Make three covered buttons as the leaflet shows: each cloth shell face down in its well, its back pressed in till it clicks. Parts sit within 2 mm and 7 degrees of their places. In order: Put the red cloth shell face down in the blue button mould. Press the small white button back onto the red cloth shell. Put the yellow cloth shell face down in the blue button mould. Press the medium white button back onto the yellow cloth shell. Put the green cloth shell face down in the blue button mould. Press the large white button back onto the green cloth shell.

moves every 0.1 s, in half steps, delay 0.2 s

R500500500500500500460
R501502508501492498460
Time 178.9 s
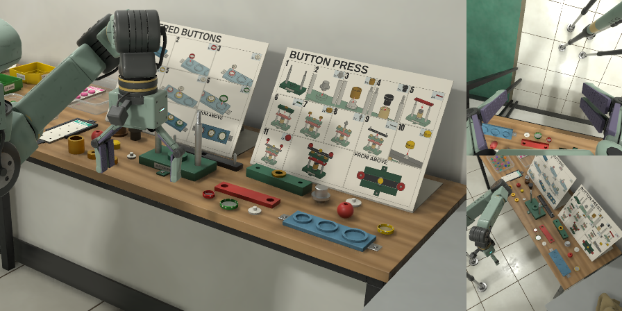C523 R466638551502600496407503536120e440604636

R506506522502478497460
R510510536502462494460
R515514549503450492460
R515516559505442491460
R514518561503440490460
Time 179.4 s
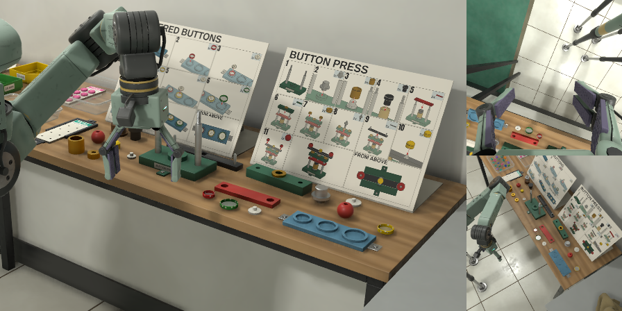C523 R467639557505600498402506517096e436603639

R515518559501440488460e452508529
R517516561500440487468e465524529
R517516561500440487500e458514526
R515516559498440486500
R515516559499440484500
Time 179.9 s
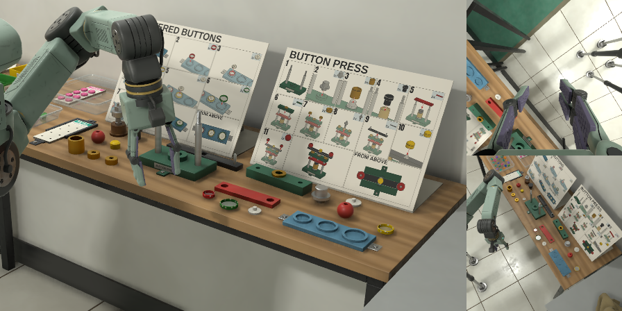C523 R472644573515599504409515462051e422603646

R517516561497440485500e448502515
R516516561495442484500e466528522
R517516561493442482500e467532523
R516518558492442481500e458516516
R513518558493442480500e451506511
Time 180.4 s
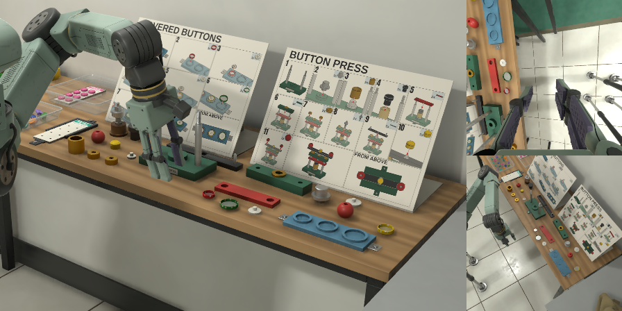C523 R476648589524596512445523420041e409606652

R515518559493442480500
R515520559490444480500
R515524559489446479500
R517526561487444477500
R515530559485444476500
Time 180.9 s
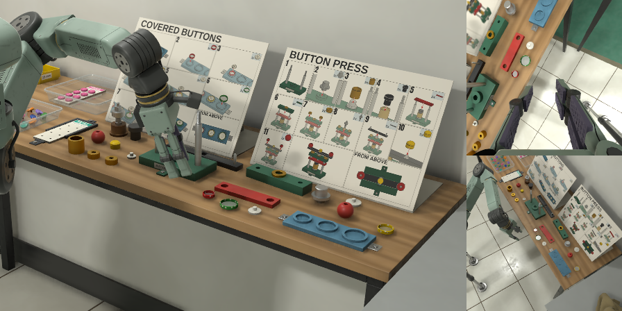C523 R480654605533593519498521402041e397609655

R515532559484446475500
R515534559485446473500
R515536559485448473500
R515540559482448474500e474544511
R515540559481448473500
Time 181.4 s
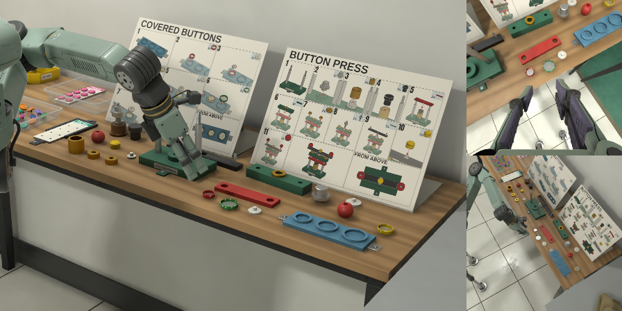C523 R484662621542587525549502413041e386614657

R513534548483458477500
R510524536488468483500
R506514522493482490500
R501506508498492496500
hold
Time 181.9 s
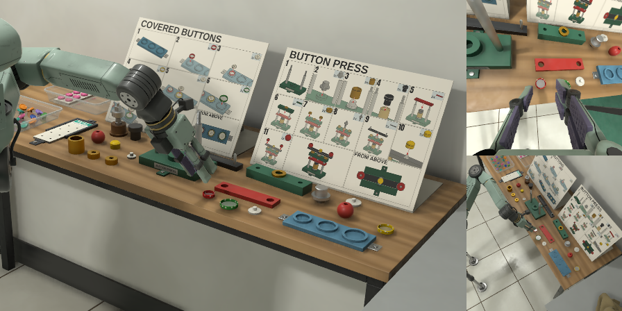C523 R488671633548583530576478439041e380625660

hold
R502500501
R503502502495500506500
R508506503491500515500
R511510506485500523500
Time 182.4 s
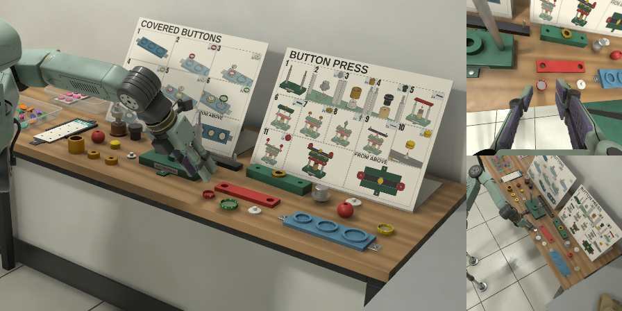C523 R488671634548582530577477440041e380626660

R511512509481500528500
R513512510481500531500
R514510508481500531500
R514510508480500533500
R513512510480500533500
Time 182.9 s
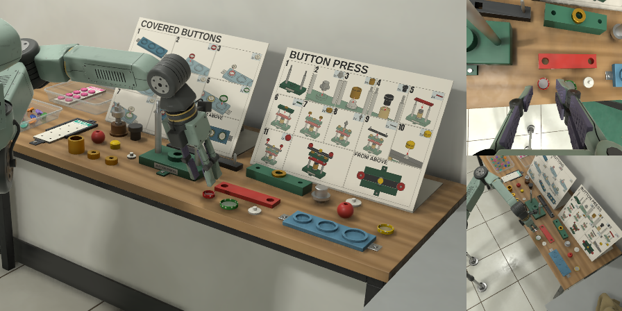C523 R491674636527595517581487443041e390624660

R511520509482500529500
R510528507485500523500
R505536504492500514500
R502538501498500506500
R500526500
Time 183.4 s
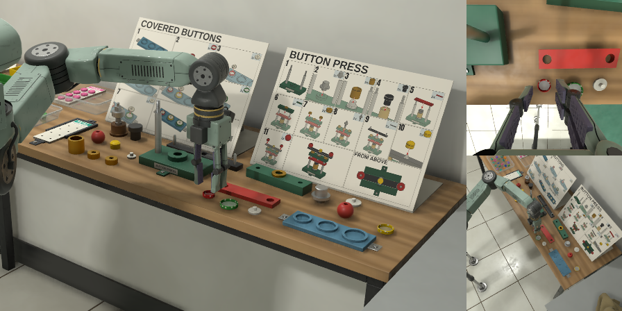C523 R494679638501600500583499444041e405625659

hold
hold
hold
R500500500500500500480
hold
hold
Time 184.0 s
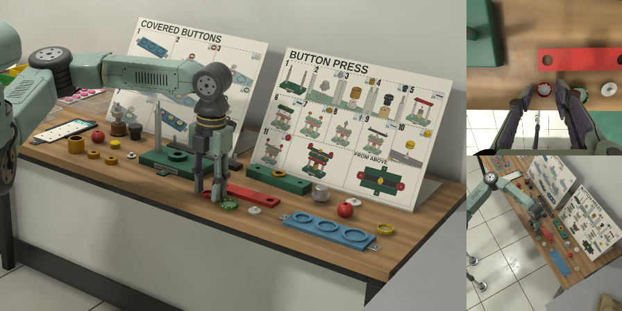C523 R494684638500600500583500444041e407627660

hold
hold
hold
R500488500
R500468500
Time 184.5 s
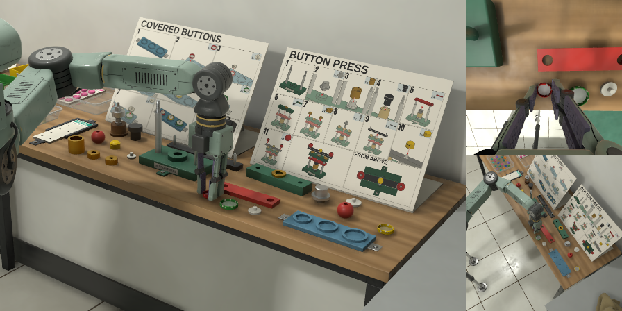C523 R494684638500600500583500444027e407627660

R512448494
R533438483
R557452468500500500500
R576476457
R589494450
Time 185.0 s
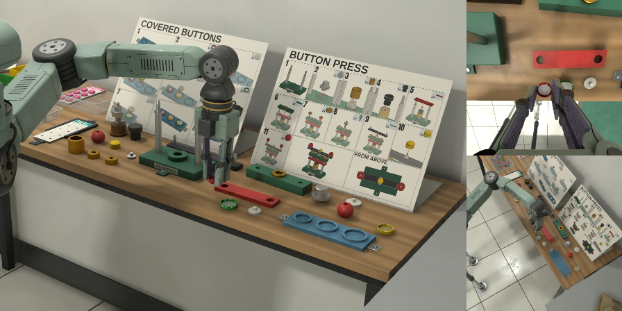C523 R498673636500600500583500444027e410623658

R592500449
R592500449e590510458
R591500451e587510453
R591500451
R591500451
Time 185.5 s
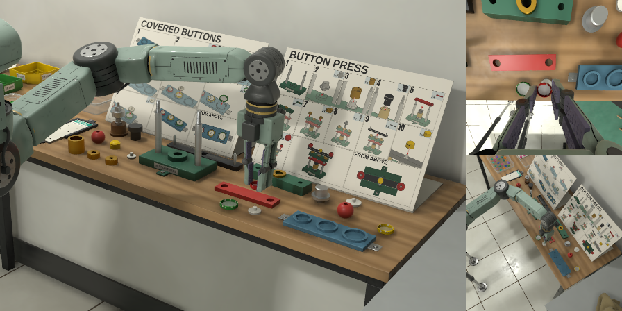C523 R522671623499600500583501444027e434621648

R584506453
R574518459
R554530473
R525538487
R507534498
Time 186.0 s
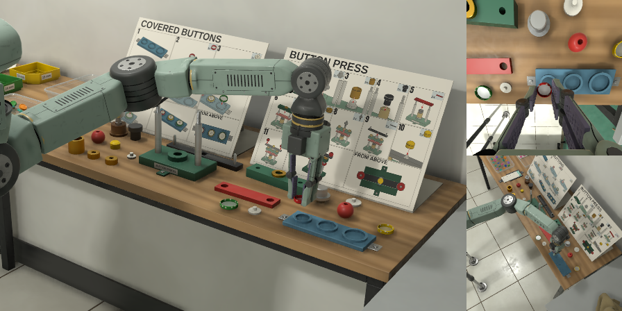C523 R543673611499600500583501444027e455623632

R502518501
hold
R500500500
hold
R494502501
R489504501
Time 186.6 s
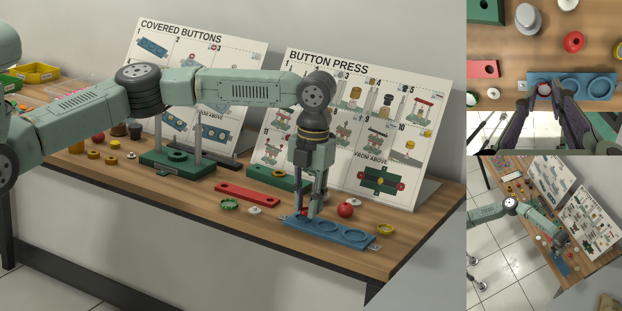C523 R545678610500600500583500444027e458626630

R489504501
R494506501
R500508500
R500510500
R500510500
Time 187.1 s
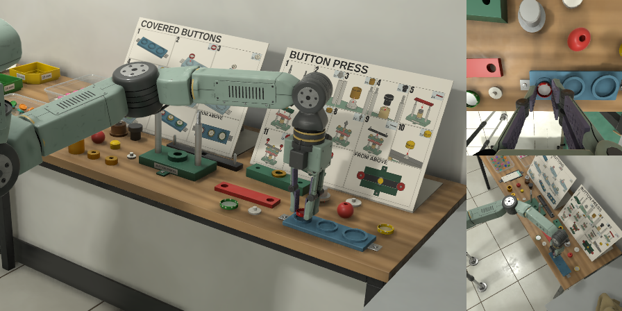C523 R543679610500600500583500444027e456626632

R500510500
hold
hold
R500502500500500500510
R500502500500500500508
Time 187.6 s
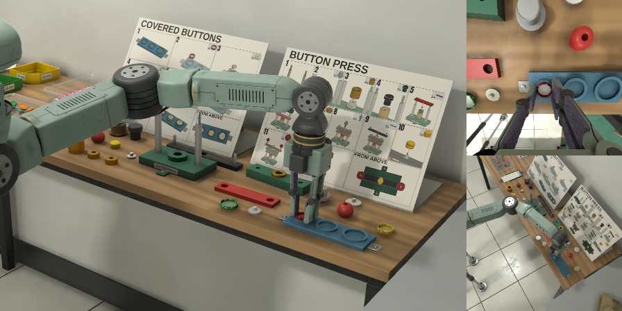C523 R543681610500600500583500444027e456627632

hold
hold
hold
hold
R500478500
R497454500501500498485
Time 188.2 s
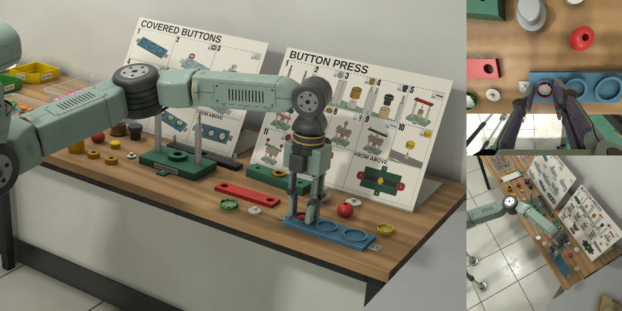C523 R543681610500600500583500444034e456627632

R478438509504500488500
R457440517509498479500
R438458525511496473500
R428478525513496470500
R424488527513496467500
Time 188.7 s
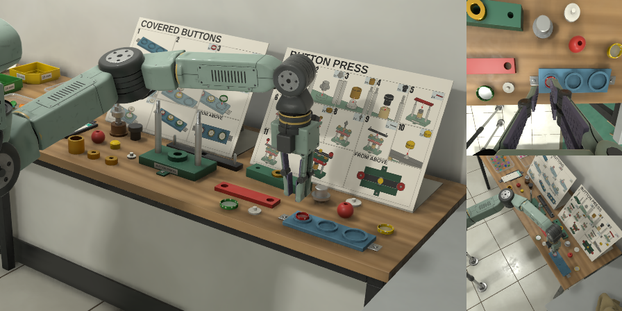C523 R537669612511599505583494445019e449621637

R424488527513496467500e383492557
R418486531513496467500
R413488534513496470500
R406490541514496475500
R403492544512494484500
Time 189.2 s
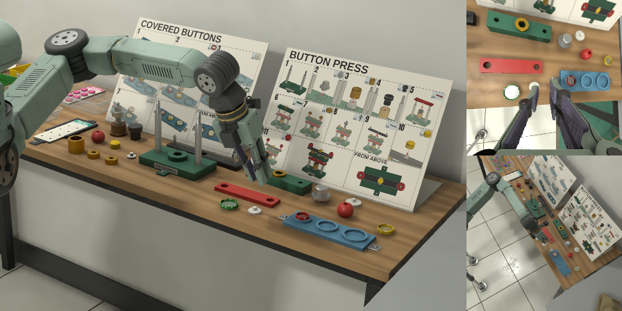C523 R517665620540590518580475446019e418616653

R403496551510494493500
R407498552510494500500
R405500555508492506500
R405500555507490510500
R405500558507490510500
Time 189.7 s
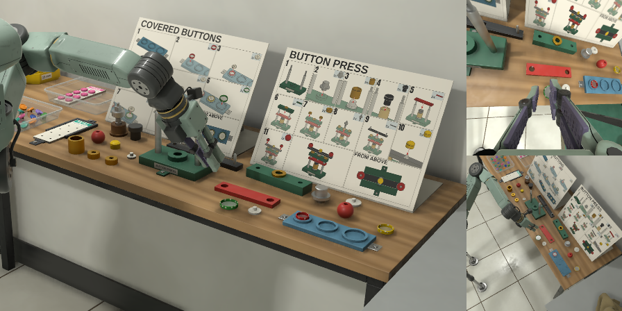C523 R491663632548583529580472447019e386616658

R408500558507492510500
R408500558507492510500
R407502559509490512500
R411506563508490509500
R416510569507492508500
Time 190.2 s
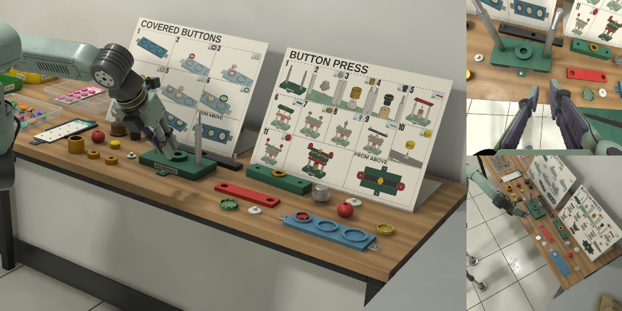C523 R466663647539584538586482452019e359617652

R426514577506492505500
R435518584505494504500
R449524587504494501500
R456528587504494498500
R468524571
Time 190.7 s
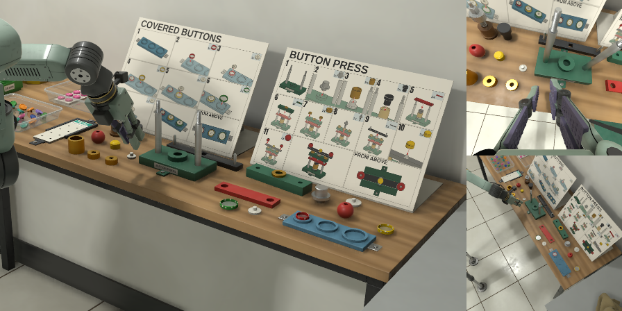C523 R446667667532583545590489457019e338624643

R481516551502498497500
R492508527
hold
hold
hold
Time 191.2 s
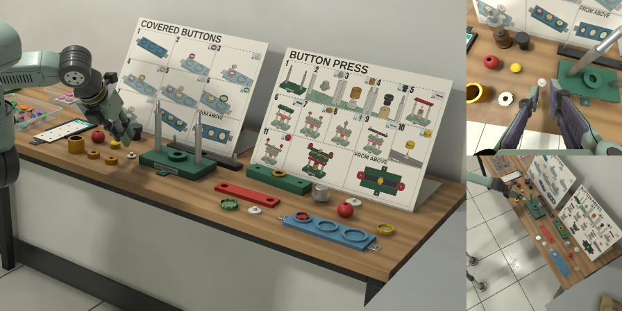C523 R440671681533582548590488459019e331631639

hold
R502502504494500505500
R504504505488500509500
R505506509480500513500
R506506512474498518500
R509506515471500521500
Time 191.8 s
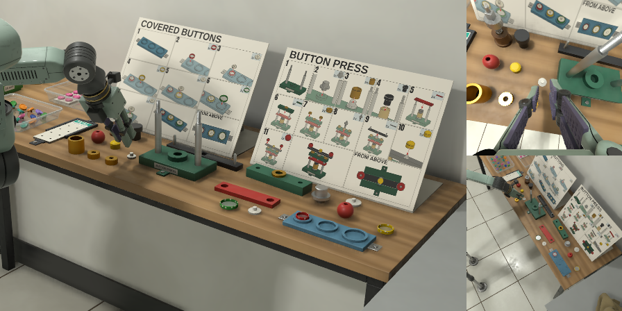C523 R441672682529585543591489460019e334630641

R509506512473500519500
R507506513473500519500
R507508513473500519500
R507508513473500519500
R507510510473500519500
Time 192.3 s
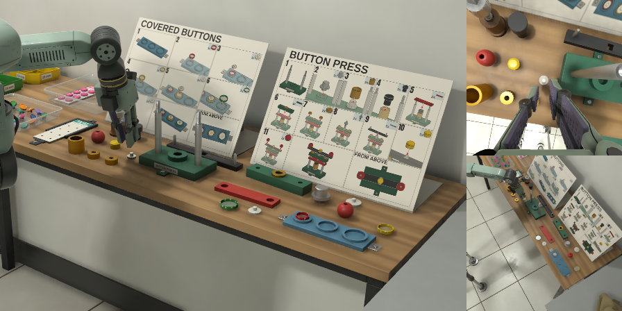C523 R443674686513597519592495462019e347625649

R505520509479500514500
R505536506485500509500
R502544504
R499538502
R498522499
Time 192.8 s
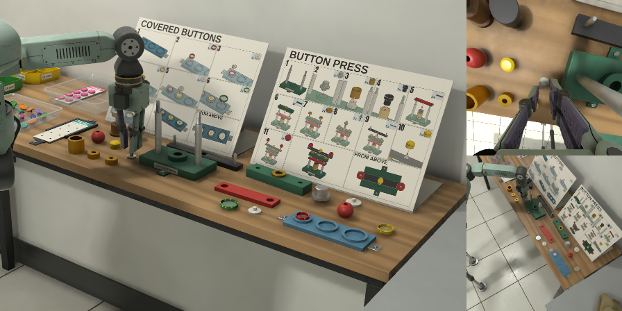C523 R445680688500600499592500462019e360625655

hold
hold
hold
R500500500500500500487
hold
hold
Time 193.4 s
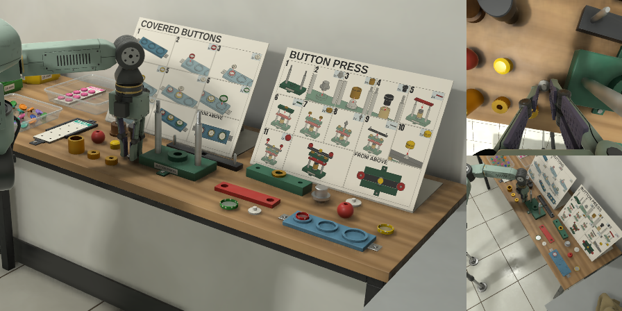C523 R444684688500600500593500462019e360627656

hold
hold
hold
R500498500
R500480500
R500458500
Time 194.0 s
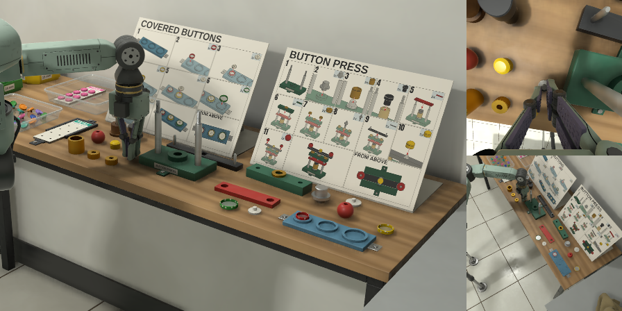C523 R444684688500600500592500462008e360628656

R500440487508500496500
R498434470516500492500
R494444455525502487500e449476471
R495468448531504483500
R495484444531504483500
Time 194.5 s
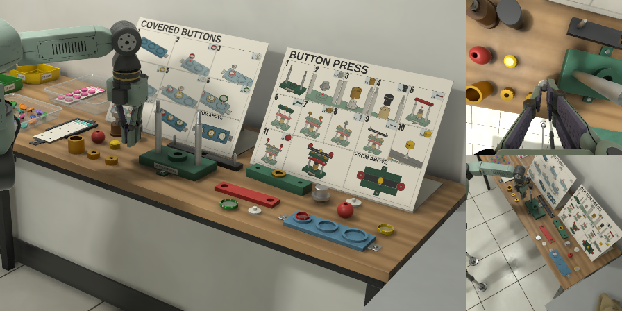C523 R444672685503600506592499462009e357621653

R498484440532502482500
R507482435530504480500
R520482427529504479500
R544486423520506480500
R564490426512508484500
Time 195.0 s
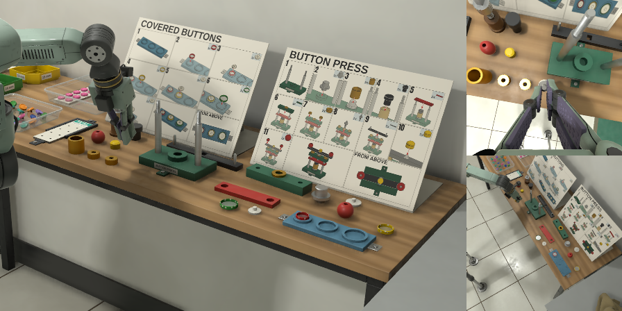C523 R444666670520592534591496459008e342619644

R584494431503508487500
R592498437497508488500
R592500442493508490500
R591500444490508490500
R594500443490510490500
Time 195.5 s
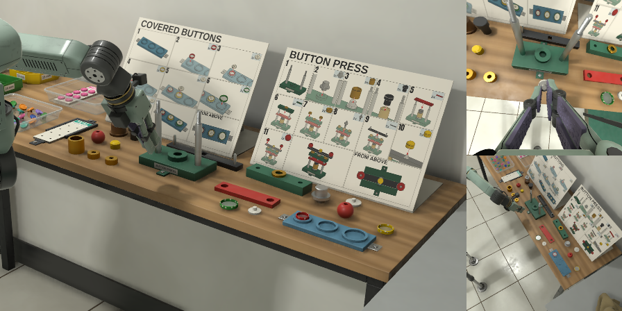C523 R462663651535584541587487453008e353615649

R594502443490510490500
R593500445493508490500
R594500443493508490500
R593500445492508494500
R592502449490508500500
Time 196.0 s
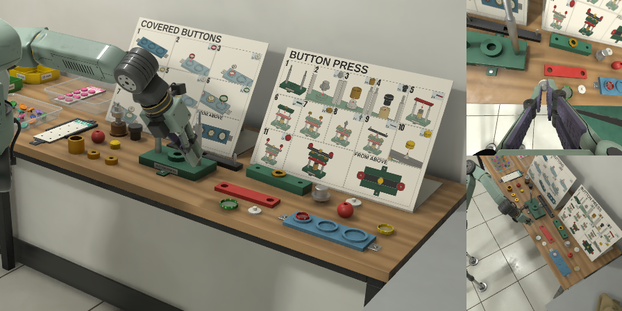C523 R486663636545584531582476448008e378613656

R596502450488508506500
R594504453487506513500
R594506456487504523500
R588508461487504530500
R578506467486504532500
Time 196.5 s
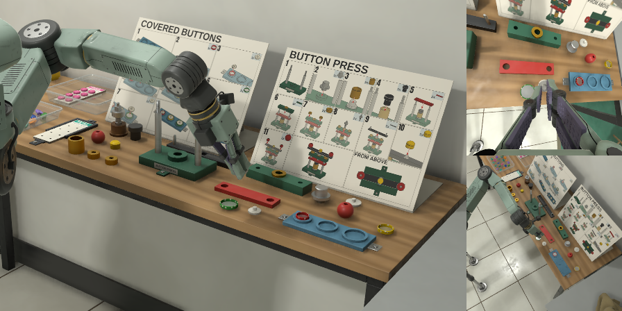C523 R511664622544588520579473445008e407612655

R573506470486504532500
R575506472486504532500
R573510470486502532500
R561522473489502527500
R541538483493502520500
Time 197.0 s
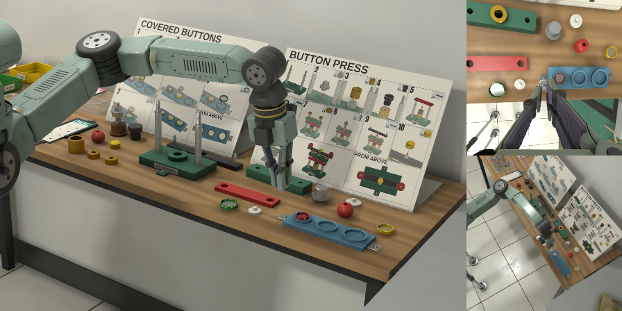C523 R533666613516599507583491445008e440615642

R523548493
R508546499499500502500
R502530501
hold
R500502500
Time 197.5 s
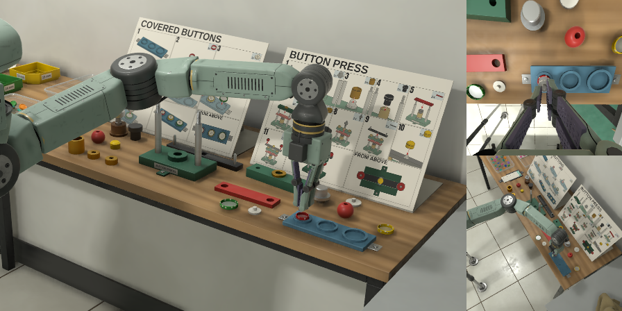C523 R542675608500600500583500444008e456622631

hold
hold
R500502500
R498506499
R498510499
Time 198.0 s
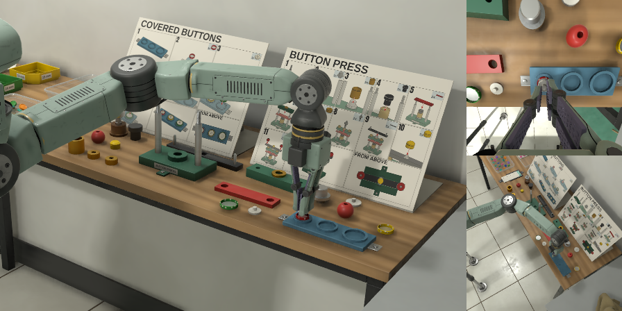C523 R542677609500600500583500444008e455623632

R500512500
R500514500
R500518500
R500518500
R502522501
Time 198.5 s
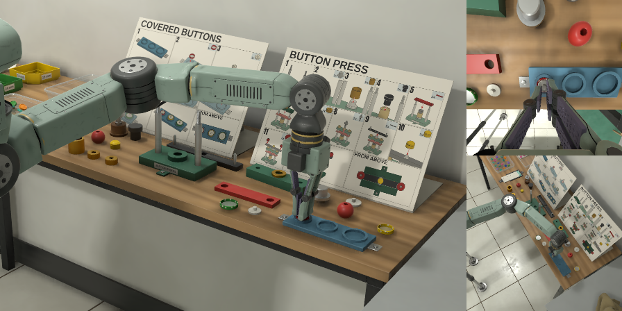C523 R542680608500600500583500444008e455624632

R502522501
R500522500
R500516500
R500508500
R500500500
R500496500
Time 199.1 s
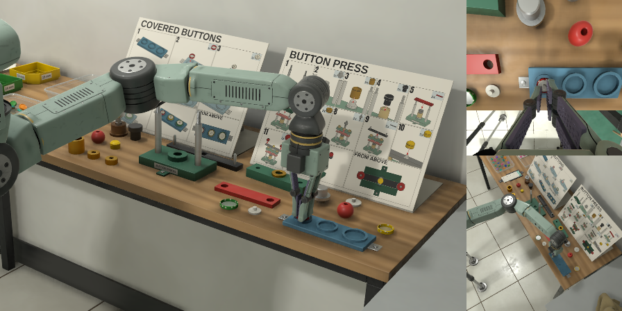C523 R542680608501600500583499444008e455624632

R500494500
hold
hold
hold
R502502501
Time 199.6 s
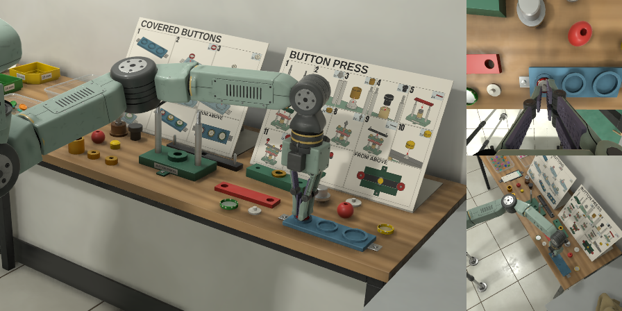C523 R542679608500600500583500444008e455624632

R502504501
R502504501
R502502501500500500510
hold
hold
hold
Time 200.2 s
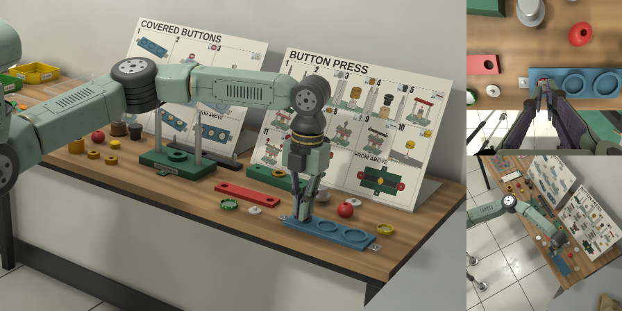C523 R543680609500600500583500444010e455624632

hold
hold
R498480499
R497458500501500498529
R492448504504500488500
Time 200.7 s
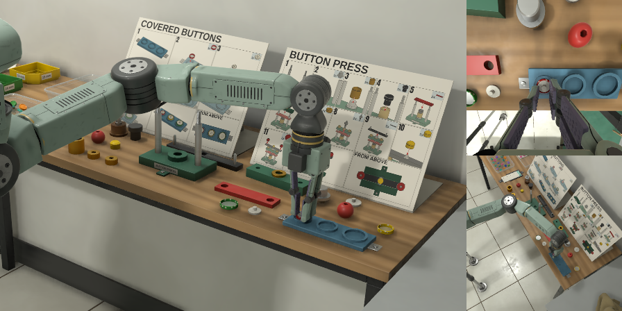C523 R543680609500600500583500444018e455624632

R484454511507500478500e454474537
R477472517509500472500
R474490518510500470500
R474500518510500467500
R475498516510500467500
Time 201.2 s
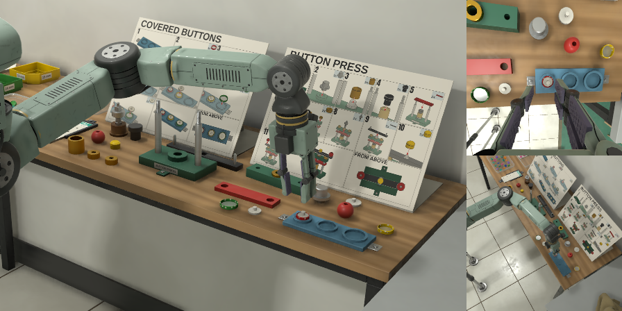C523 R539669611517598506582489444043e447618638

R475498516510500467500
R475500516510500467500
R475500516509500469500
R476498515509500472500
R480500513508500476500
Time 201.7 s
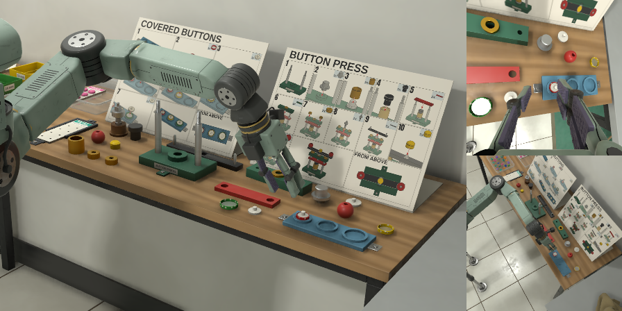C523 R532669615545588515576471442047e427616650

R487500507505500484500
R493500502502500491500
R497500500
hold
hold
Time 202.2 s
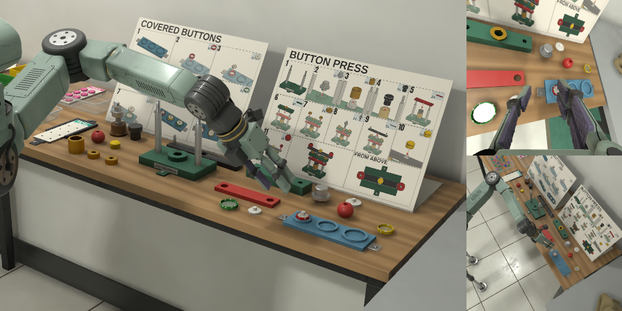C523 R528669617559578519570462440047e416616654

hold
B501496500
B504490500
B507482500
B510475500
B512469500
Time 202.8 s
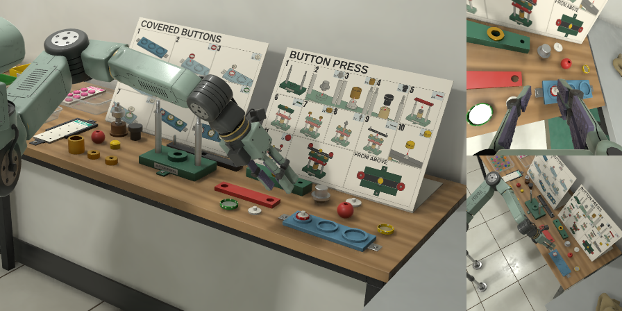C523 R531669617559578519570462440047e418616654

B514465499
B515461499
B516460500
B516460500
B515460500
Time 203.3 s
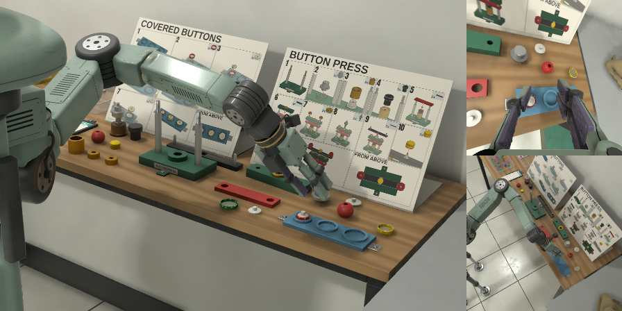C523 R549669610559579519570462440047e435616648

B514463500
B513467500
B511473499
B509478500
B506485500
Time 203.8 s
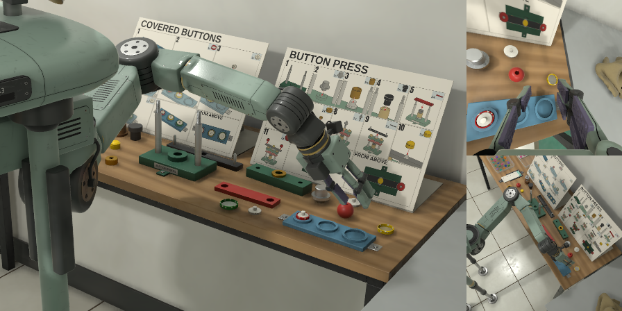C523 R569669603559579519570462440047e455616641

B503493500
hold
hold
R504502501498500506500 B500500500
R510508503496500515500
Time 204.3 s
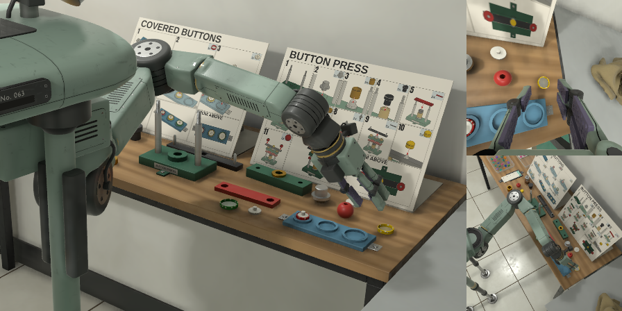C523 R574669601559579519570462440047e462616638

R515512504492500524500
R518512503490500530500
R520514503490500533500
R522514504490500533500
R521514506490500533500
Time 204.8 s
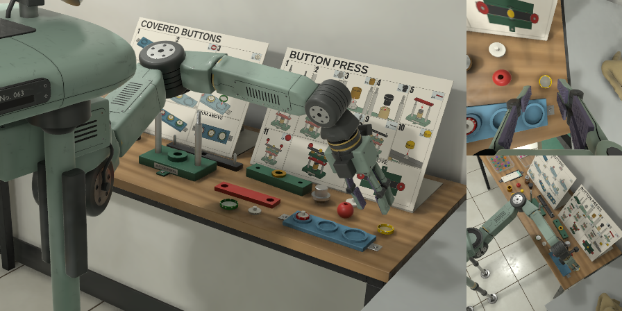C523 R578671602543589514576472442047e469616636

R519512505490500533500
R520512503489500534500
R520514503490500533500
R518522503492500527500
R513532503494500521500
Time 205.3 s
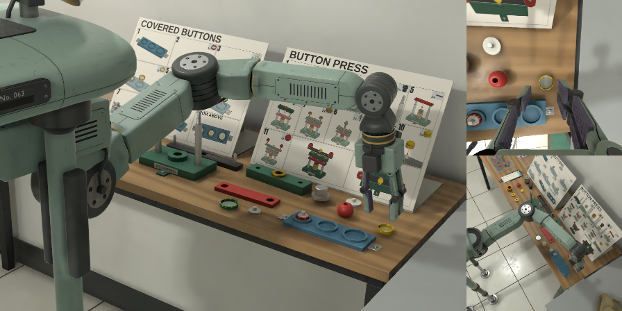C523 R583675603513599504582491444047e486619627

R508536503496500512500
R504536501
R502522501500498500500
R500508500
hold
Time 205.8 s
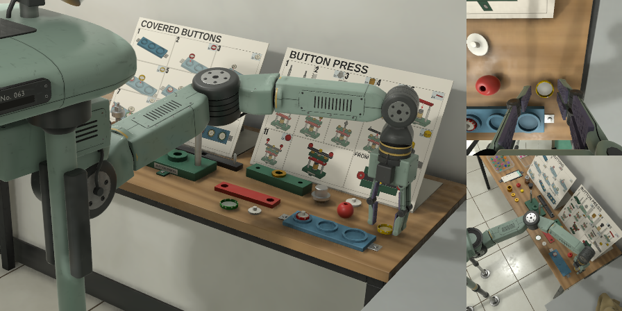C523 R586683604500600500583500444047e497625621

hold
R500500500500500500480
hold
hold
hold
hold
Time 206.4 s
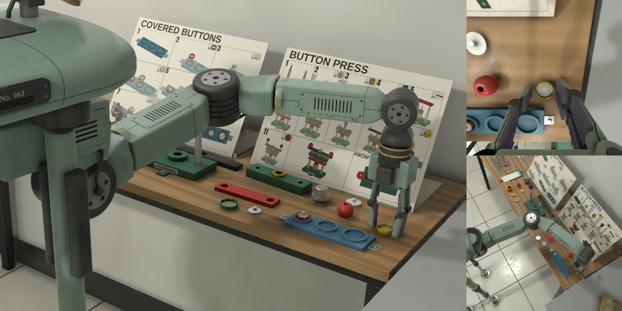C523 R586683604500600500583500444041e497625621

hold
R500486500
R500462500
R481442498
R450438497
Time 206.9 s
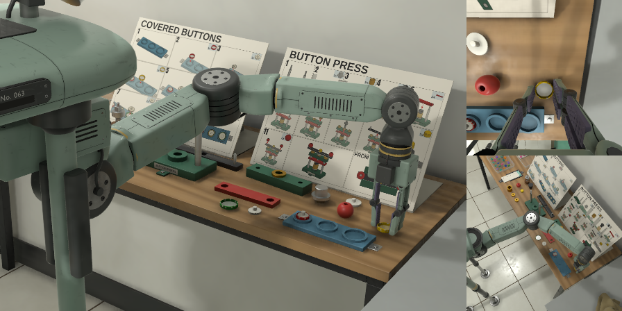C523 R586682604500600500583500444033e497625621

R420454496
R398476495
R394500494
R399514493
R425526493
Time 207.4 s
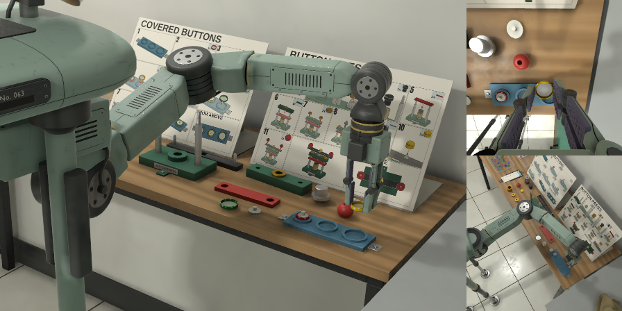C523 R568670603501600500583499444033e484617628

R462538496
R488538499
R497520500
hold
hold
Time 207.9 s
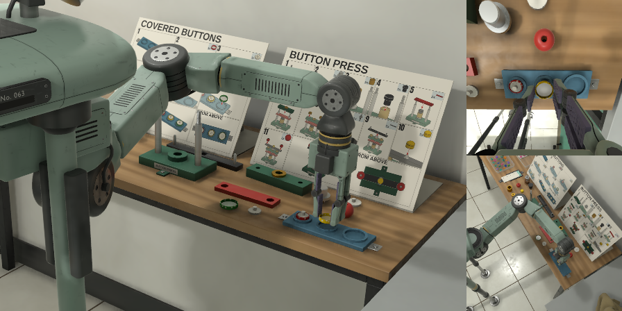C523 R555678602500600500583500444033e471618636

hold
R502506501
R502512501
R502514501
R500512500
R500510500
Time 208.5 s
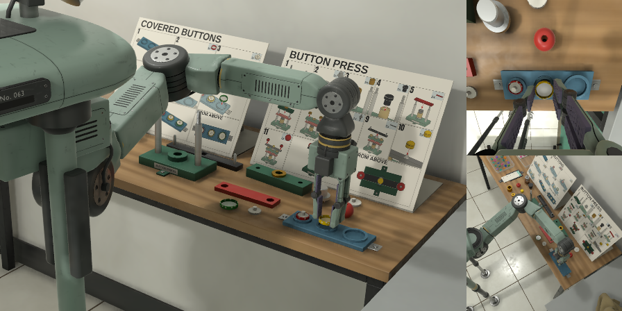C523 R555679602500600500583500444033e471618636

R500508500
hold
hold
R500502500500500500510
R500502500500500500508
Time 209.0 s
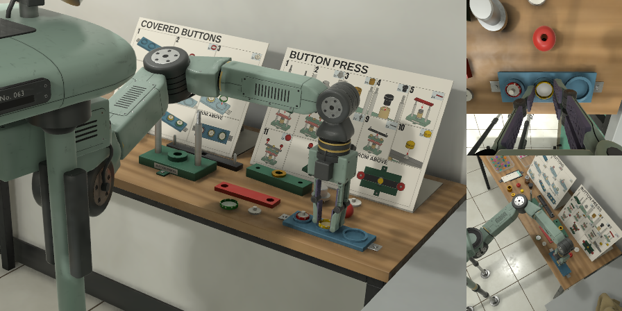C523 R555681602500600500583500444033e471619636

hold
hold
hold
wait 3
R500478500
R496456502501500498490
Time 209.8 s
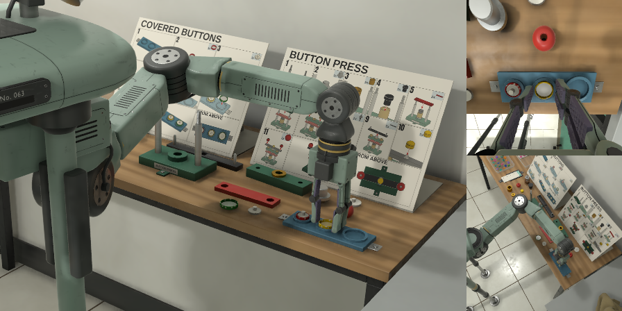C523 R555681602500600500583500444041e471619636

R470444510506500492478
R440450519514500485500
R417472530519500479500e391494530
R404492533521500476500e376526536
R400504535519500475500e368526525
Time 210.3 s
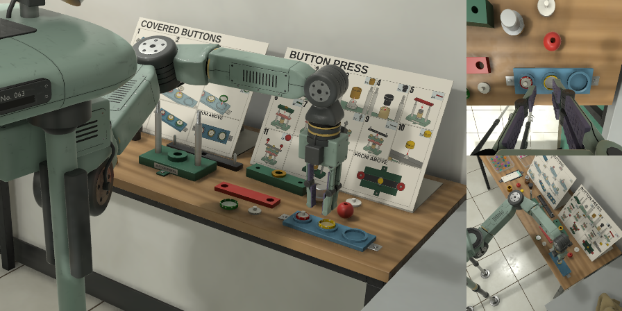C523 R549671604506600505583498444025e462613637

R400504535519500475500e359516510
R400504535521500476500
R407504532520500477500
R422504526516500482500
R447502517510500487500
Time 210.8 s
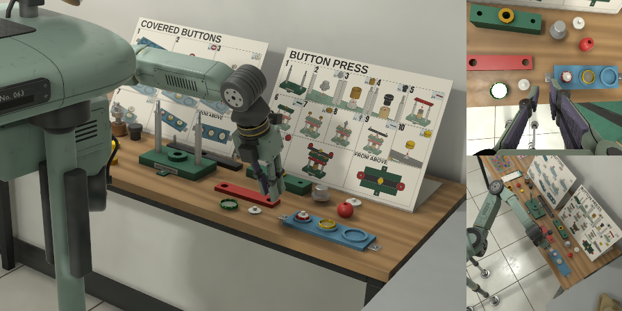C523 R523670613529593523581489443019e426618642

R476502509
R492502504
R500500500502500501500
R500500500
hold
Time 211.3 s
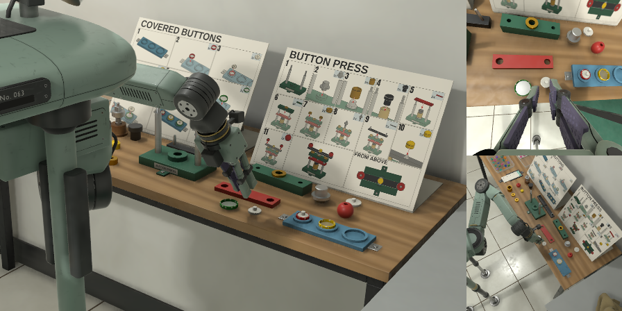C523 R511671617539587531580485442019e407622639

R502502501499500502500
R503504502495500506500
R508506503490500510500
R512508504484500518500
R514512505482500524500
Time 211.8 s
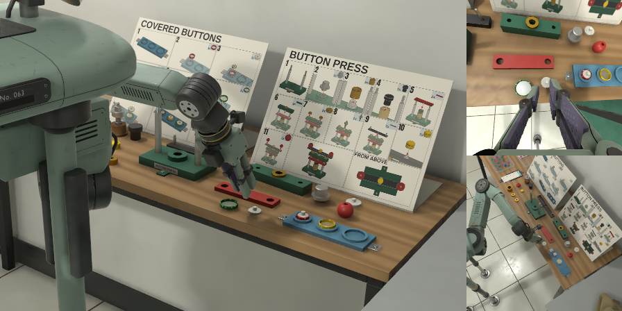C523 R511671618537588530580486442019e408622639

R514512505481500525500
R515512504478500526500
R516512505478500526500
R515514507481500525500
R511522506483500522500
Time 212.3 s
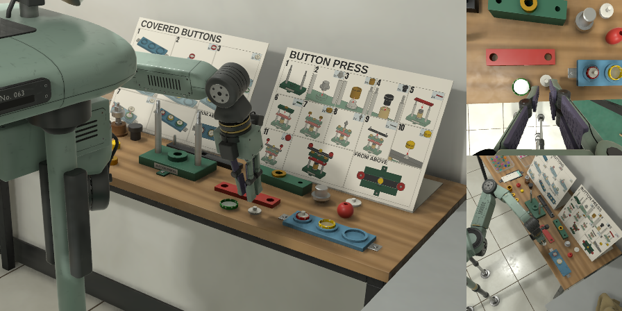C523 R515674619518597514582493443019e419620642

R509532504487500517500
R506536502493500510500
R503534500
R500522500
hold
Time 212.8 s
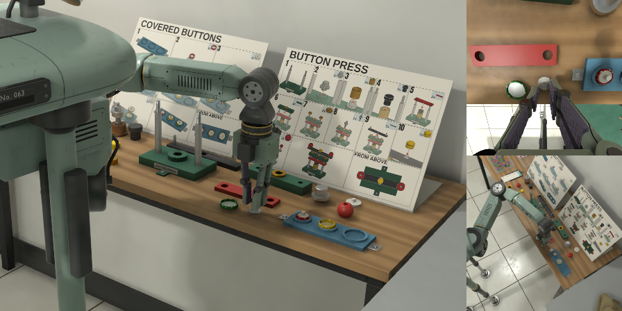C523 R518681620500600500583500444019e431623644

hold
R500502500500500500491
R500502500500500500491
R500502500500500500491
R500500500500500500491
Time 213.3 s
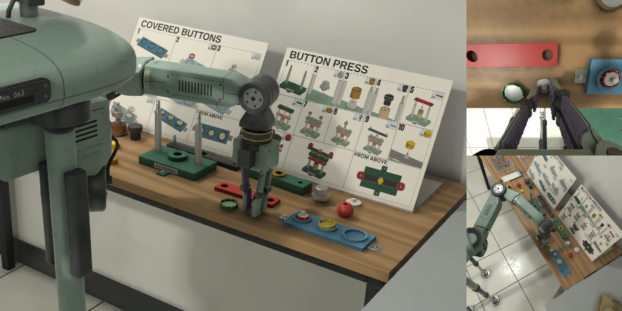C523 R518684620500600500583500444018e431624644

R500500500
hold
hold
hold
R500496500
R500476500
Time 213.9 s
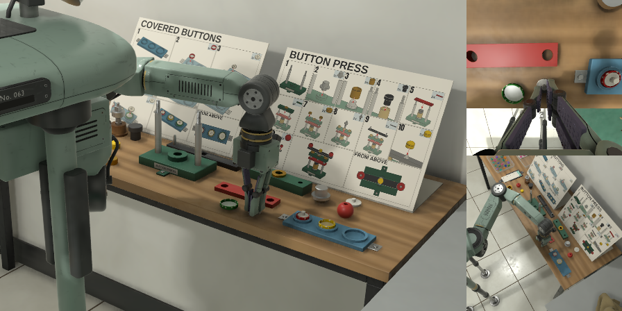C523 R518684620500600500583500444008e431624644

R504452498
R528440486
R555442471
R580462458e592480492
R593482450e607490489
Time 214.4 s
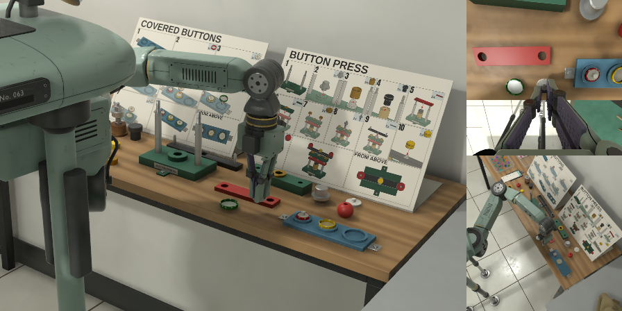C523 R522674618500600500583500444008e433620643

R597496448
R596498450
R590506451
R574518459
R545532477
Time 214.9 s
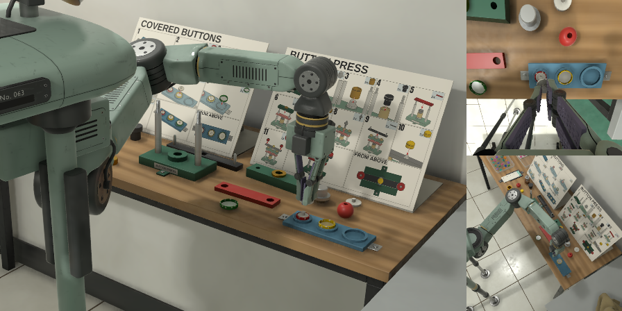C523 R546670605499600500583500444008e460616639

R519538492
R503528500
R500510500
hold
hold
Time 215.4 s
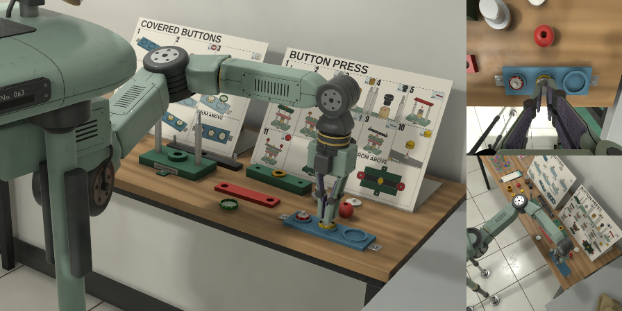C523 R554677600500600500583500444008e471619636

hold
R500504500
R500508500
R500512500
R500512500
R499514502
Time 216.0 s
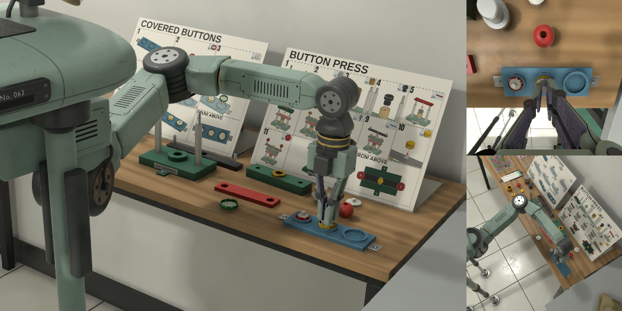C523 R554678601500600500583500444008e471619636

R499516502
R500518500
R500522500
R500522500
hold
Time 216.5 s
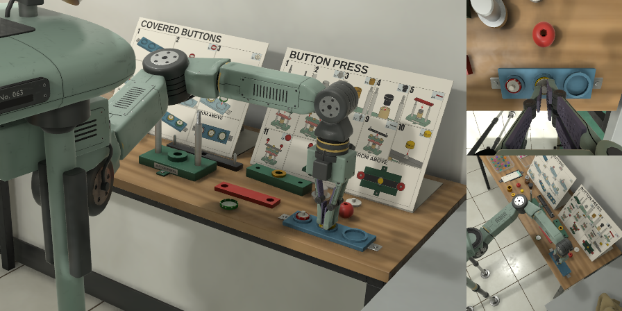C523 R554680601501600500583499444008e471620636

R499516502
R499508502
R499500502
R500496500
R500494500
hold
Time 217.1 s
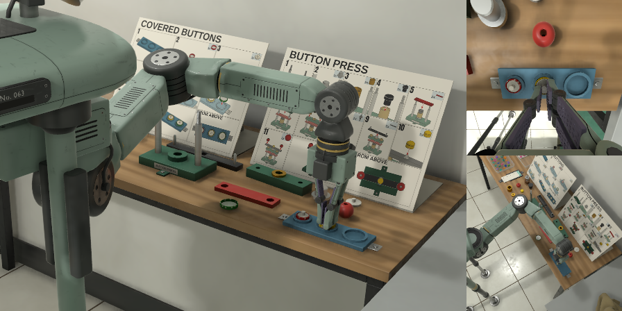C523 R554680601500600500583500444008e471620636

hold
hold
R500504500
R498506499
hold
R500502500500500500510
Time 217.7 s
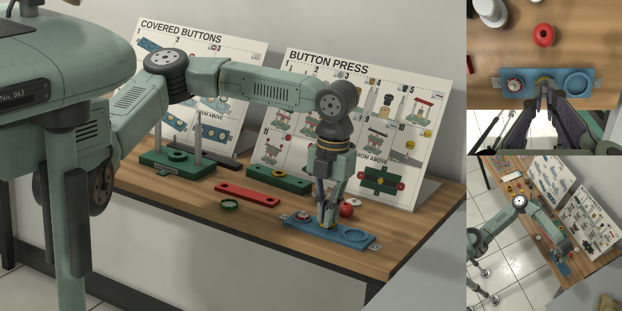C523 R554680601500600500583500444008e471620636

hold
hold
hold
hold
hold
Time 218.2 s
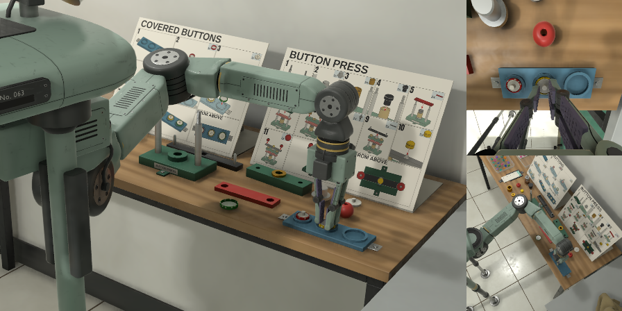C523 R554680601500600500583500444018e471620636

R500480500
R494458501501500498535
R467448513506500495500
R439458527510500490500e425476519
R419476536513500487500e399484524
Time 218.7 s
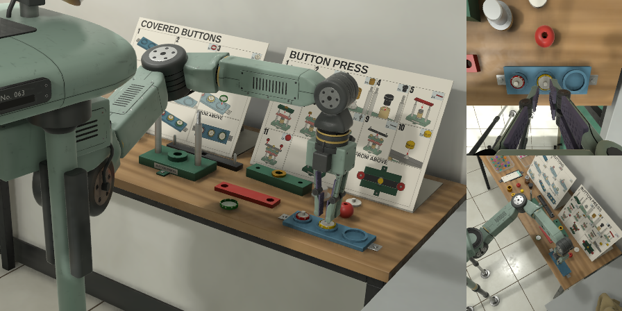C523 R553674601501600501583500444021e470618636

R410494539514500485500e386490521
R404504540515500487500e379494516
R403504542517500485500e373500508
R403504542517500485500e373506498
R403504542515500487500e366512491
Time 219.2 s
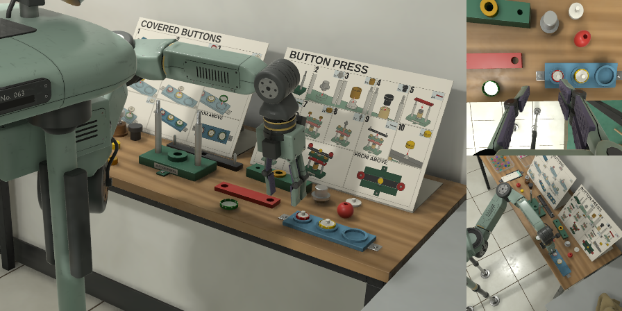C523 R530670611514598514582496443053e444613641

R407502540515500487500e369522483
R410502539515498487500
R429502531512500491500
R451502521508500493500
R477502510
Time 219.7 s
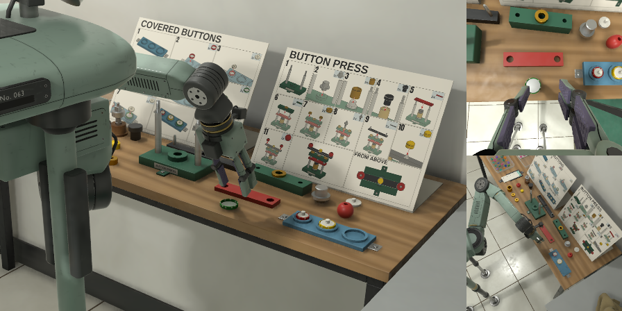C523 R506671621528592528582493443053e408618638

hold
hold
hold
hold
R502504504495500506500
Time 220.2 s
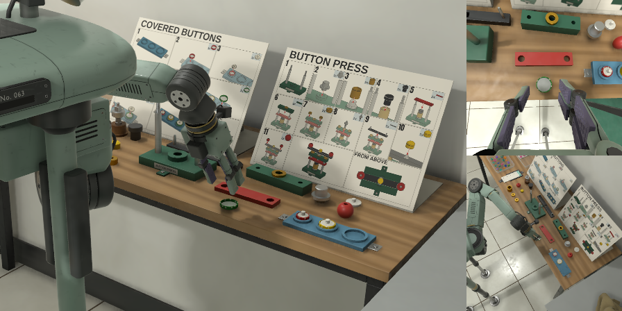C523 R501671623530591530582492443053e398621635

R505508506489500511500
R510512507481500518500
R510516507476500522500
R511516508475500523500
R510518510476500525500
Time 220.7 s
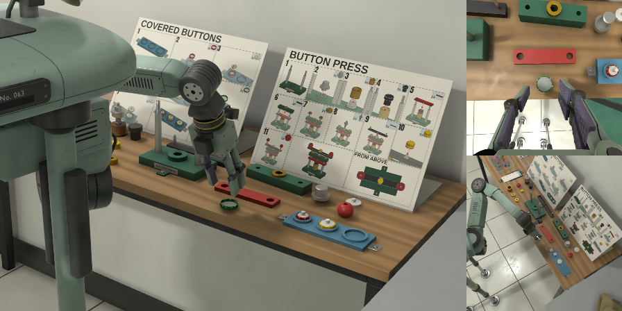C523 R503673624520596520582495443053e402620637

R510524510477500523500
R508532506481500518500
R505538504489500511500
R502538501
R500524500
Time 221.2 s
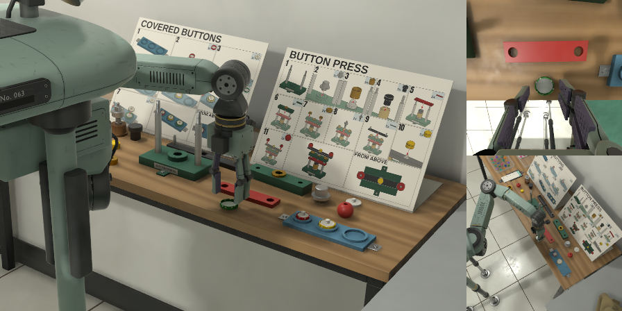C523 R505680626501600500583499444053e415622641

R500508500
hold
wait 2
R500500500500500500480
hold
hold
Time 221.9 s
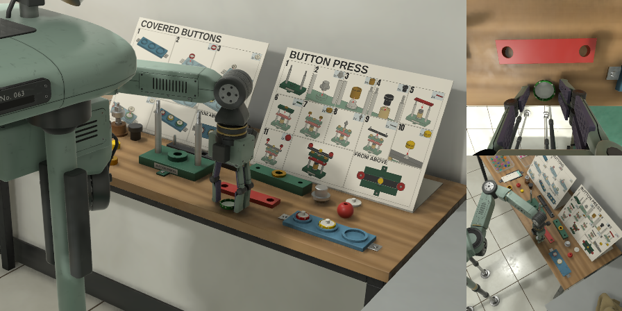C523 R505684627500600500583500444053e416624642

hold
hold
hold
R500496500
R500476500
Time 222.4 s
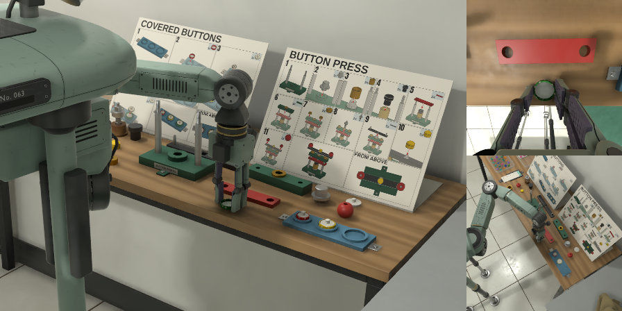C523 R505684627500600500583500444038e416624642

R504456498
R523444487
R549442475
R572462462
R585488454
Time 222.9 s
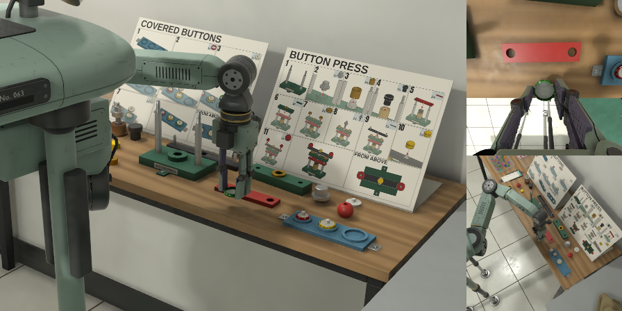C523 R508674625500600500583500444038e418620641

R592500452
R595500452e604496496
R593500450e603500491
R592500452
R593500450
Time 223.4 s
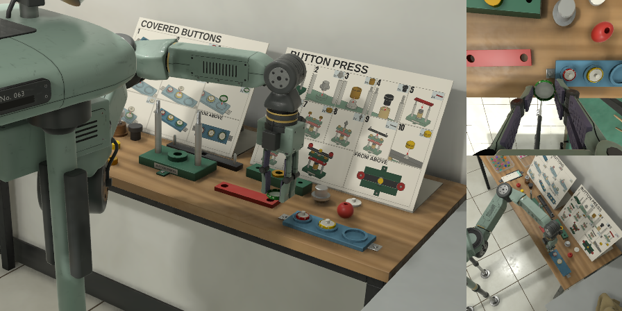C523 R532671613499600500583500444038e444615642

R593500450
R595500452
R594500453
R583510458
R567522465
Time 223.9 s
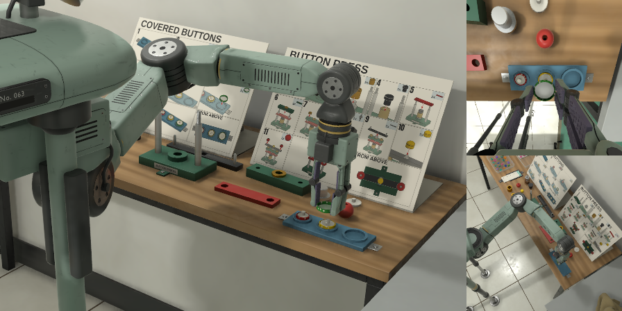C523 R556671600499600500583501444038e471614635

R541534479
R518538493
R504528501
R499510502
hold
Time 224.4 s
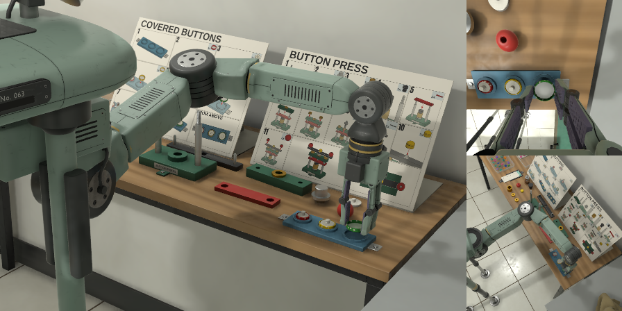C523 R569678593500600500583500444038e485618628

hold
R499506502
R499510502
R499512502
R500512500
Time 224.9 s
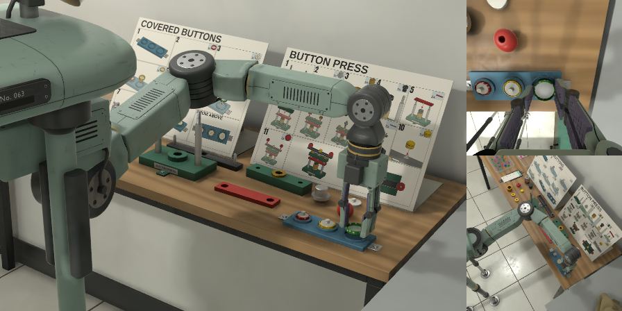C523 R568679593500600500583500444038e485619628

R500510500
R500508500
hold
hold
R501506498
R502506497
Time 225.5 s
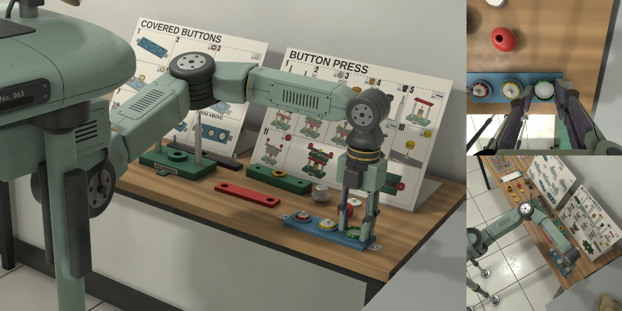C523 R568681594500600500583500444038e485620629

hold
R501506498500500500510
R501506498500500500508
hold
hold
hold
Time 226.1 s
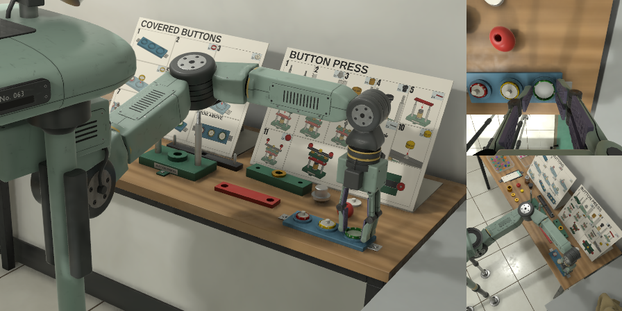C523 R568681593500600500583500444045e485620629

hold
R501482498
R499460502501500498490
R497442518504500491473
R492442540511500483500
R490464556514500475500
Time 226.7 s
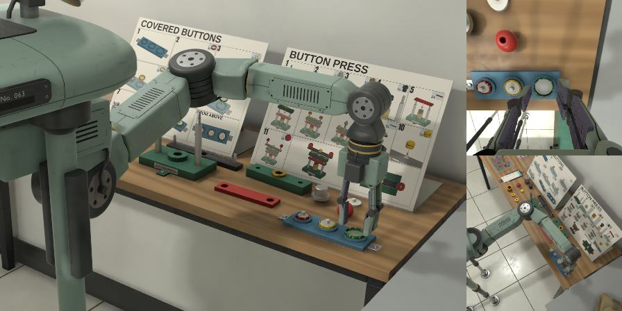C523 R568676594502600501583499444044e485618628

R490486566516500472500e429492534
R488498569517500471500
R488500569519500469500
R489500567519500469500
R489500567519500469500
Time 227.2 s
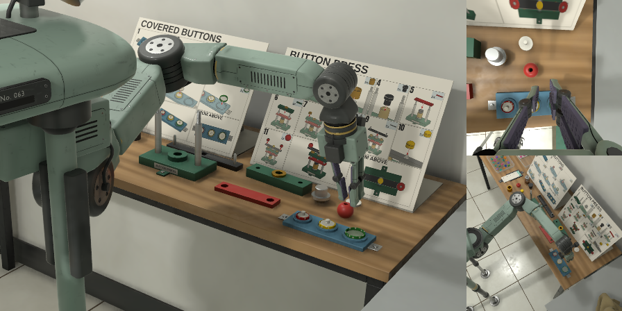C523 R566669609525596514581487443019e469613635

R488500569517500471500
R487498566517500471500
R490498553513500477500
R493500535508500483500
R499500517504500491500
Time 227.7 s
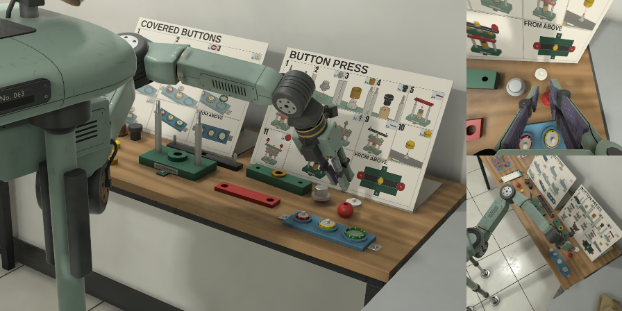C523 R563669627549582529576475440019e450614640

hold
R500500500
hold
hold
R505502504497500508500
R511504506491500516500
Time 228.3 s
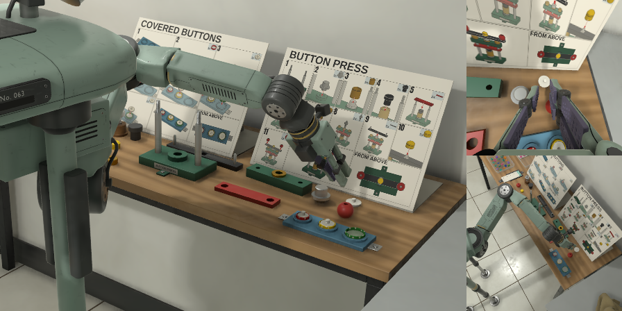C523 R562669630554578531574473439019e444616642

R515508507486500525500
R520508507483500529500
R522508507481500531500
R522508507482500534500
R521508509480500535500
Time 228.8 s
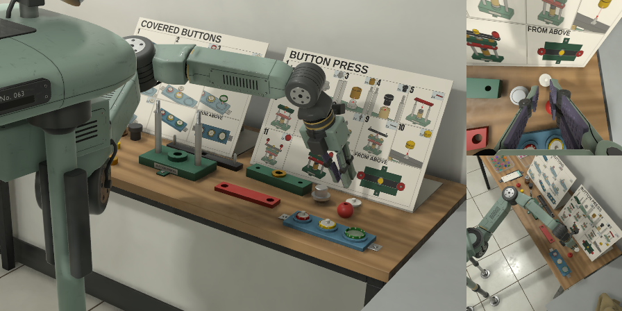C523 R566670632538590522579481442019e453615640

R520508507482500534500
R520508507481498531500
R520510507484498528500
R515528504489500521500
R509548502495500514500
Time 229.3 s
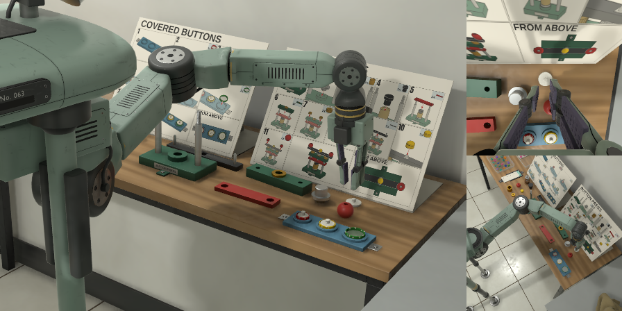C523 R571673634509600504583495444019e474618635

R503552502498500506500
R502544501
R500524500
R500508500
hold
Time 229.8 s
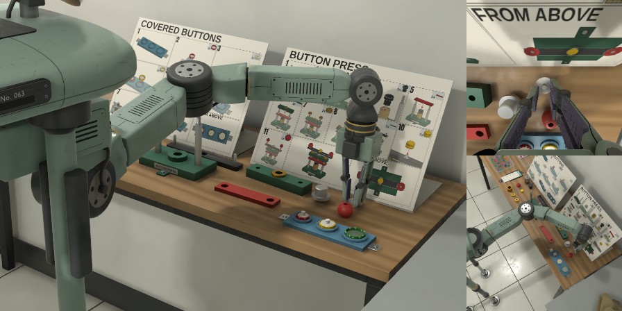C523 R573683634500600500583500444019e483625631

hold
R500500500500500500487
hold
hold
hold
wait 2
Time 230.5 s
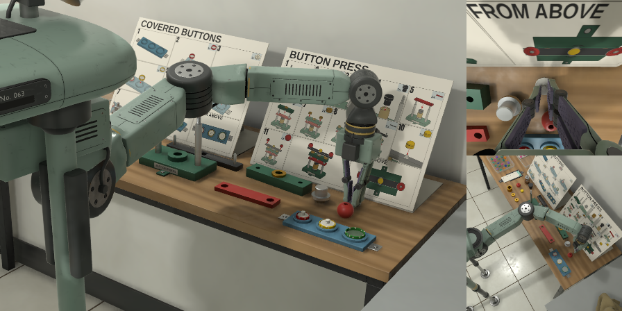C523 R573684634500600500583500444009e483625632

R500486500
R500462500
R498442483
R492436454
R490450424
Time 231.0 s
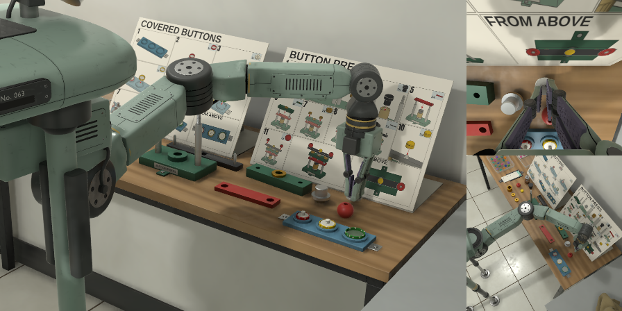C523 R573679634500600500583500444008e483623631

R487474402
R487492389
R485498388
R485502391
R487510399
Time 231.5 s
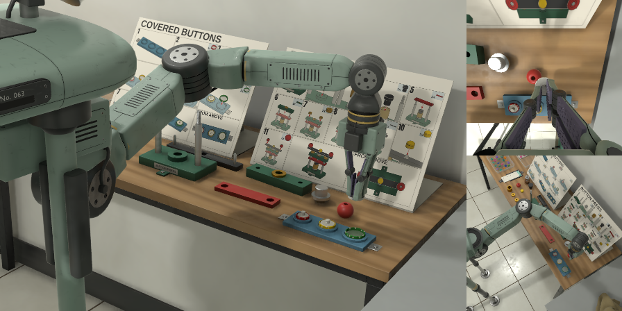C523 R570670611500600501583500444008e481616629

R491524426
R495540461
R499538489
hold
hold
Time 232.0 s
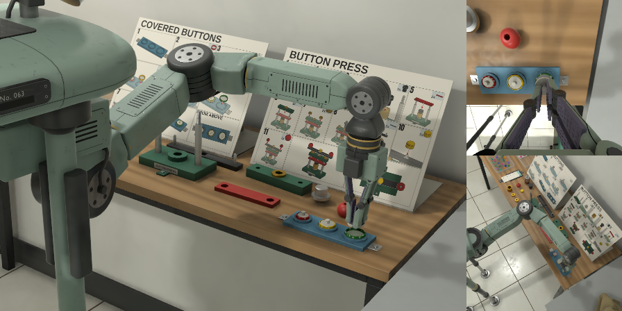C523 R567676592500600501583500444008e484615627

hold
hold
hold
R502500501
hold
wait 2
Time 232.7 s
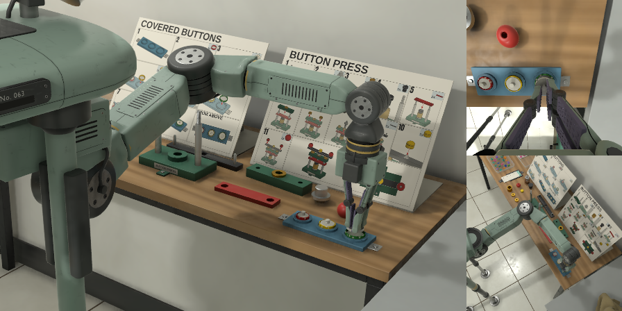C523 R567677592500600500583500444008e484616628

R500504500
R500508500
R500512500
R500512500
R500514500
R500518500
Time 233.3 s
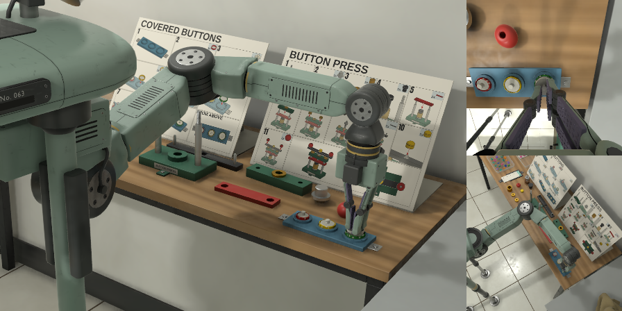C523 R567678592500600500583500444008e484617628

R500518500
R500522500
R500522500
hold
R500516500
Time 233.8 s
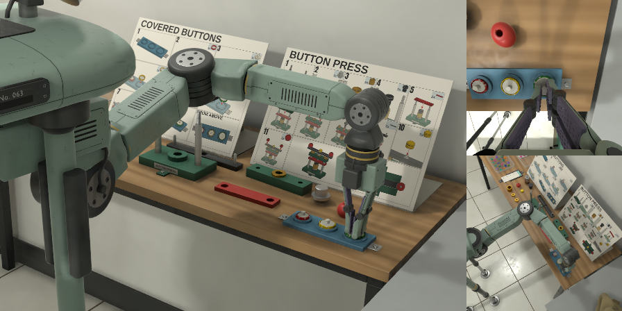C523 R567680592501600500583500444008e485618628

R500508500
R500502500
R500496500
hold
R500496500
hold
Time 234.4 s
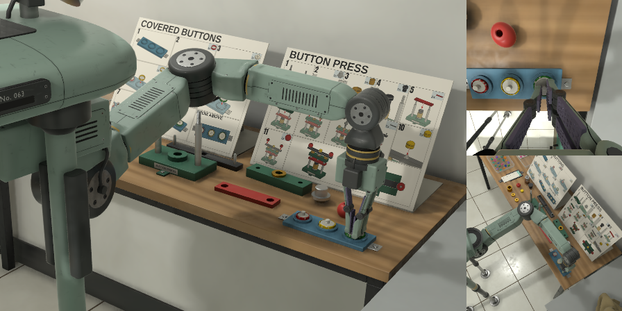C523 R567680592500600500583500444008e485618628

hold
R500502500
R498504499
hold
R500502500500500500510
hold
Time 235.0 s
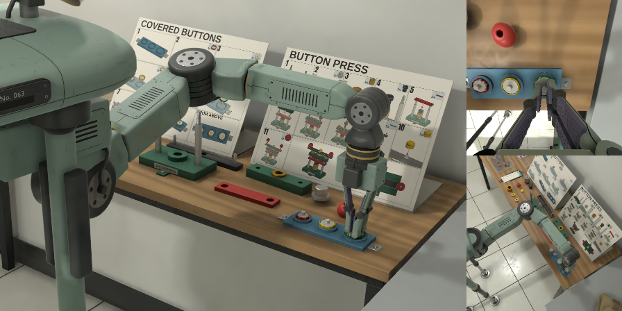C523 R567680592500600500583500444008e485617628

hold
hold
hold
hold
R500478500
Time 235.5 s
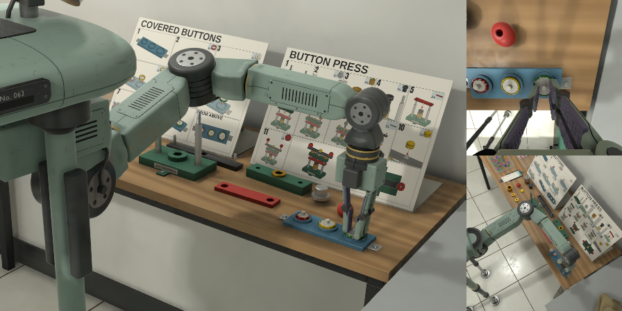C523 R567680592500600500583500444018e485617628

R497452500501500498540
R479436504504500488540e463470512
R461438508510500477540e436484531
R449454511513500470540e417498542
R445468513513500467540e406496541
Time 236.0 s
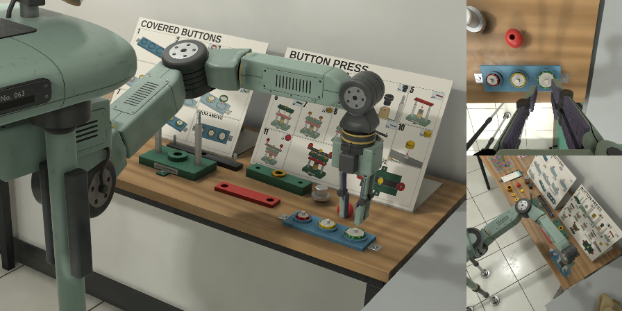C523 R565670592506600502583497444029e481614629

R441476515514500465540e398490535
R440478512514500465540e404512533
R442480511513500467540e410532532
R445478513513500467500e411528525
R456482512509500474500
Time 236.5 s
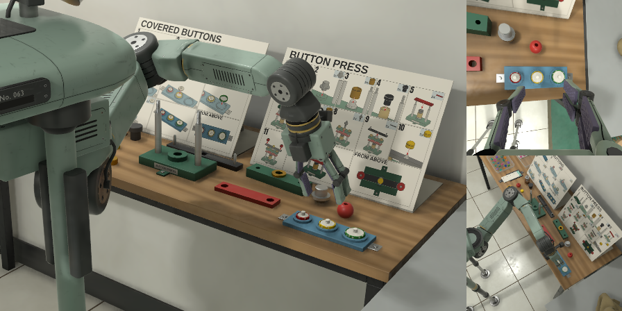C523 R549662596537592515579478442073e457613639

R468488509508500483500
R485496503504500491500
hold
R500500500
hold
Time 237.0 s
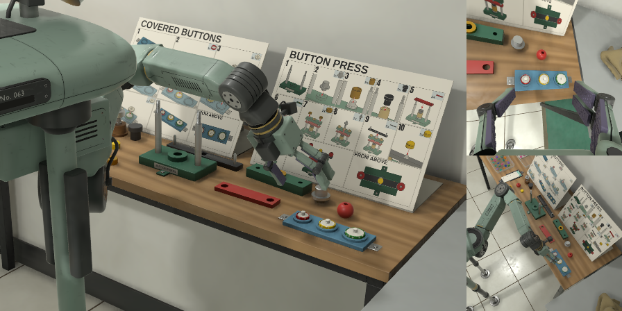C523 R541658598553582521574468440100e440617643

hold
hold
hold
hold
hold
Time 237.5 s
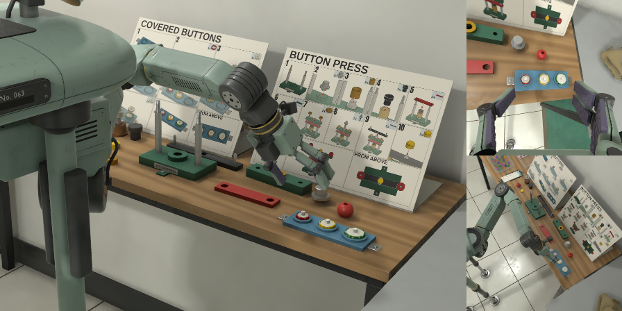C523 R541658598552583521574468441100e440617643

hold
hold
hold
hold
hold
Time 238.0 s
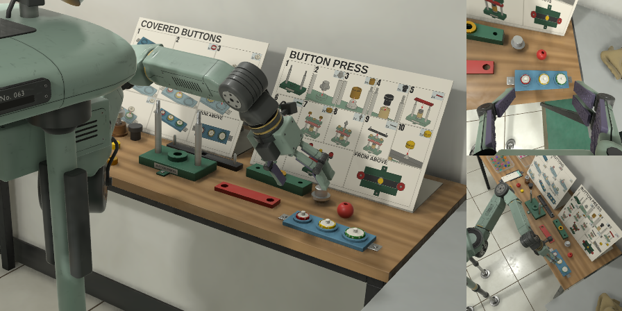C523 R541658598552583521574468441100e440617643

done
